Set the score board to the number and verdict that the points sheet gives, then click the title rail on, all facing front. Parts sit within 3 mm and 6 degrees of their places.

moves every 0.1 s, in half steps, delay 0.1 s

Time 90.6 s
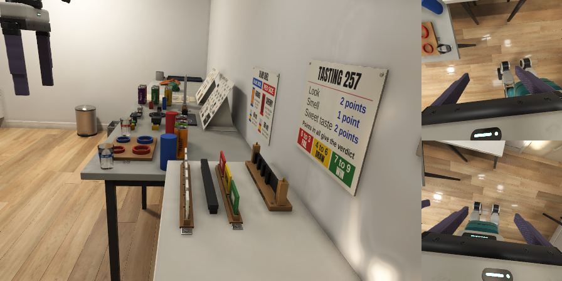C518 R418503340500600500516500401128e378472287 L400525416500600500516500401128e336483446

hold
B504500498
B514500493
B528500487
B540499481
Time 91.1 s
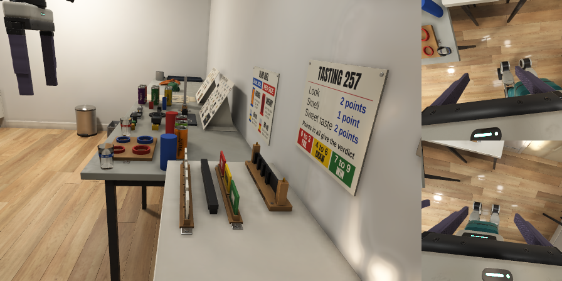C518 R422503339501600500515500401128e380472287 L405525415500600500515500401128e340483447

B550499476
B556499472
B559498471
B558498471
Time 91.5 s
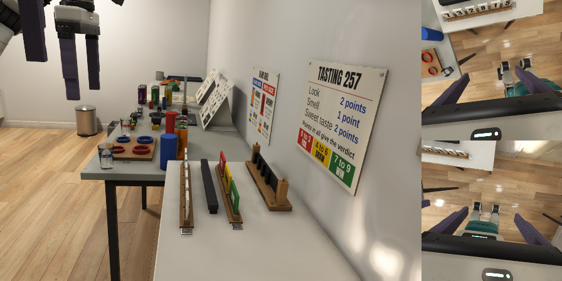C518 R445503335500600500507500400128e398472286 L434525412500600500507500400128e369483448

L500500498 B554499473
B547499477
B538499482
B525499487
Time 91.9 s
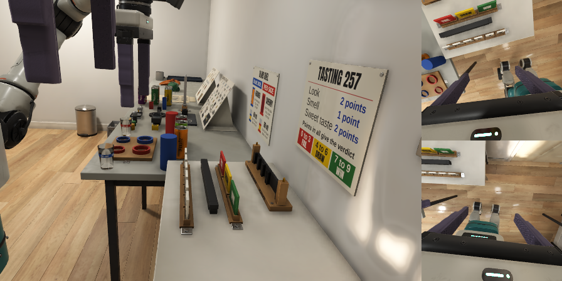C518 R468503328500600500499500400128e418472283 L463525406500600500499500400128e402483447

B512500494
hold
L496498502
hold
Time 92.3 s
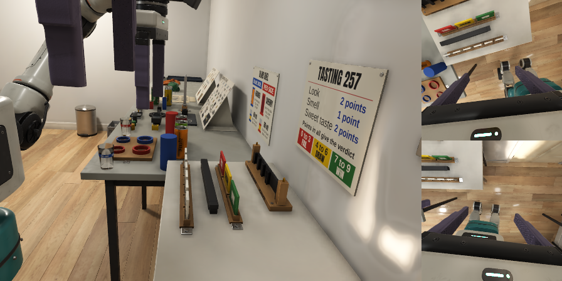C518 R472503326500600500497500400128e424472282 L469525404500600500497500400128e412483446

hold
hold
hold
hold
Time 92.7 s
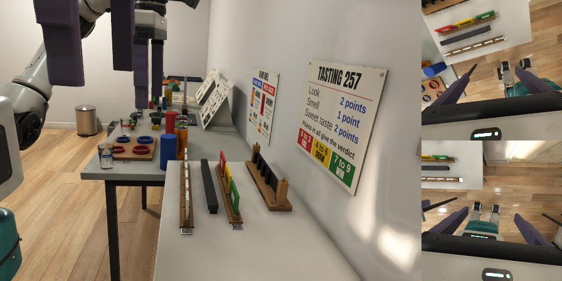C518 R472503326500600500497500400128e423472282 L468525404500600500497500400128e412483446

B506500497
B519500490
B535499483
B545499478
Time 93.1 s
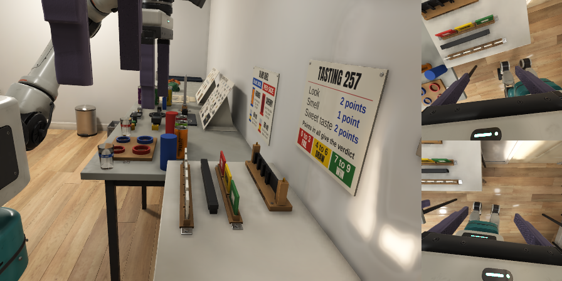C518 R477503324501600500495500400128e426472282 L475525402501600500495500400128e416483446

B546499478
B539500481
B525500488
hold
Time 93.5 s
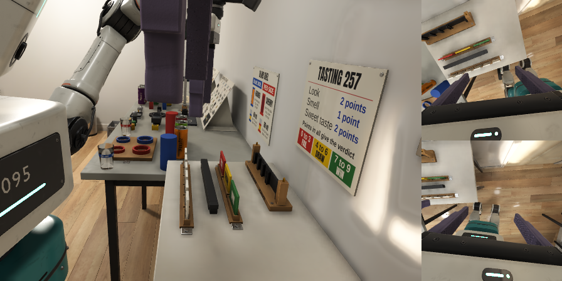C518 R496503317500600500489500401128e441472278 L498525395500600500489500401128e443483442

hold
L491508511500488500460 B500500500
L493522521500474500460
L494536536500456500460
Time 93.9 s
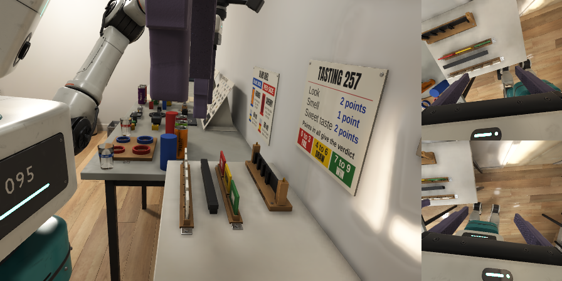C518 R496503317500600500489500401128e443472277 L498527396500600500495500400128e445484442

L482544548500442500460
L480548552500438500460
L482552552500436500460
L482552552500434500460
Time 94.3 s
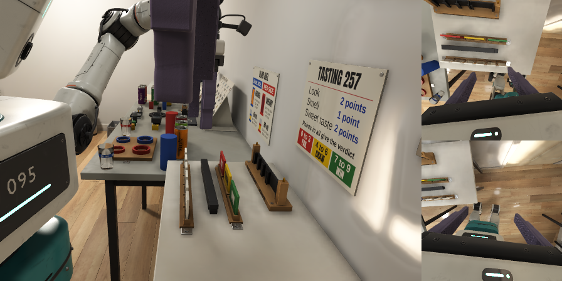C518 R496503317500600500489500401128e444472277 L495537407500600500538500408088e439489450

L482550554500436500460
L482550552500436500469
L482550552502434500500
L484548549502434500500
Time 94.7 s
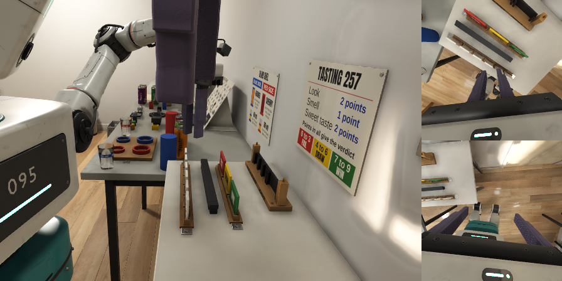C518 R496503317500600500489500401128e444472277 L491549418500600499578499438028e432498459

L485542543500436500500
L488536533500438500500e475520511
L491534527502440502500
L491542527502454502500
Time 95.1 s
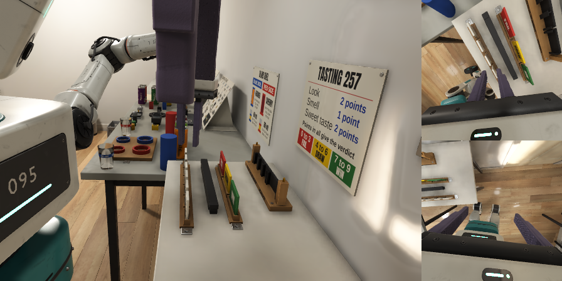C518 R496503317500600500489500401128e444472277 L489558427500600499598499483028e425506464

L489554527500470500500
L491552521500478500500
L497540512502480500500
L500522504502488500500
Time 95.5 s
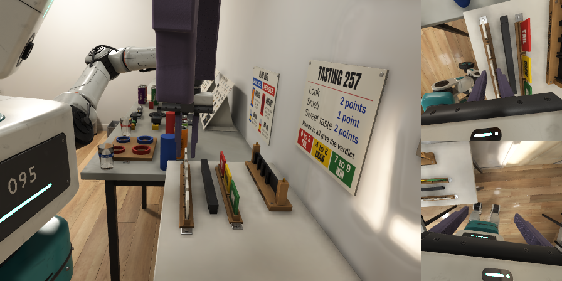C518 R496503317500600500489500401128e444472277 L487569432500600499600500507028e421512467

L500506500
hold
L500500500
L500502500
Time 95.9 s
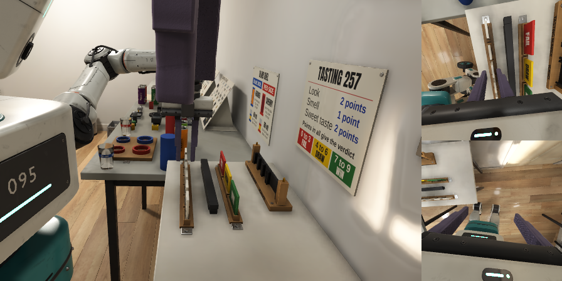C518 R496503317500600500489500401128e444472277 L487570432500600500599500510028e421512467

L504516500
L506530501
L504536500
L502532500
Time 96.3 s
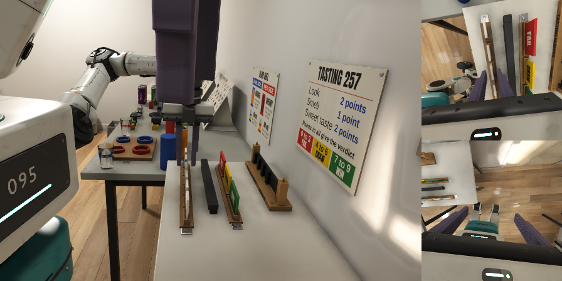C518 R496503317500600500489500401128e444472277 L488575433500600500600500510028e421514468

L500518500
L500506500
hold
L500500498500500500472
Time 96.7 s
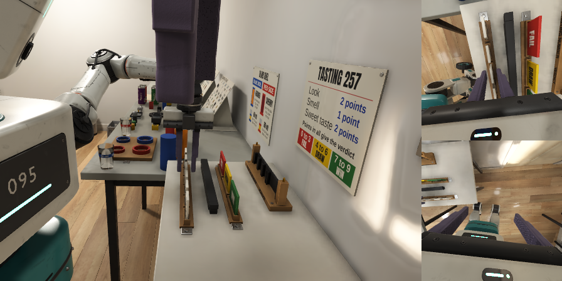C518 R496503317500600500489500401128e444472277 L488578433500600500600500510028e421515468

hold
hold
hold
hold
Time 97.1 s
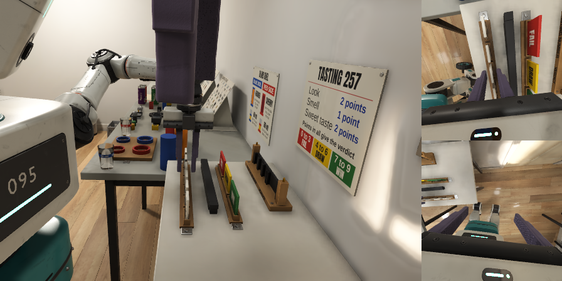C518 R496503317500600500489500401128e444472277 L488578432500600500600500510020e422515468

hold
hold
hold
L500478500
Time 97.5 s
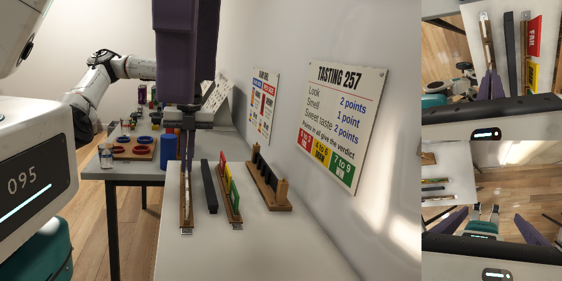C518 R496503317500600500489500401128e444472277 L488578432500600500600500510005e422515468

L500452502
L504424504
L511406507e508460483
L536416522e523450476
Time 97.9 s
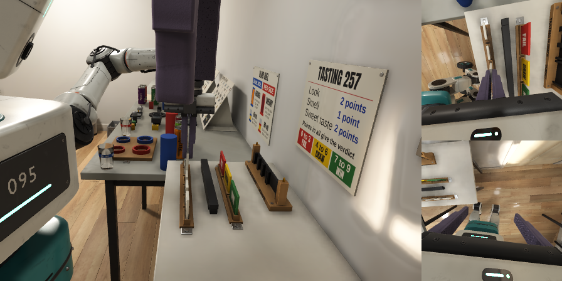C518 R496503317500600500489500401128e444472277 L488566433500600500600500510005e422513467

L562436539e539454476
L583466552
L592488559
L594500561
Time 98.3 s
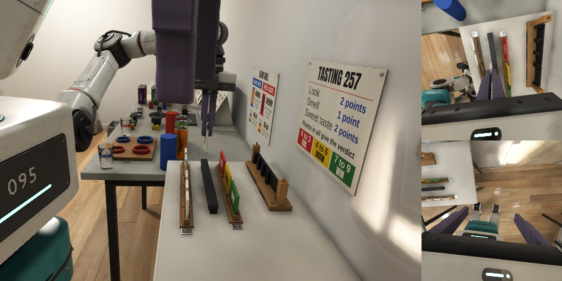C518 R496503317500600500489500401128e444472277 L503554442499600499600501510005e431502462

L596502561
L596502561
L594502561
L588502559
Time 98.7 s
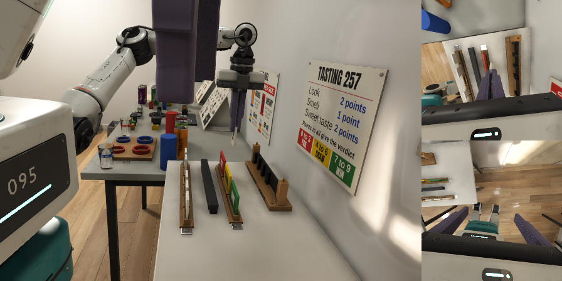C518 R496503317500600500489500401128e444472277 L524554455499600499600501510005e448498455

L582502556
L569512548
L556532539
L537542526
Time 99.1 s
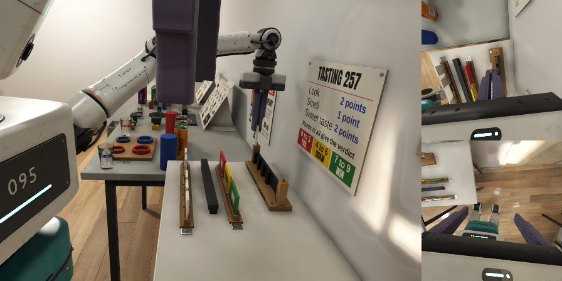C518 R496503317500600500489500401128e444472277 L541556465499600499600501510005e468502445

L516546514
L504532504
hold
L500502500
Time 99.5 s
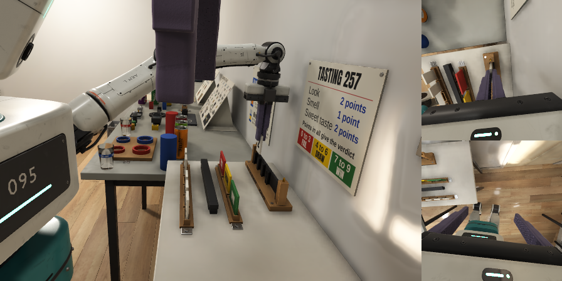C518 R496503317500600500489500401128e444472277 L544564467500600500600500510005e474506444

hold
hold
L500504500
L502508498
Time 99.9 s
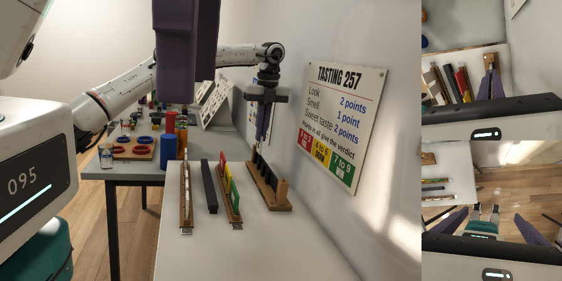C518 R496503317500600500489500401128e444472277 L544564467500600500600500510005e473506444

L502514498
L500520498
L500528500
L500534500
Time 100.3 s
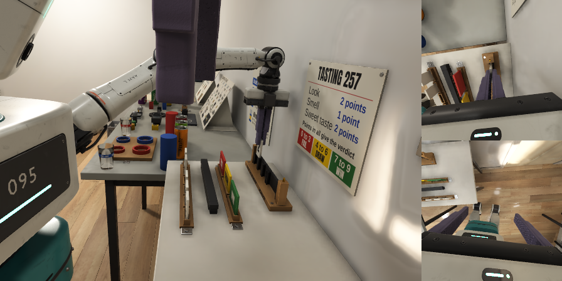C518 R496503317500600500489500401128e444472277 L544568467500600500600500510005e473507445

L500538502
L500534500498498500523
L500522500
L500508500500500500500
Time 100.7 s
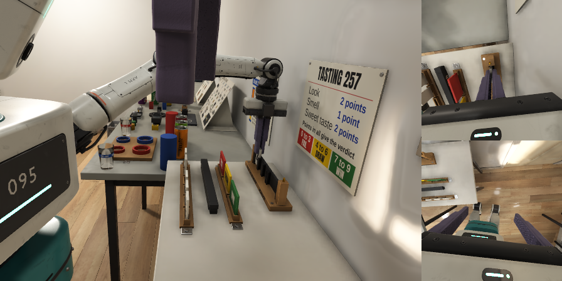C518 R496503317500600500489500401128e444472277 L544575467500600499599500511005e472509447

hold
hold
hold
L500480500
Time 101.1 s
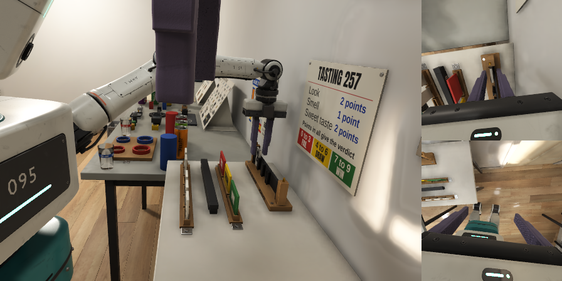C518 R496503317500600500489500401128e444472277 L544576467500600500599500511028e472509447

L498456496
L485442476
L469442454
L452464432
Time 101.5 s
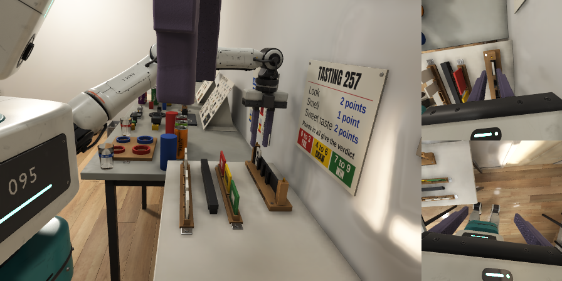C518 R497503317500600500489500401128e444472277 L542566463500600499599500510028e470506446

L441492417
L438504410
L438504410
L438504410
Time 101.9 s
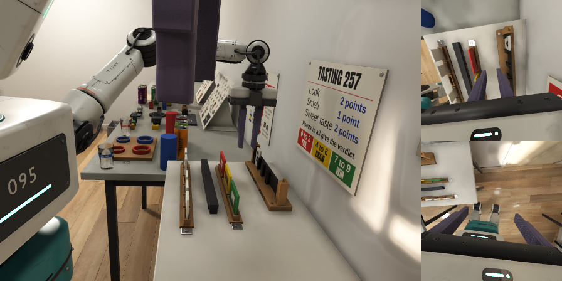C518 R496503317500600500489500401128e444472277 L529564445500600500599500510028e455498451

L438504408
L440506408e467492506
L440504408
L438504408
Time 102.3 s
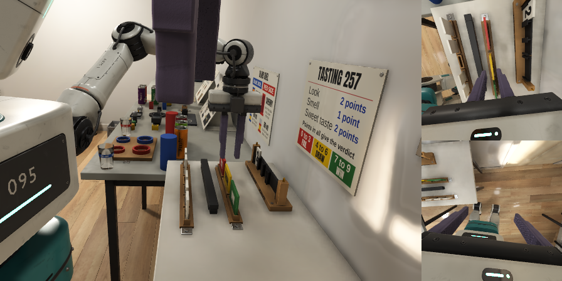C518 R496503317500600500489500401128e444472277 L515565425501600500599499510028e446495453

L438504408
L440504408
L440504408
L443506415e502484484
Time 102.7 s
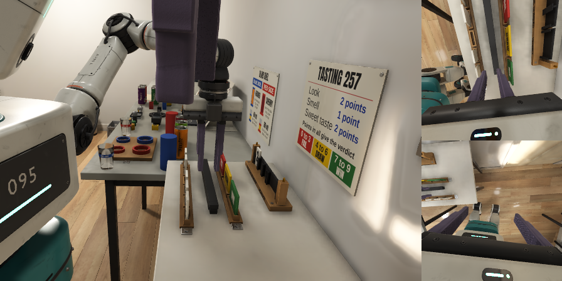C518 R496503317500600500489500401128e444472277 L501565405500600501599500510028e441490451

L452510426498500500500e511494491
L468522450e513498493
L483528470
L494518485
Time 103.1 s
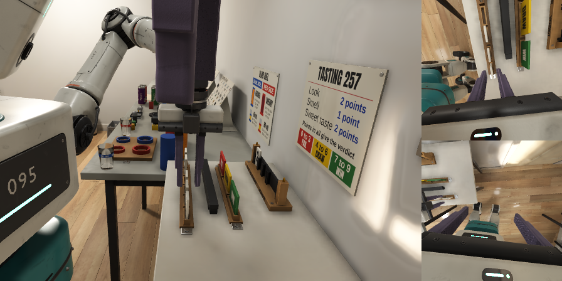C518 R496503317500600500489500401128e444472277 L491569392501600501599499510028e442487448

L498506496
hold
hold
hold
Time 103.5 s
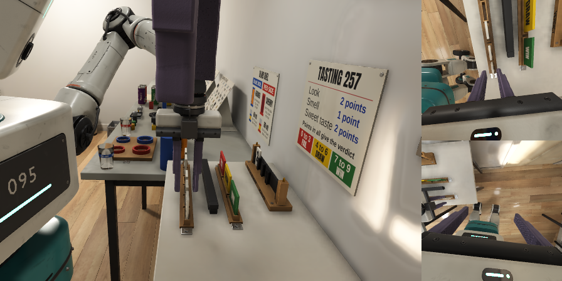C518 R496503317500600500489500401128e444472277 L491571391501600500599499510028e443487447

L504516498500502502500e517512506
L506532499e531522512
L504536498e525518509
L502532498
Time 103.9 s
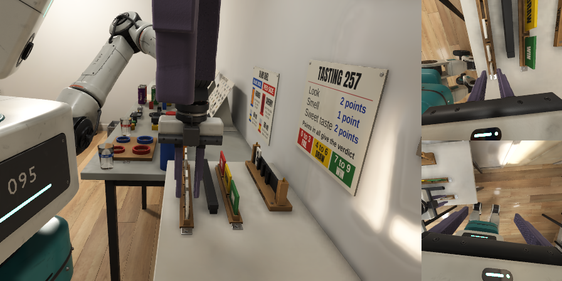C518 R497503317500600500489500401128e444472277 L492575391499600500600501510028e447490448

L500520500
hold
hold
L500498500500500500472
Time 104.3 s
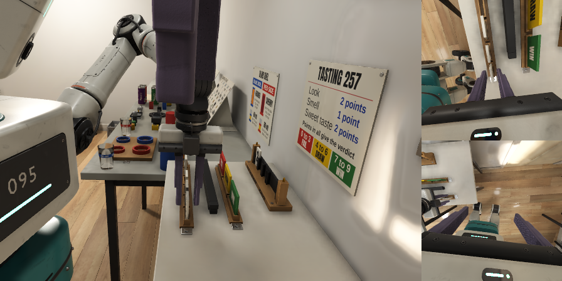C518 R496503317500600500489500401128e444472277 L492579391500600500600500510028e449491449

hold
hold
hold
hold
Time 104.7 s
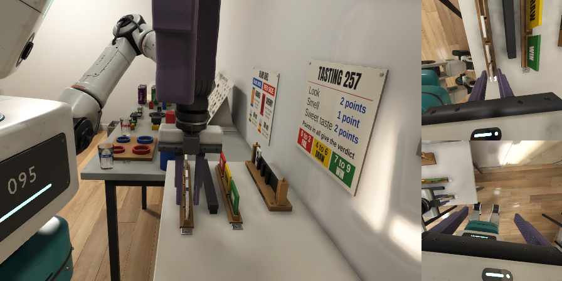C518 R496503317500600500489500401128e444472277 L492578391500600500600500510016e449491449

hold
hold
hold
L500480500
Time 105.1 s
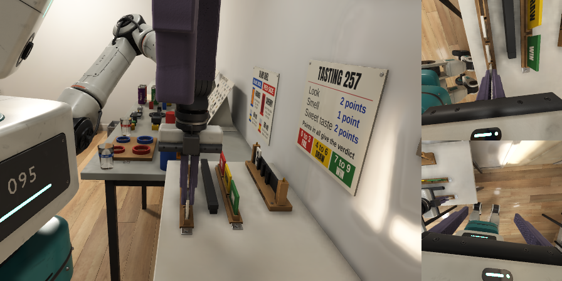C518 R496503317500600500489500401128e444472277 L492578391500600500600500510005e449491449

L500458500
L502430502
L507410509
L521414527
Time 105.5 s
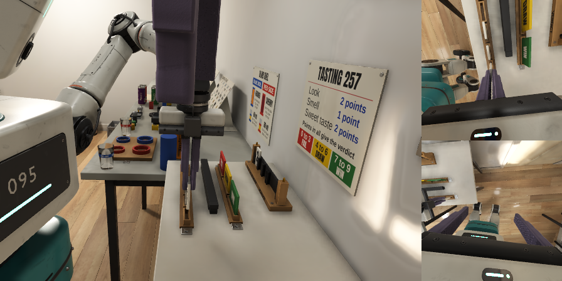C518 R496503317500600500489500401128e444472277 L493566391500600499600500510005e445490449

L537430549
L553460567
L561486578
L565498582
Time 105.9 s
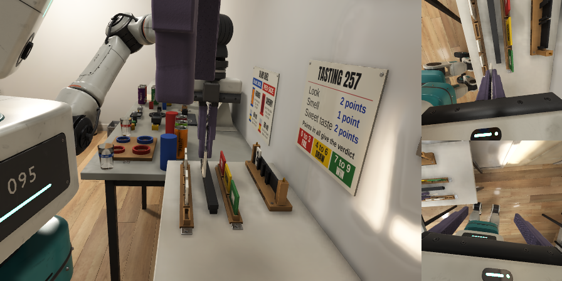C518 R496503317500600500489500401128e444472277 L502554403499600499600501510005e444490450

L567500584502500498500
L567502584
L567502582
L567502582
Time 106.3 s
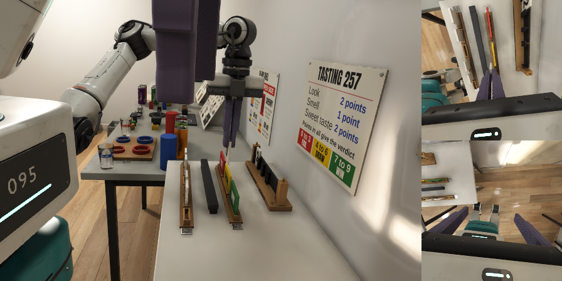C518 R496503317500600500489500401128e444472277 L517553421499600499600501510005e448494452

L567502582
L567502582
L567502582
L567502582
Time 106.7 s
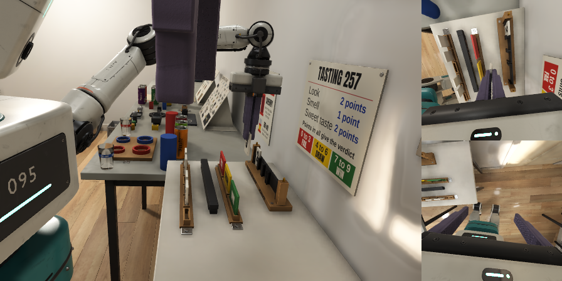C518 R496503317500600500489500401128e443472277 L531553439499600499600501510005e457497450

L563506578
L551524560
L536540540
L520544520
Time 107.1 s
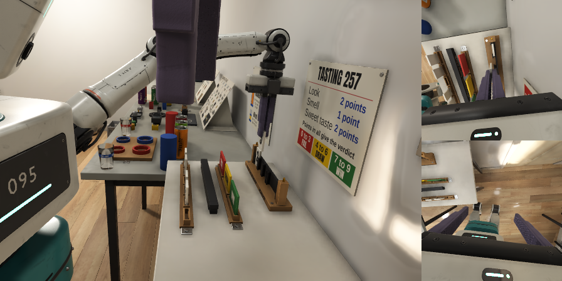C518 R497503317500600500489500401128e443472277 L543557454499600499600501510005e470501444

L507540507
L502524502
L500508500
hold
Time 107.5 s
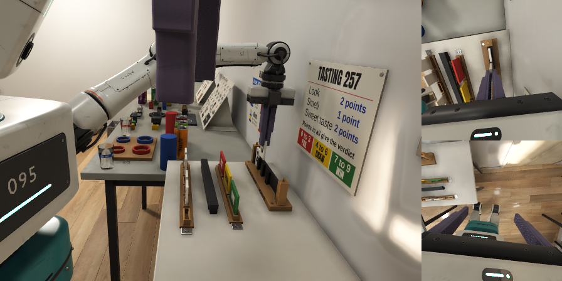C518 R496503317500600500489500401128e444472277 L545564456500600500600500510005e471504445

hold
L502506498500498498500
L504512498
L502516498
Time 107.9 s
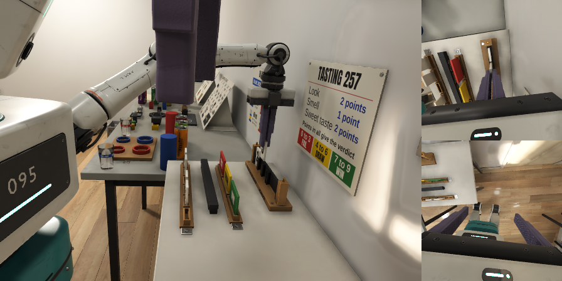C518 R496503317500600500489500401128e444472277 L545565455501600500599499510005e471504445

L502522498
L500532500
L500538500
L502536500
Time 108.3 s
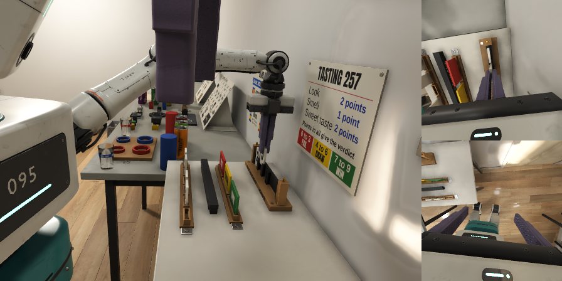C518 R496503317500600500489500401128e444472277 L546571455501600500599499511005e471506446

L500530500500500500523
L500518500
hold
hold
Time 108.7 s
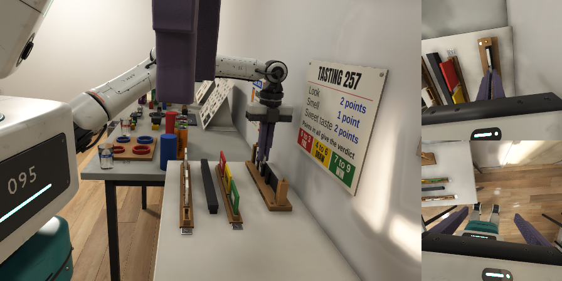C518 R496503317500600500489500401128e444472277 L546576455501600500599499511013e471508448

hold
hold
hold
hold
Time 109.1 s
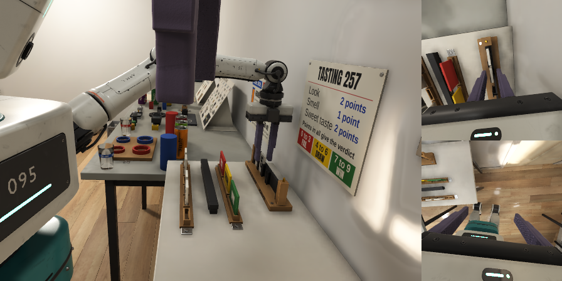C518 R496503317500600500489500401128e444472277 L546576455501600500599499511028e471508448

hold
hold
hold
hold
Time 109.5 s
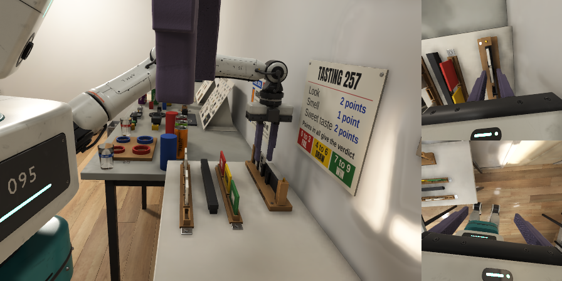C518 R496503317500600500489500401128e444472277 L546576455501600500599499511028e471508448

L500482500
L496462502
L478444501e481486506
L455438505
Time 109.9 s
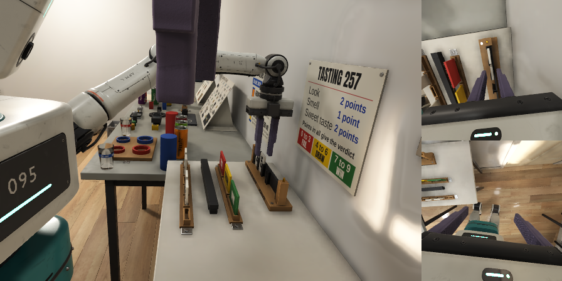C518 R496503317500600500489500401128e444472277 L545570455501600500599499510028e470506447

L429462508
L407492507
L398506508
L396506508
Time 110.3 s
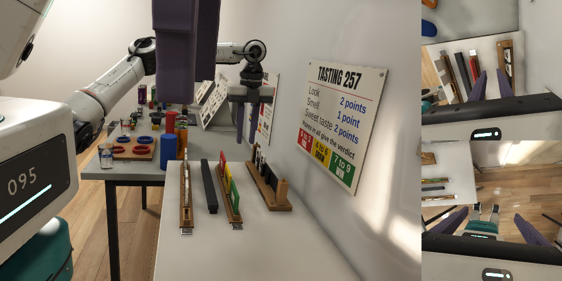C518 R496503317500600500489500401128e444472277 L528563457501600500599499511028e455504456

L399506506e419566555
L403508507500500504500e438596551
L427508506e468592535
L453506503e488562517
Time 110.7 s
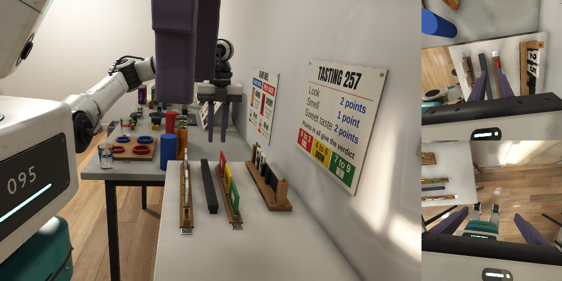C518 R496503317500600500489500401128e444472277 L507565459502600500599498510028e437520469

L463504504e489538509
L465502504e479520506
L468502502e470498502
L468502502
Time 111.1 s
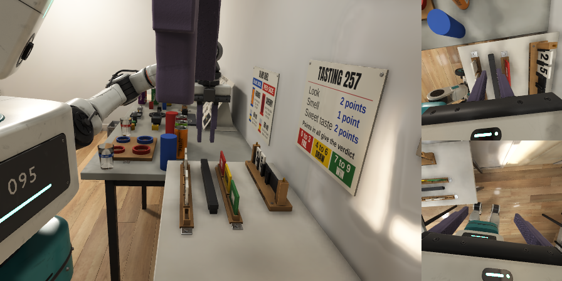C518 R496503317500600500489500401128e444472277 L499565459501600500599499510028e433531472

L453504505
L435510505500502500500e404434481
L439518505e408432473
L462526502e444462479
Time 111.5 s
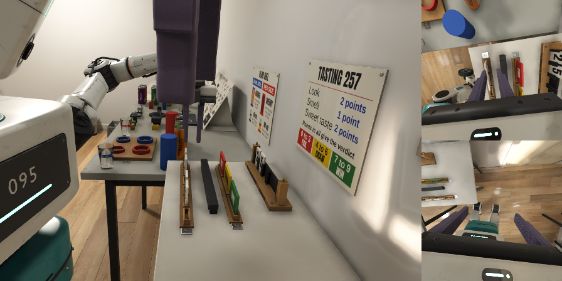C518 R496503317500600500489500401128e444472277 L488567461501600501600499510028e418522470

L484524500e477488491
hold
hold
hold
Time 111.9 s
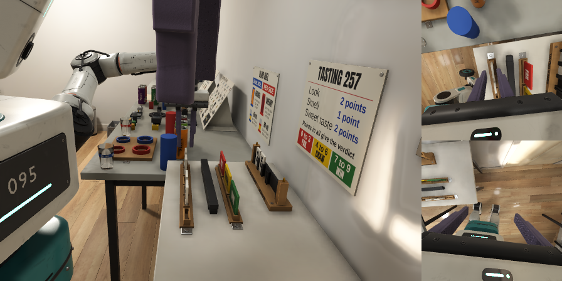C518 R496503317500600500489500401128e444472277 L484571461501600500600499510028e410517468

hold
L502516500500498502500
L504532498
L504536498
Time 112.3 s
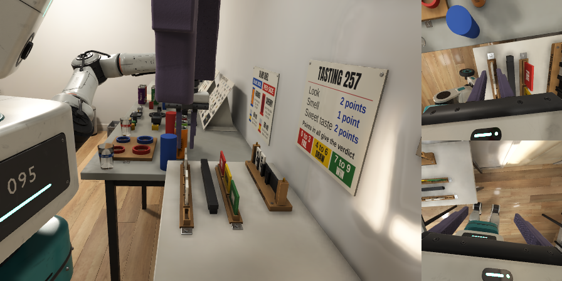C518 R496503317500600500489500401128e444472277 L484573461500600500599500511028e411517468

L502532500
L500520500
hold
hold
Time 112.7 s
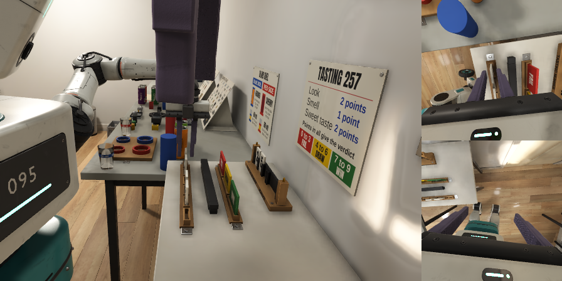C518 R496503317500600500489500401128e443472277 L485579460500600500599500510028e411518468

L500498500500500500472
hold
L500500500
hold
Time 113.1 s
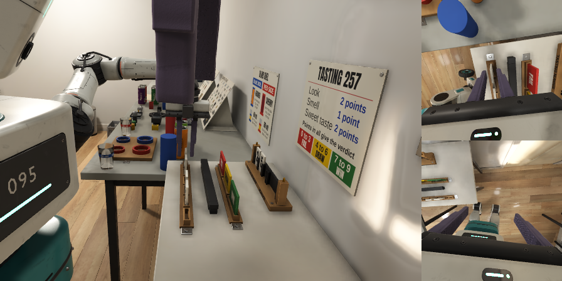C518 R496503317500600500489500401128e444472277 L485578460500600500599500511028e410518468

hold
hold
hold
hold
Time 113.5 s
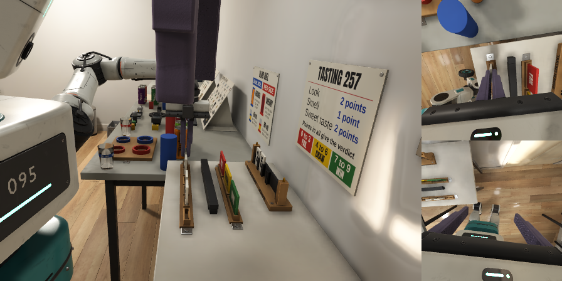C518 R496503317500600500489500401128e444472277 L485578460500600500599500510005e410518468

L500480500
L500456500
L502428500e511482495
L510408497e516448482
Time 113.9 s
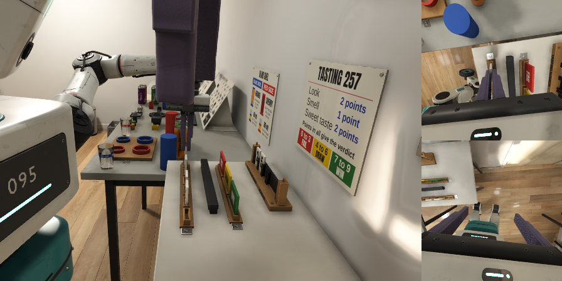C518 R496503317500600500489500401128e444472277 L485572460500600500599500510005e411517468

L537412490e541436479
L567430482e570448484
L589462478e584458484
L602488476e589460476
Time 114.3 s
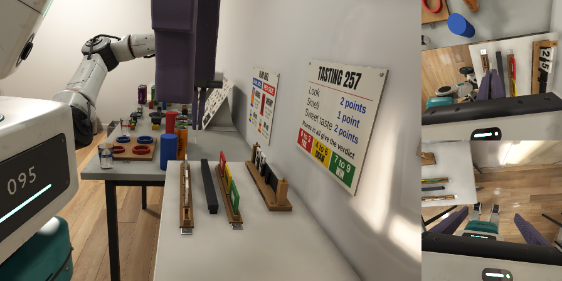C518 R496503317500600500489500401128e444472277 L495554458499600500599501510005e421506464

L606498474e591460466
L608500474e591464458
L608502474500500496500e594474455
L608502474e596488453
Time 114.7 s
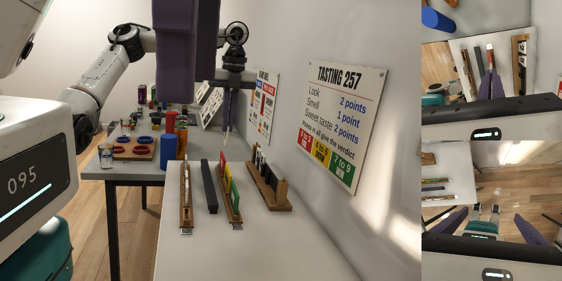C518 R496503317500600500489500401128e443472277 L518553451498600500599502510005e442496456

L606500474e597498447
L602504476
L583522481
L558538487
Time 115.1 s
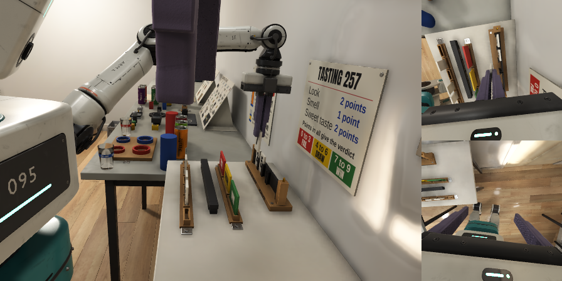C518 R496503317500600500489500401128e443472277 L541554445499600500599501510005e464496443

L531544496
L510540501
L502524502
hold
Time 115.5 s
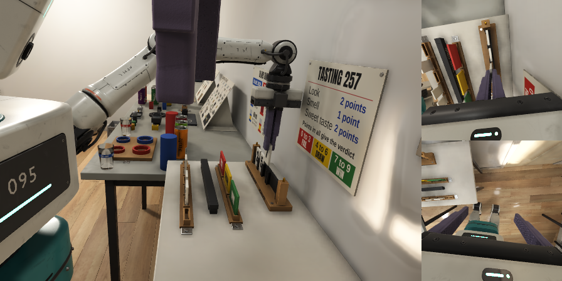C518 R496503317500600500489500401128e444472277 L546563444500600500599500510005e471499440

hold
hold
L502506500
L504514498498502500500
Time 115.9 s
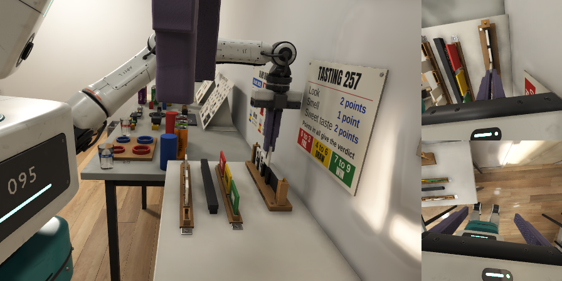C518 R496503317500600500489500401128e444472277 L546564444500600500599500510005e471499440

L502518498
L500522498500500500500
L500530500
L500538500
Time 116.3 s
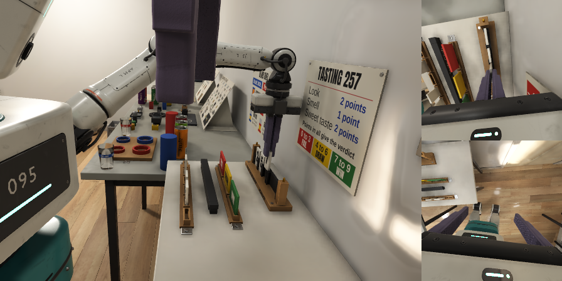C518 R496503317500600500489500401128e444472277 L547568443500600500600500510005e472501441

L500536500
L500530500500500500523
L500518500
hold
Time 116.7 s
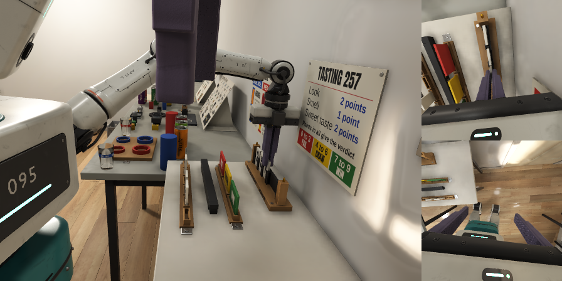C518 R496503317500600500489500401128e444472277 L547576443500600500600500510005e472502443

hold
hold
hold
hold
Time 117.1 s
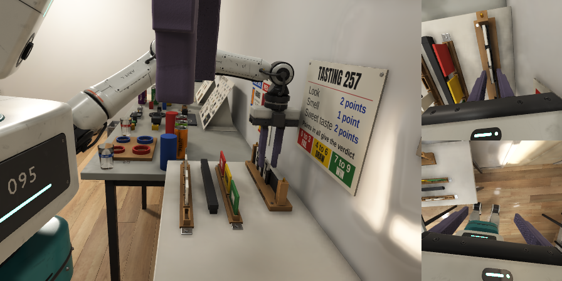C518 R496503317500600500489500401128e444472277 L547576443500600500600500510028e472503443

hold
L500484500
L498466500
L487446492
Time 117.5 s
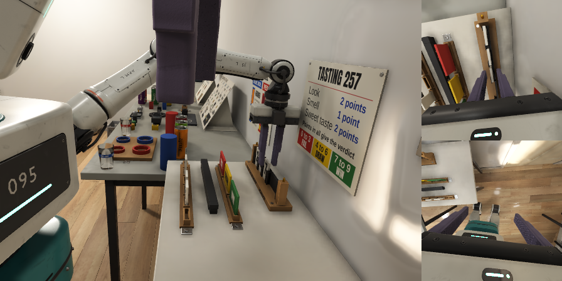C518 R496503317500600500489500401128e444472277 L547573443500600500600500510028e472502443

L471438487
L447460474
L426492463
L418506460
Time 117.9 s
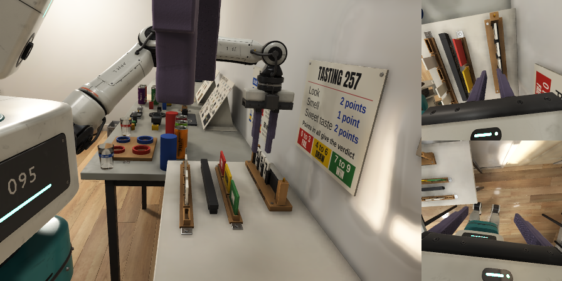C518 R496503317500600500489500401128e444472277 L538564439500600500600500510028e465497444

L418510460
L426514463
L437518469
L458524479
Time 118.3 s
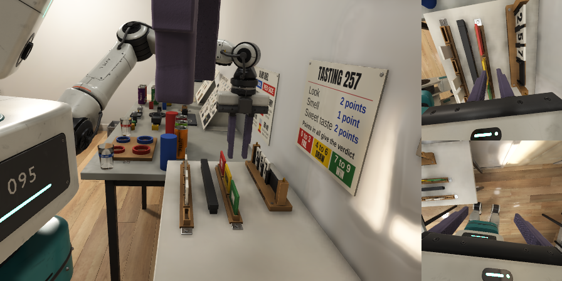C518 R496503317500600500489500401128e444472277 L521566431501600500600499510028e449495452

L479526490
L492518497
L498506500500500500500
hold
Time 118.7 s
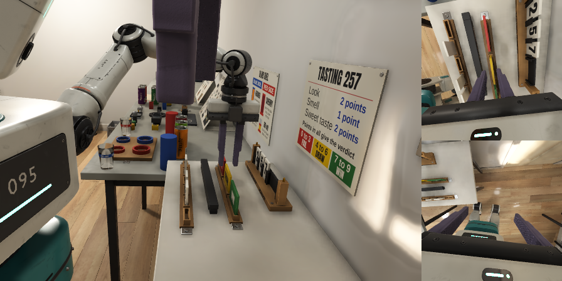C518 R496503317500600500489500401128e444472277 L516570429500600500600500510028e446496454

hold
L502514498
L504530496500498502500
L504536498
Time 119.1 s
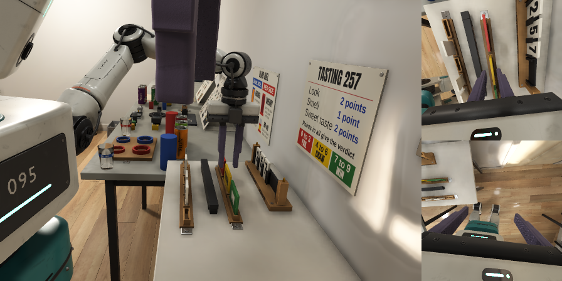C518 R496503317500600500489500401128e444472277 L517573428500600500599500510028e446496454

L502532500
L500520500
hold
hold
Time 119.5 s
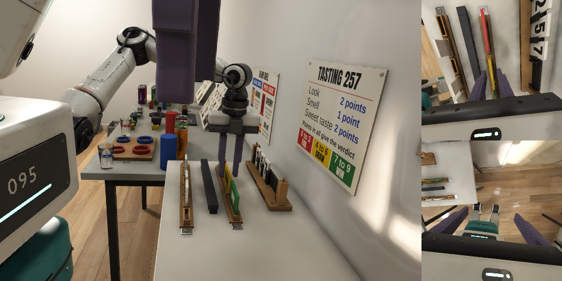C518 R496503317500600500489500401128e444472277 L517578428500600500599500511028e448498455

L500500500500500500472
hold
hold
hold
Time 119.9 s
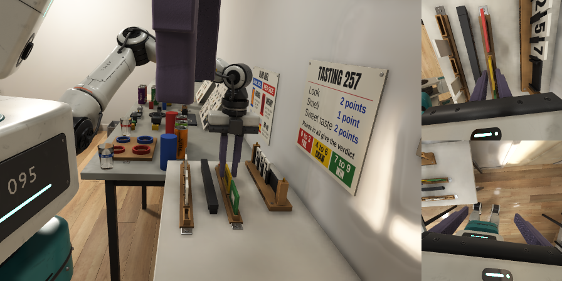C518 R496503317500600500489500401128e444472277 L517578428500600500599500511011e448498455

hold
hold
hold
hold
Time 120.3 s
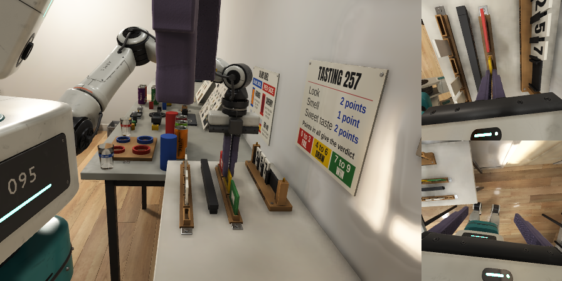C518 R496503317500600500489500401128e444472277 L517578428500600500599500511005e448498455

L500482500
L500462500
L502436500
L506418499
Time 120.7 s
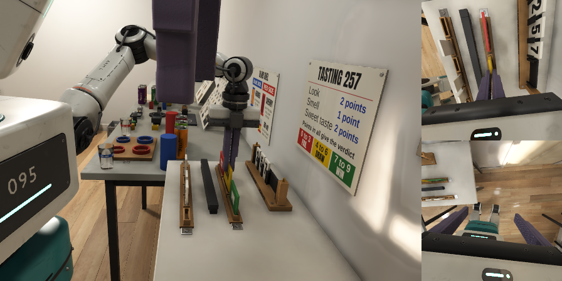C518 R496503317500600500489500401128e444472277 L517573428500600500599500511005e447497454

L525414497
L545426495
L571454494
L589478492500502498500e577508461
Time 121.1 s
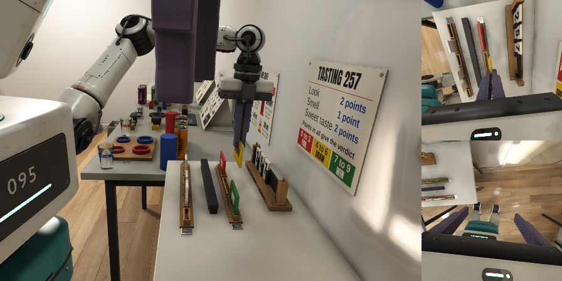C518 R496503317500600500489500401128e444472277 L525555428499600500599501511005e450491448

L594494491e584528468
L589506494e581530463
L569524496e559530475
L545540497e537532494
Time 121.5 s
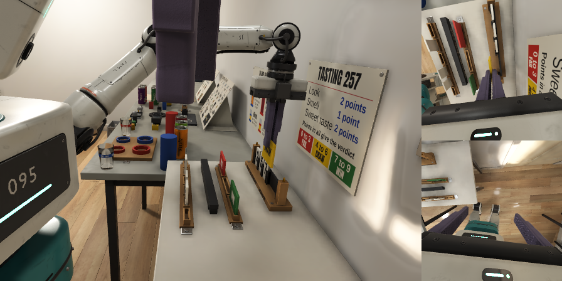C518 R496503317500600500489500401128e444472277 L544555425499600500600501510005e469495438

L522542501e515526508
L506536501
L500520500
hold
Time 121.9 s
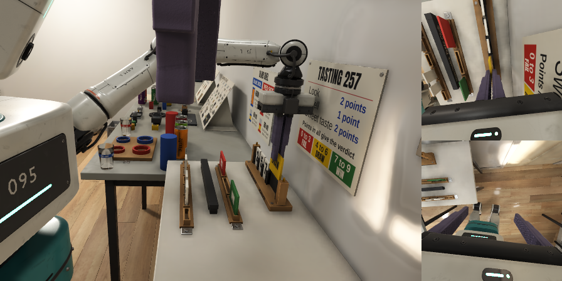C518 R496503317500600500489500401128e444472277 L548563425500600500600500510005e474500438

L500500500
hold
hold
L502506500
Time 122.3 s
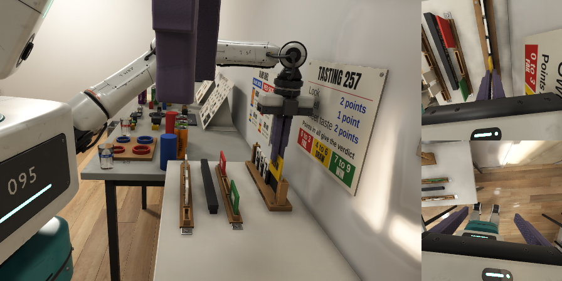C518 R496503317500600500489500401128e444472277 L548564425500600500600500510005e474500438

L504512498
L504518498
L502522498500498500500
L500530500
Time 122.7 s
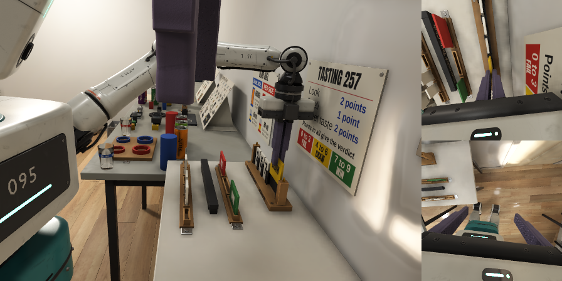C518 R496503317500600500489500401128e444472277 L549567425500600500600500510005e475501438

L500536500
L500536502
L500532502500500500523
L500518500
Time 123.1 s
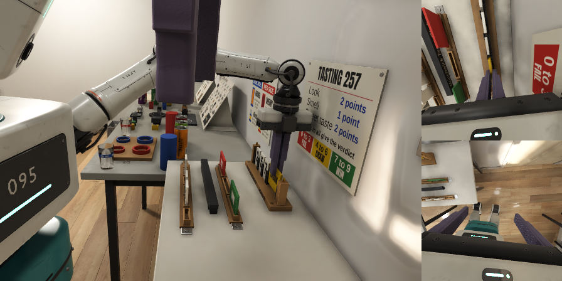C518 R496503317500600500489500401128e444472277 L549574425500600500599500511005e475503440

hold
hold
L500500500
hold
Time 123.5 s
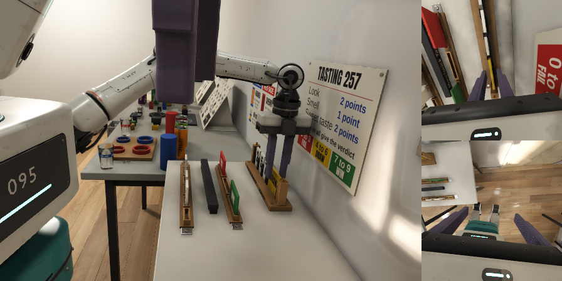C518 R496503317500600500489500401128e444472277 L549576425500600500599500511028e475504440

hold
hold
L500480500
L496458500500500500508
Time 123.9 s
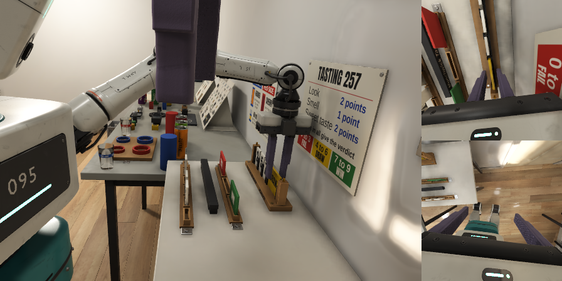C518 R496503317500600500489500401128e444472277 L549575425500600500599500511028e475504440

L472444501
L443446505
L416466508
L400490509e418504565
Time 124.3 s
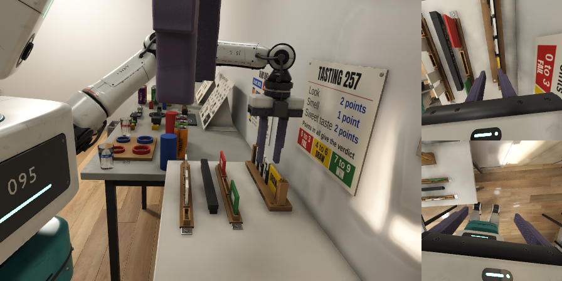C518 R496503317500600500489500401128e444472277 L540564426501600500599499511036e469499443

L394500508e418522567
L392504508
L396512508500498502500
L405524507
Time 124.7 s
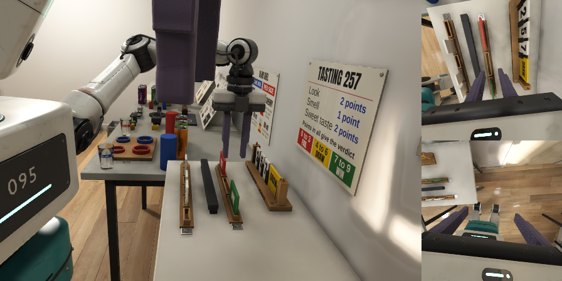C518 R496503317500600500489500401128e444472277 L517564428502600500599498511036e450503458

L431546506
L461564504
L484564500
L494550499
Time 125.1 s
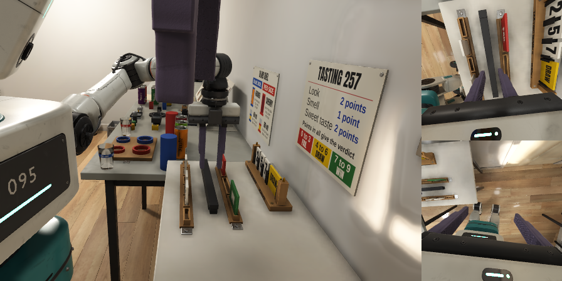C518 R496503317500600500489500401128e444472277 L504575429501600500599499511036e440517467

L498528500
hold
hold
hold
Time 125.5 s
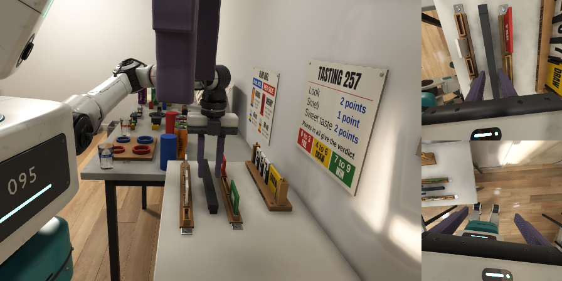C518 R496503317500600500489500401128e444472277 L504580429500600500599500511036e440521468

L502516500
L504532498
L504538498
L502534500
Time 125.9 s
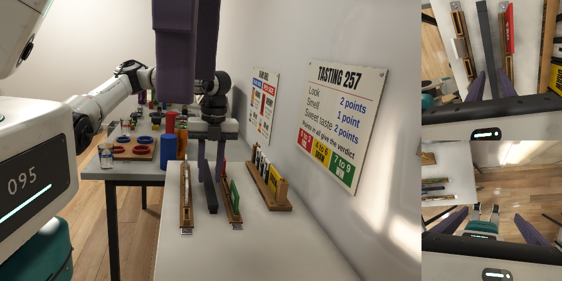C518 R496503317500600500489500401128e444472277 L504585429500600500599500511036e441521469

L500522500
hold
hold
L500498500500500500464
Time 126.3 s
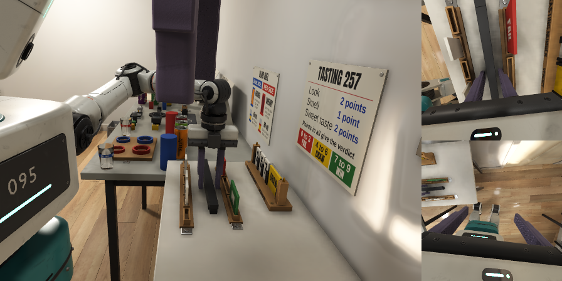C518 R496503317500600500489500401128e444472277 L504589429500600500599500511036e441523469

hold
hold
hold
hold
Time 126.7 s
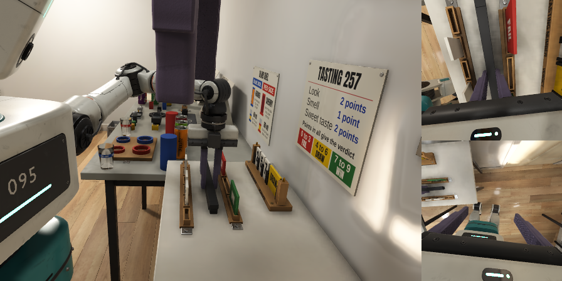C518 R496503317500600500489500401128e444472277 L504588429500600500599500511021e441523469

hold
hold
hold
L500480500
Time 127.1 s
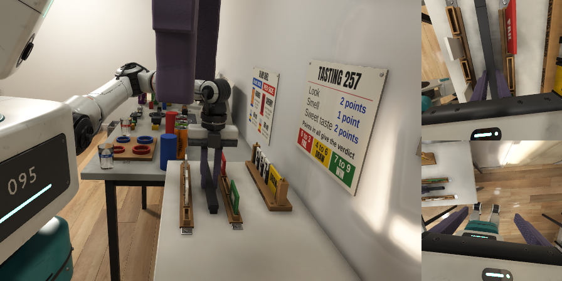C518 R496503317500600500489500401128e444472277 L504588429500600500599500511021e441523469

L500456500
L500426500
L500404500e500458486
L500398502500496502500
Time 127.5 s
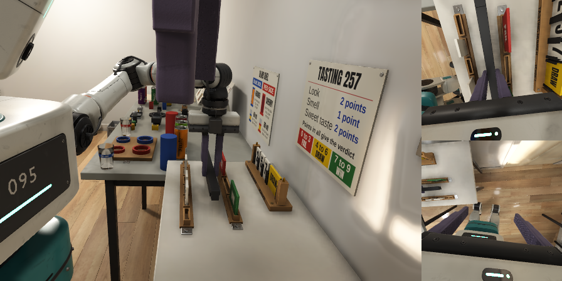C518 R496503317500600500489500401128e444472277 L505576429501600500599499511021e440519468

L502410504500488502500
L503442506500464500500
L505476511500442500500
L507494513500434500500
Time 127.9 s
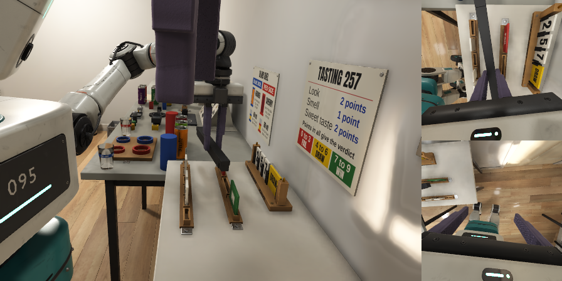C518 R496503317500600500489500401128e444472277 L505560430500600499595500531021e440509464

L509498513500434500500
L509500513500434500500
L509500513502434500500
L509500513502432500500
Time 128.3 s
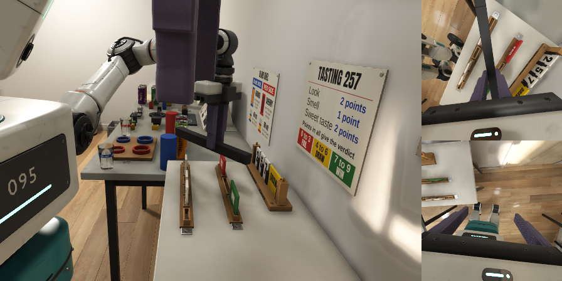C518 R496503317500600500489500401128e444472277 L507559433500600499567501574021e439506463

L511500511500432498500
L513500512500434498500e501490494
L513498514500434500500
L513500514500434500500
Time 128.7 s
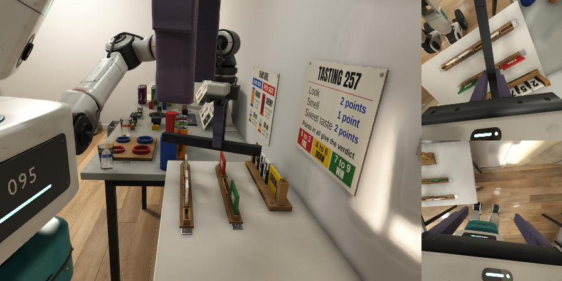C518 R496503317500600500489500401128e444472277 L509559436501600500521500598021e439503461

L515500512500434500500
L520500514500434500500
L526500517500434500500
L530498518500434500500
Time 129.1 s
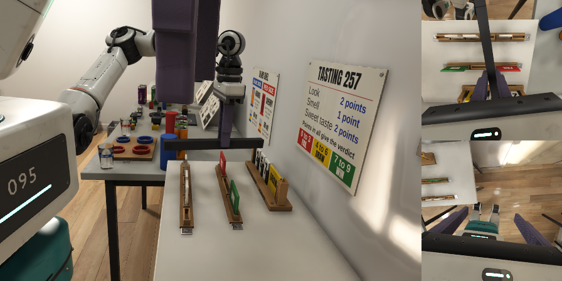C518 R496503317500600500489500401128e444472277 L513559439500600500470501595021e440498458

L534498516500434500500
L538500517500434498500
L538500517500432498500
L542500517500432500500
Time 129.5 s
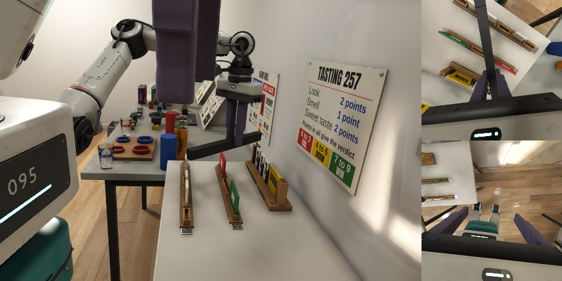C518 R496503317500600500489500401128e444472277 L521559442501600500426501568021e445493452

L550498518500434500500e550494472
L566498520500434500500e563510477
L576500519502436498500e575524477
L572504518502440498500e573528474
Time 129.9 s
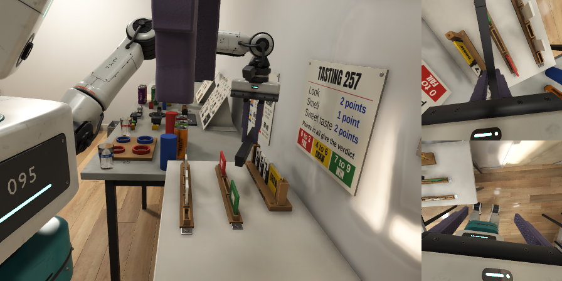C518 R496503317500600500489500401128e444472277 L534559446500600500402500522021e457493446

L560506517500446498500
L537518510500468498500
L516528504
L504520502500500500500
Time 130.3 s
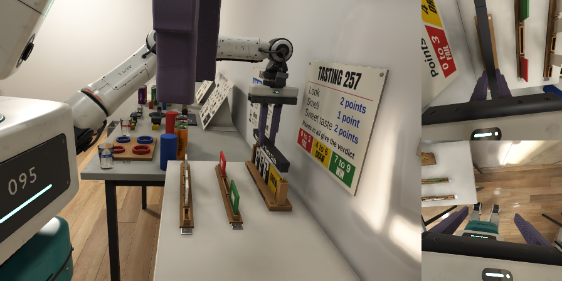C518 R497503317500600500489500401128e444472277 L545562449501600501401501490021e470498440

hold
hold
hold
L502502498
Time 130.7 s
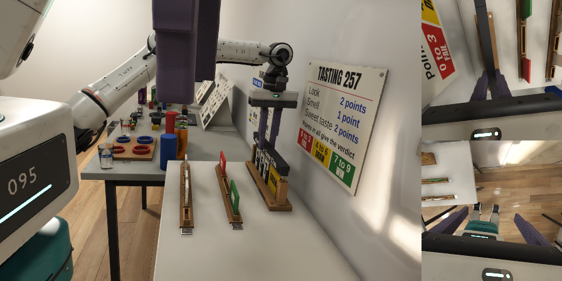C518 R496503317500600500489500401128e444472277 L546564449500600500400500490021e471499440

L504508496498498500500e505510505
L504512496e503514510
L502514498e501512510
L500516498e499508508
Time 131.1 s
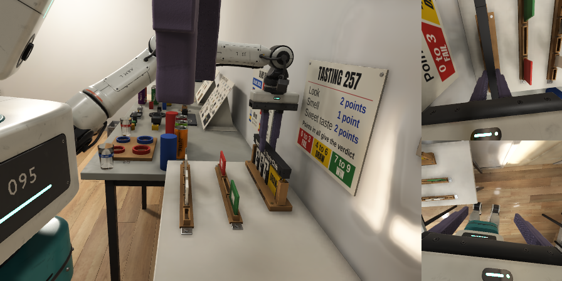C518 R496503317500600500489500401128e444472277 L546566449500600500401500489021e471501441

L500518500e499506506
L500518500
L500522500
L500528500
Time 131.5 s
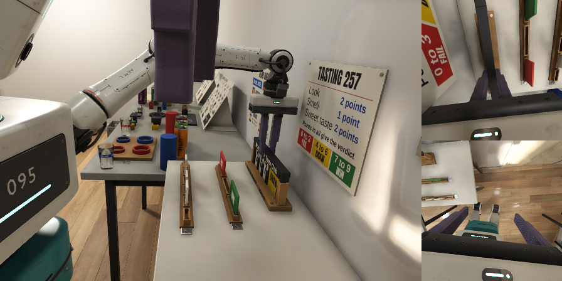C518 R496503316500600500489500401128e444472277 L546569448501600501401501490021e471502442

L500532500
L500534500
hold
hold
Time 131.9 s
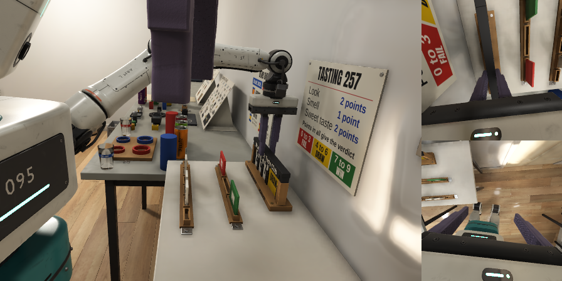C518 R496503316500600500489500401128e444472277 L546569448501600500401501490021e471502442

L500524500
L500514500
L500502500
L500494500
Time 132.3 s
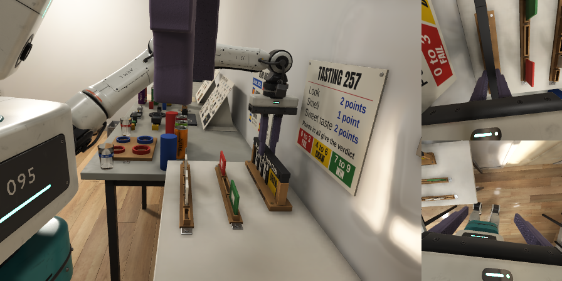C518 R496503316500600500489500401128e444472277 L546569448501600500401501490021e471502442

L500492500
hold
hold
L500492500500500500523
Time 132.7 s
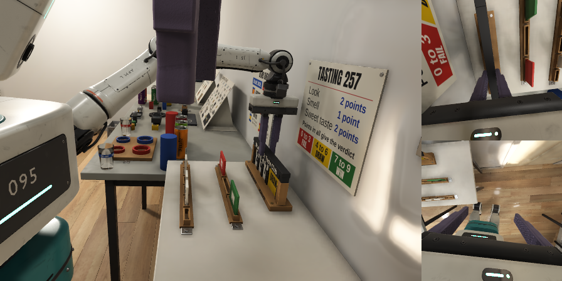C518 R497503317500600500489500401128e444472277 L546569448500600500401500490021e471501442

hold
hold
hold
hold
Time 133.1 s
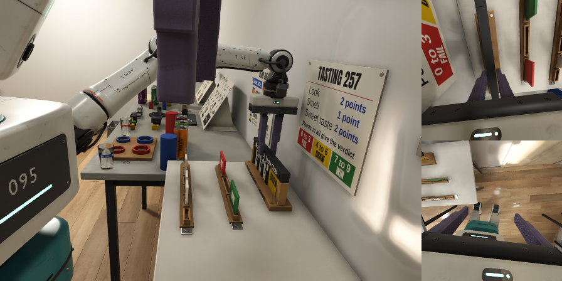C518 R496503317500600500489500401128e444472277 L547568449501600500401501490038e471501442

hold
L500492500
L500468500
L488442499
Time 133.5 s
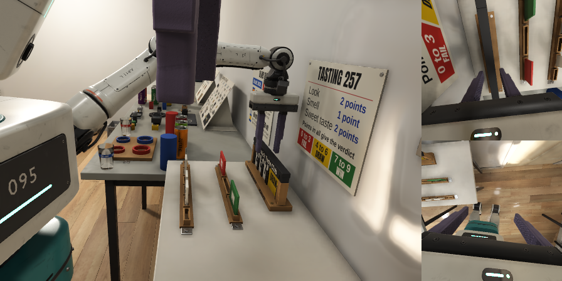C518 R496503317500600500489500401128e444472277 L546566449500600500401500490044e471501442

L470422497
L442424493
L415448490e417470539
L411470490
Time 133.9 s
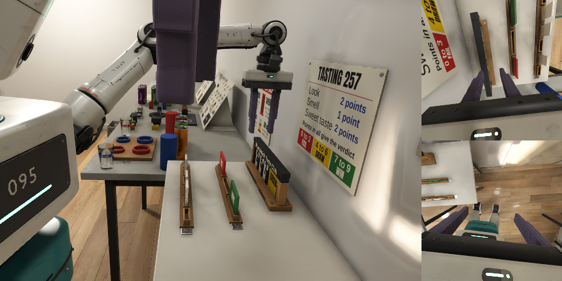C518 R496503316500600500489500401128e444472277 L537550448501600500401501490044e465495442

L430482492
L458492495
L482498498
hold
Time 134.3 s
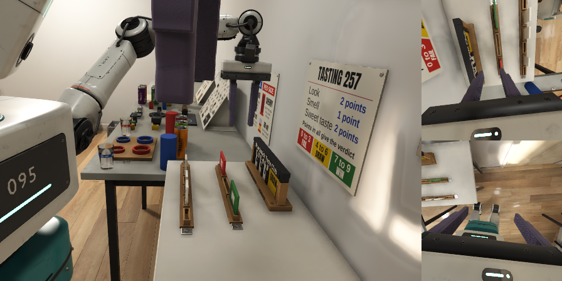C518 R496503317500600500489500401128e444472277 L524547446501600500401501490044e450492449

hold
hold
hold
hold
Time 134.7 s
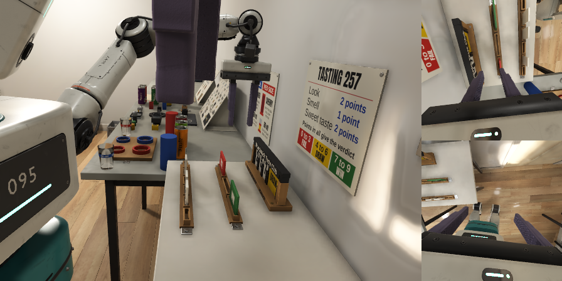C518 R496503317500600500489500401128e444472277 L524547446500600500401500490044e450492449

hold
hold
hold
hold
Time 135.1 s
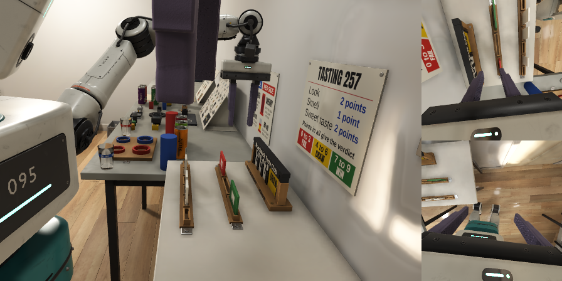C518 R496503317500600500489500401128e444472277 L524547446500600500401500490044e450492449

hold
hold
hold
hold
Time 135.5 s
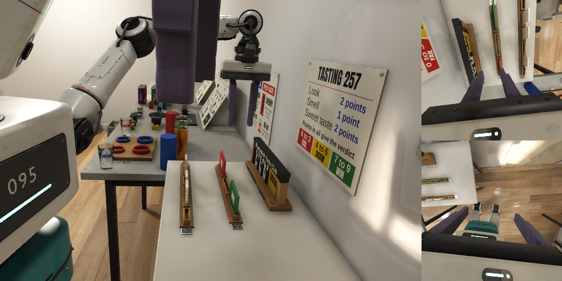C518 R496503317500600500489500401128e444472277 L524547446500600500401500490044e450492449

hold
hold
hold
hold
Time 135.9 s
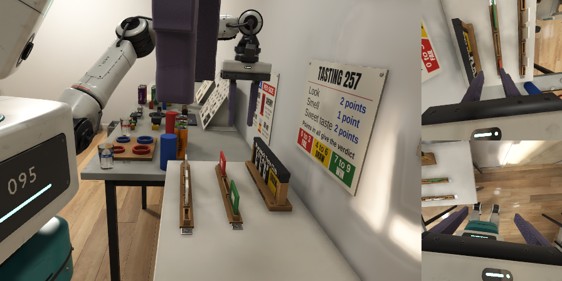C518 R496503317500600500489500401128e444472277 L524547446500600500401500490044e450492449

done
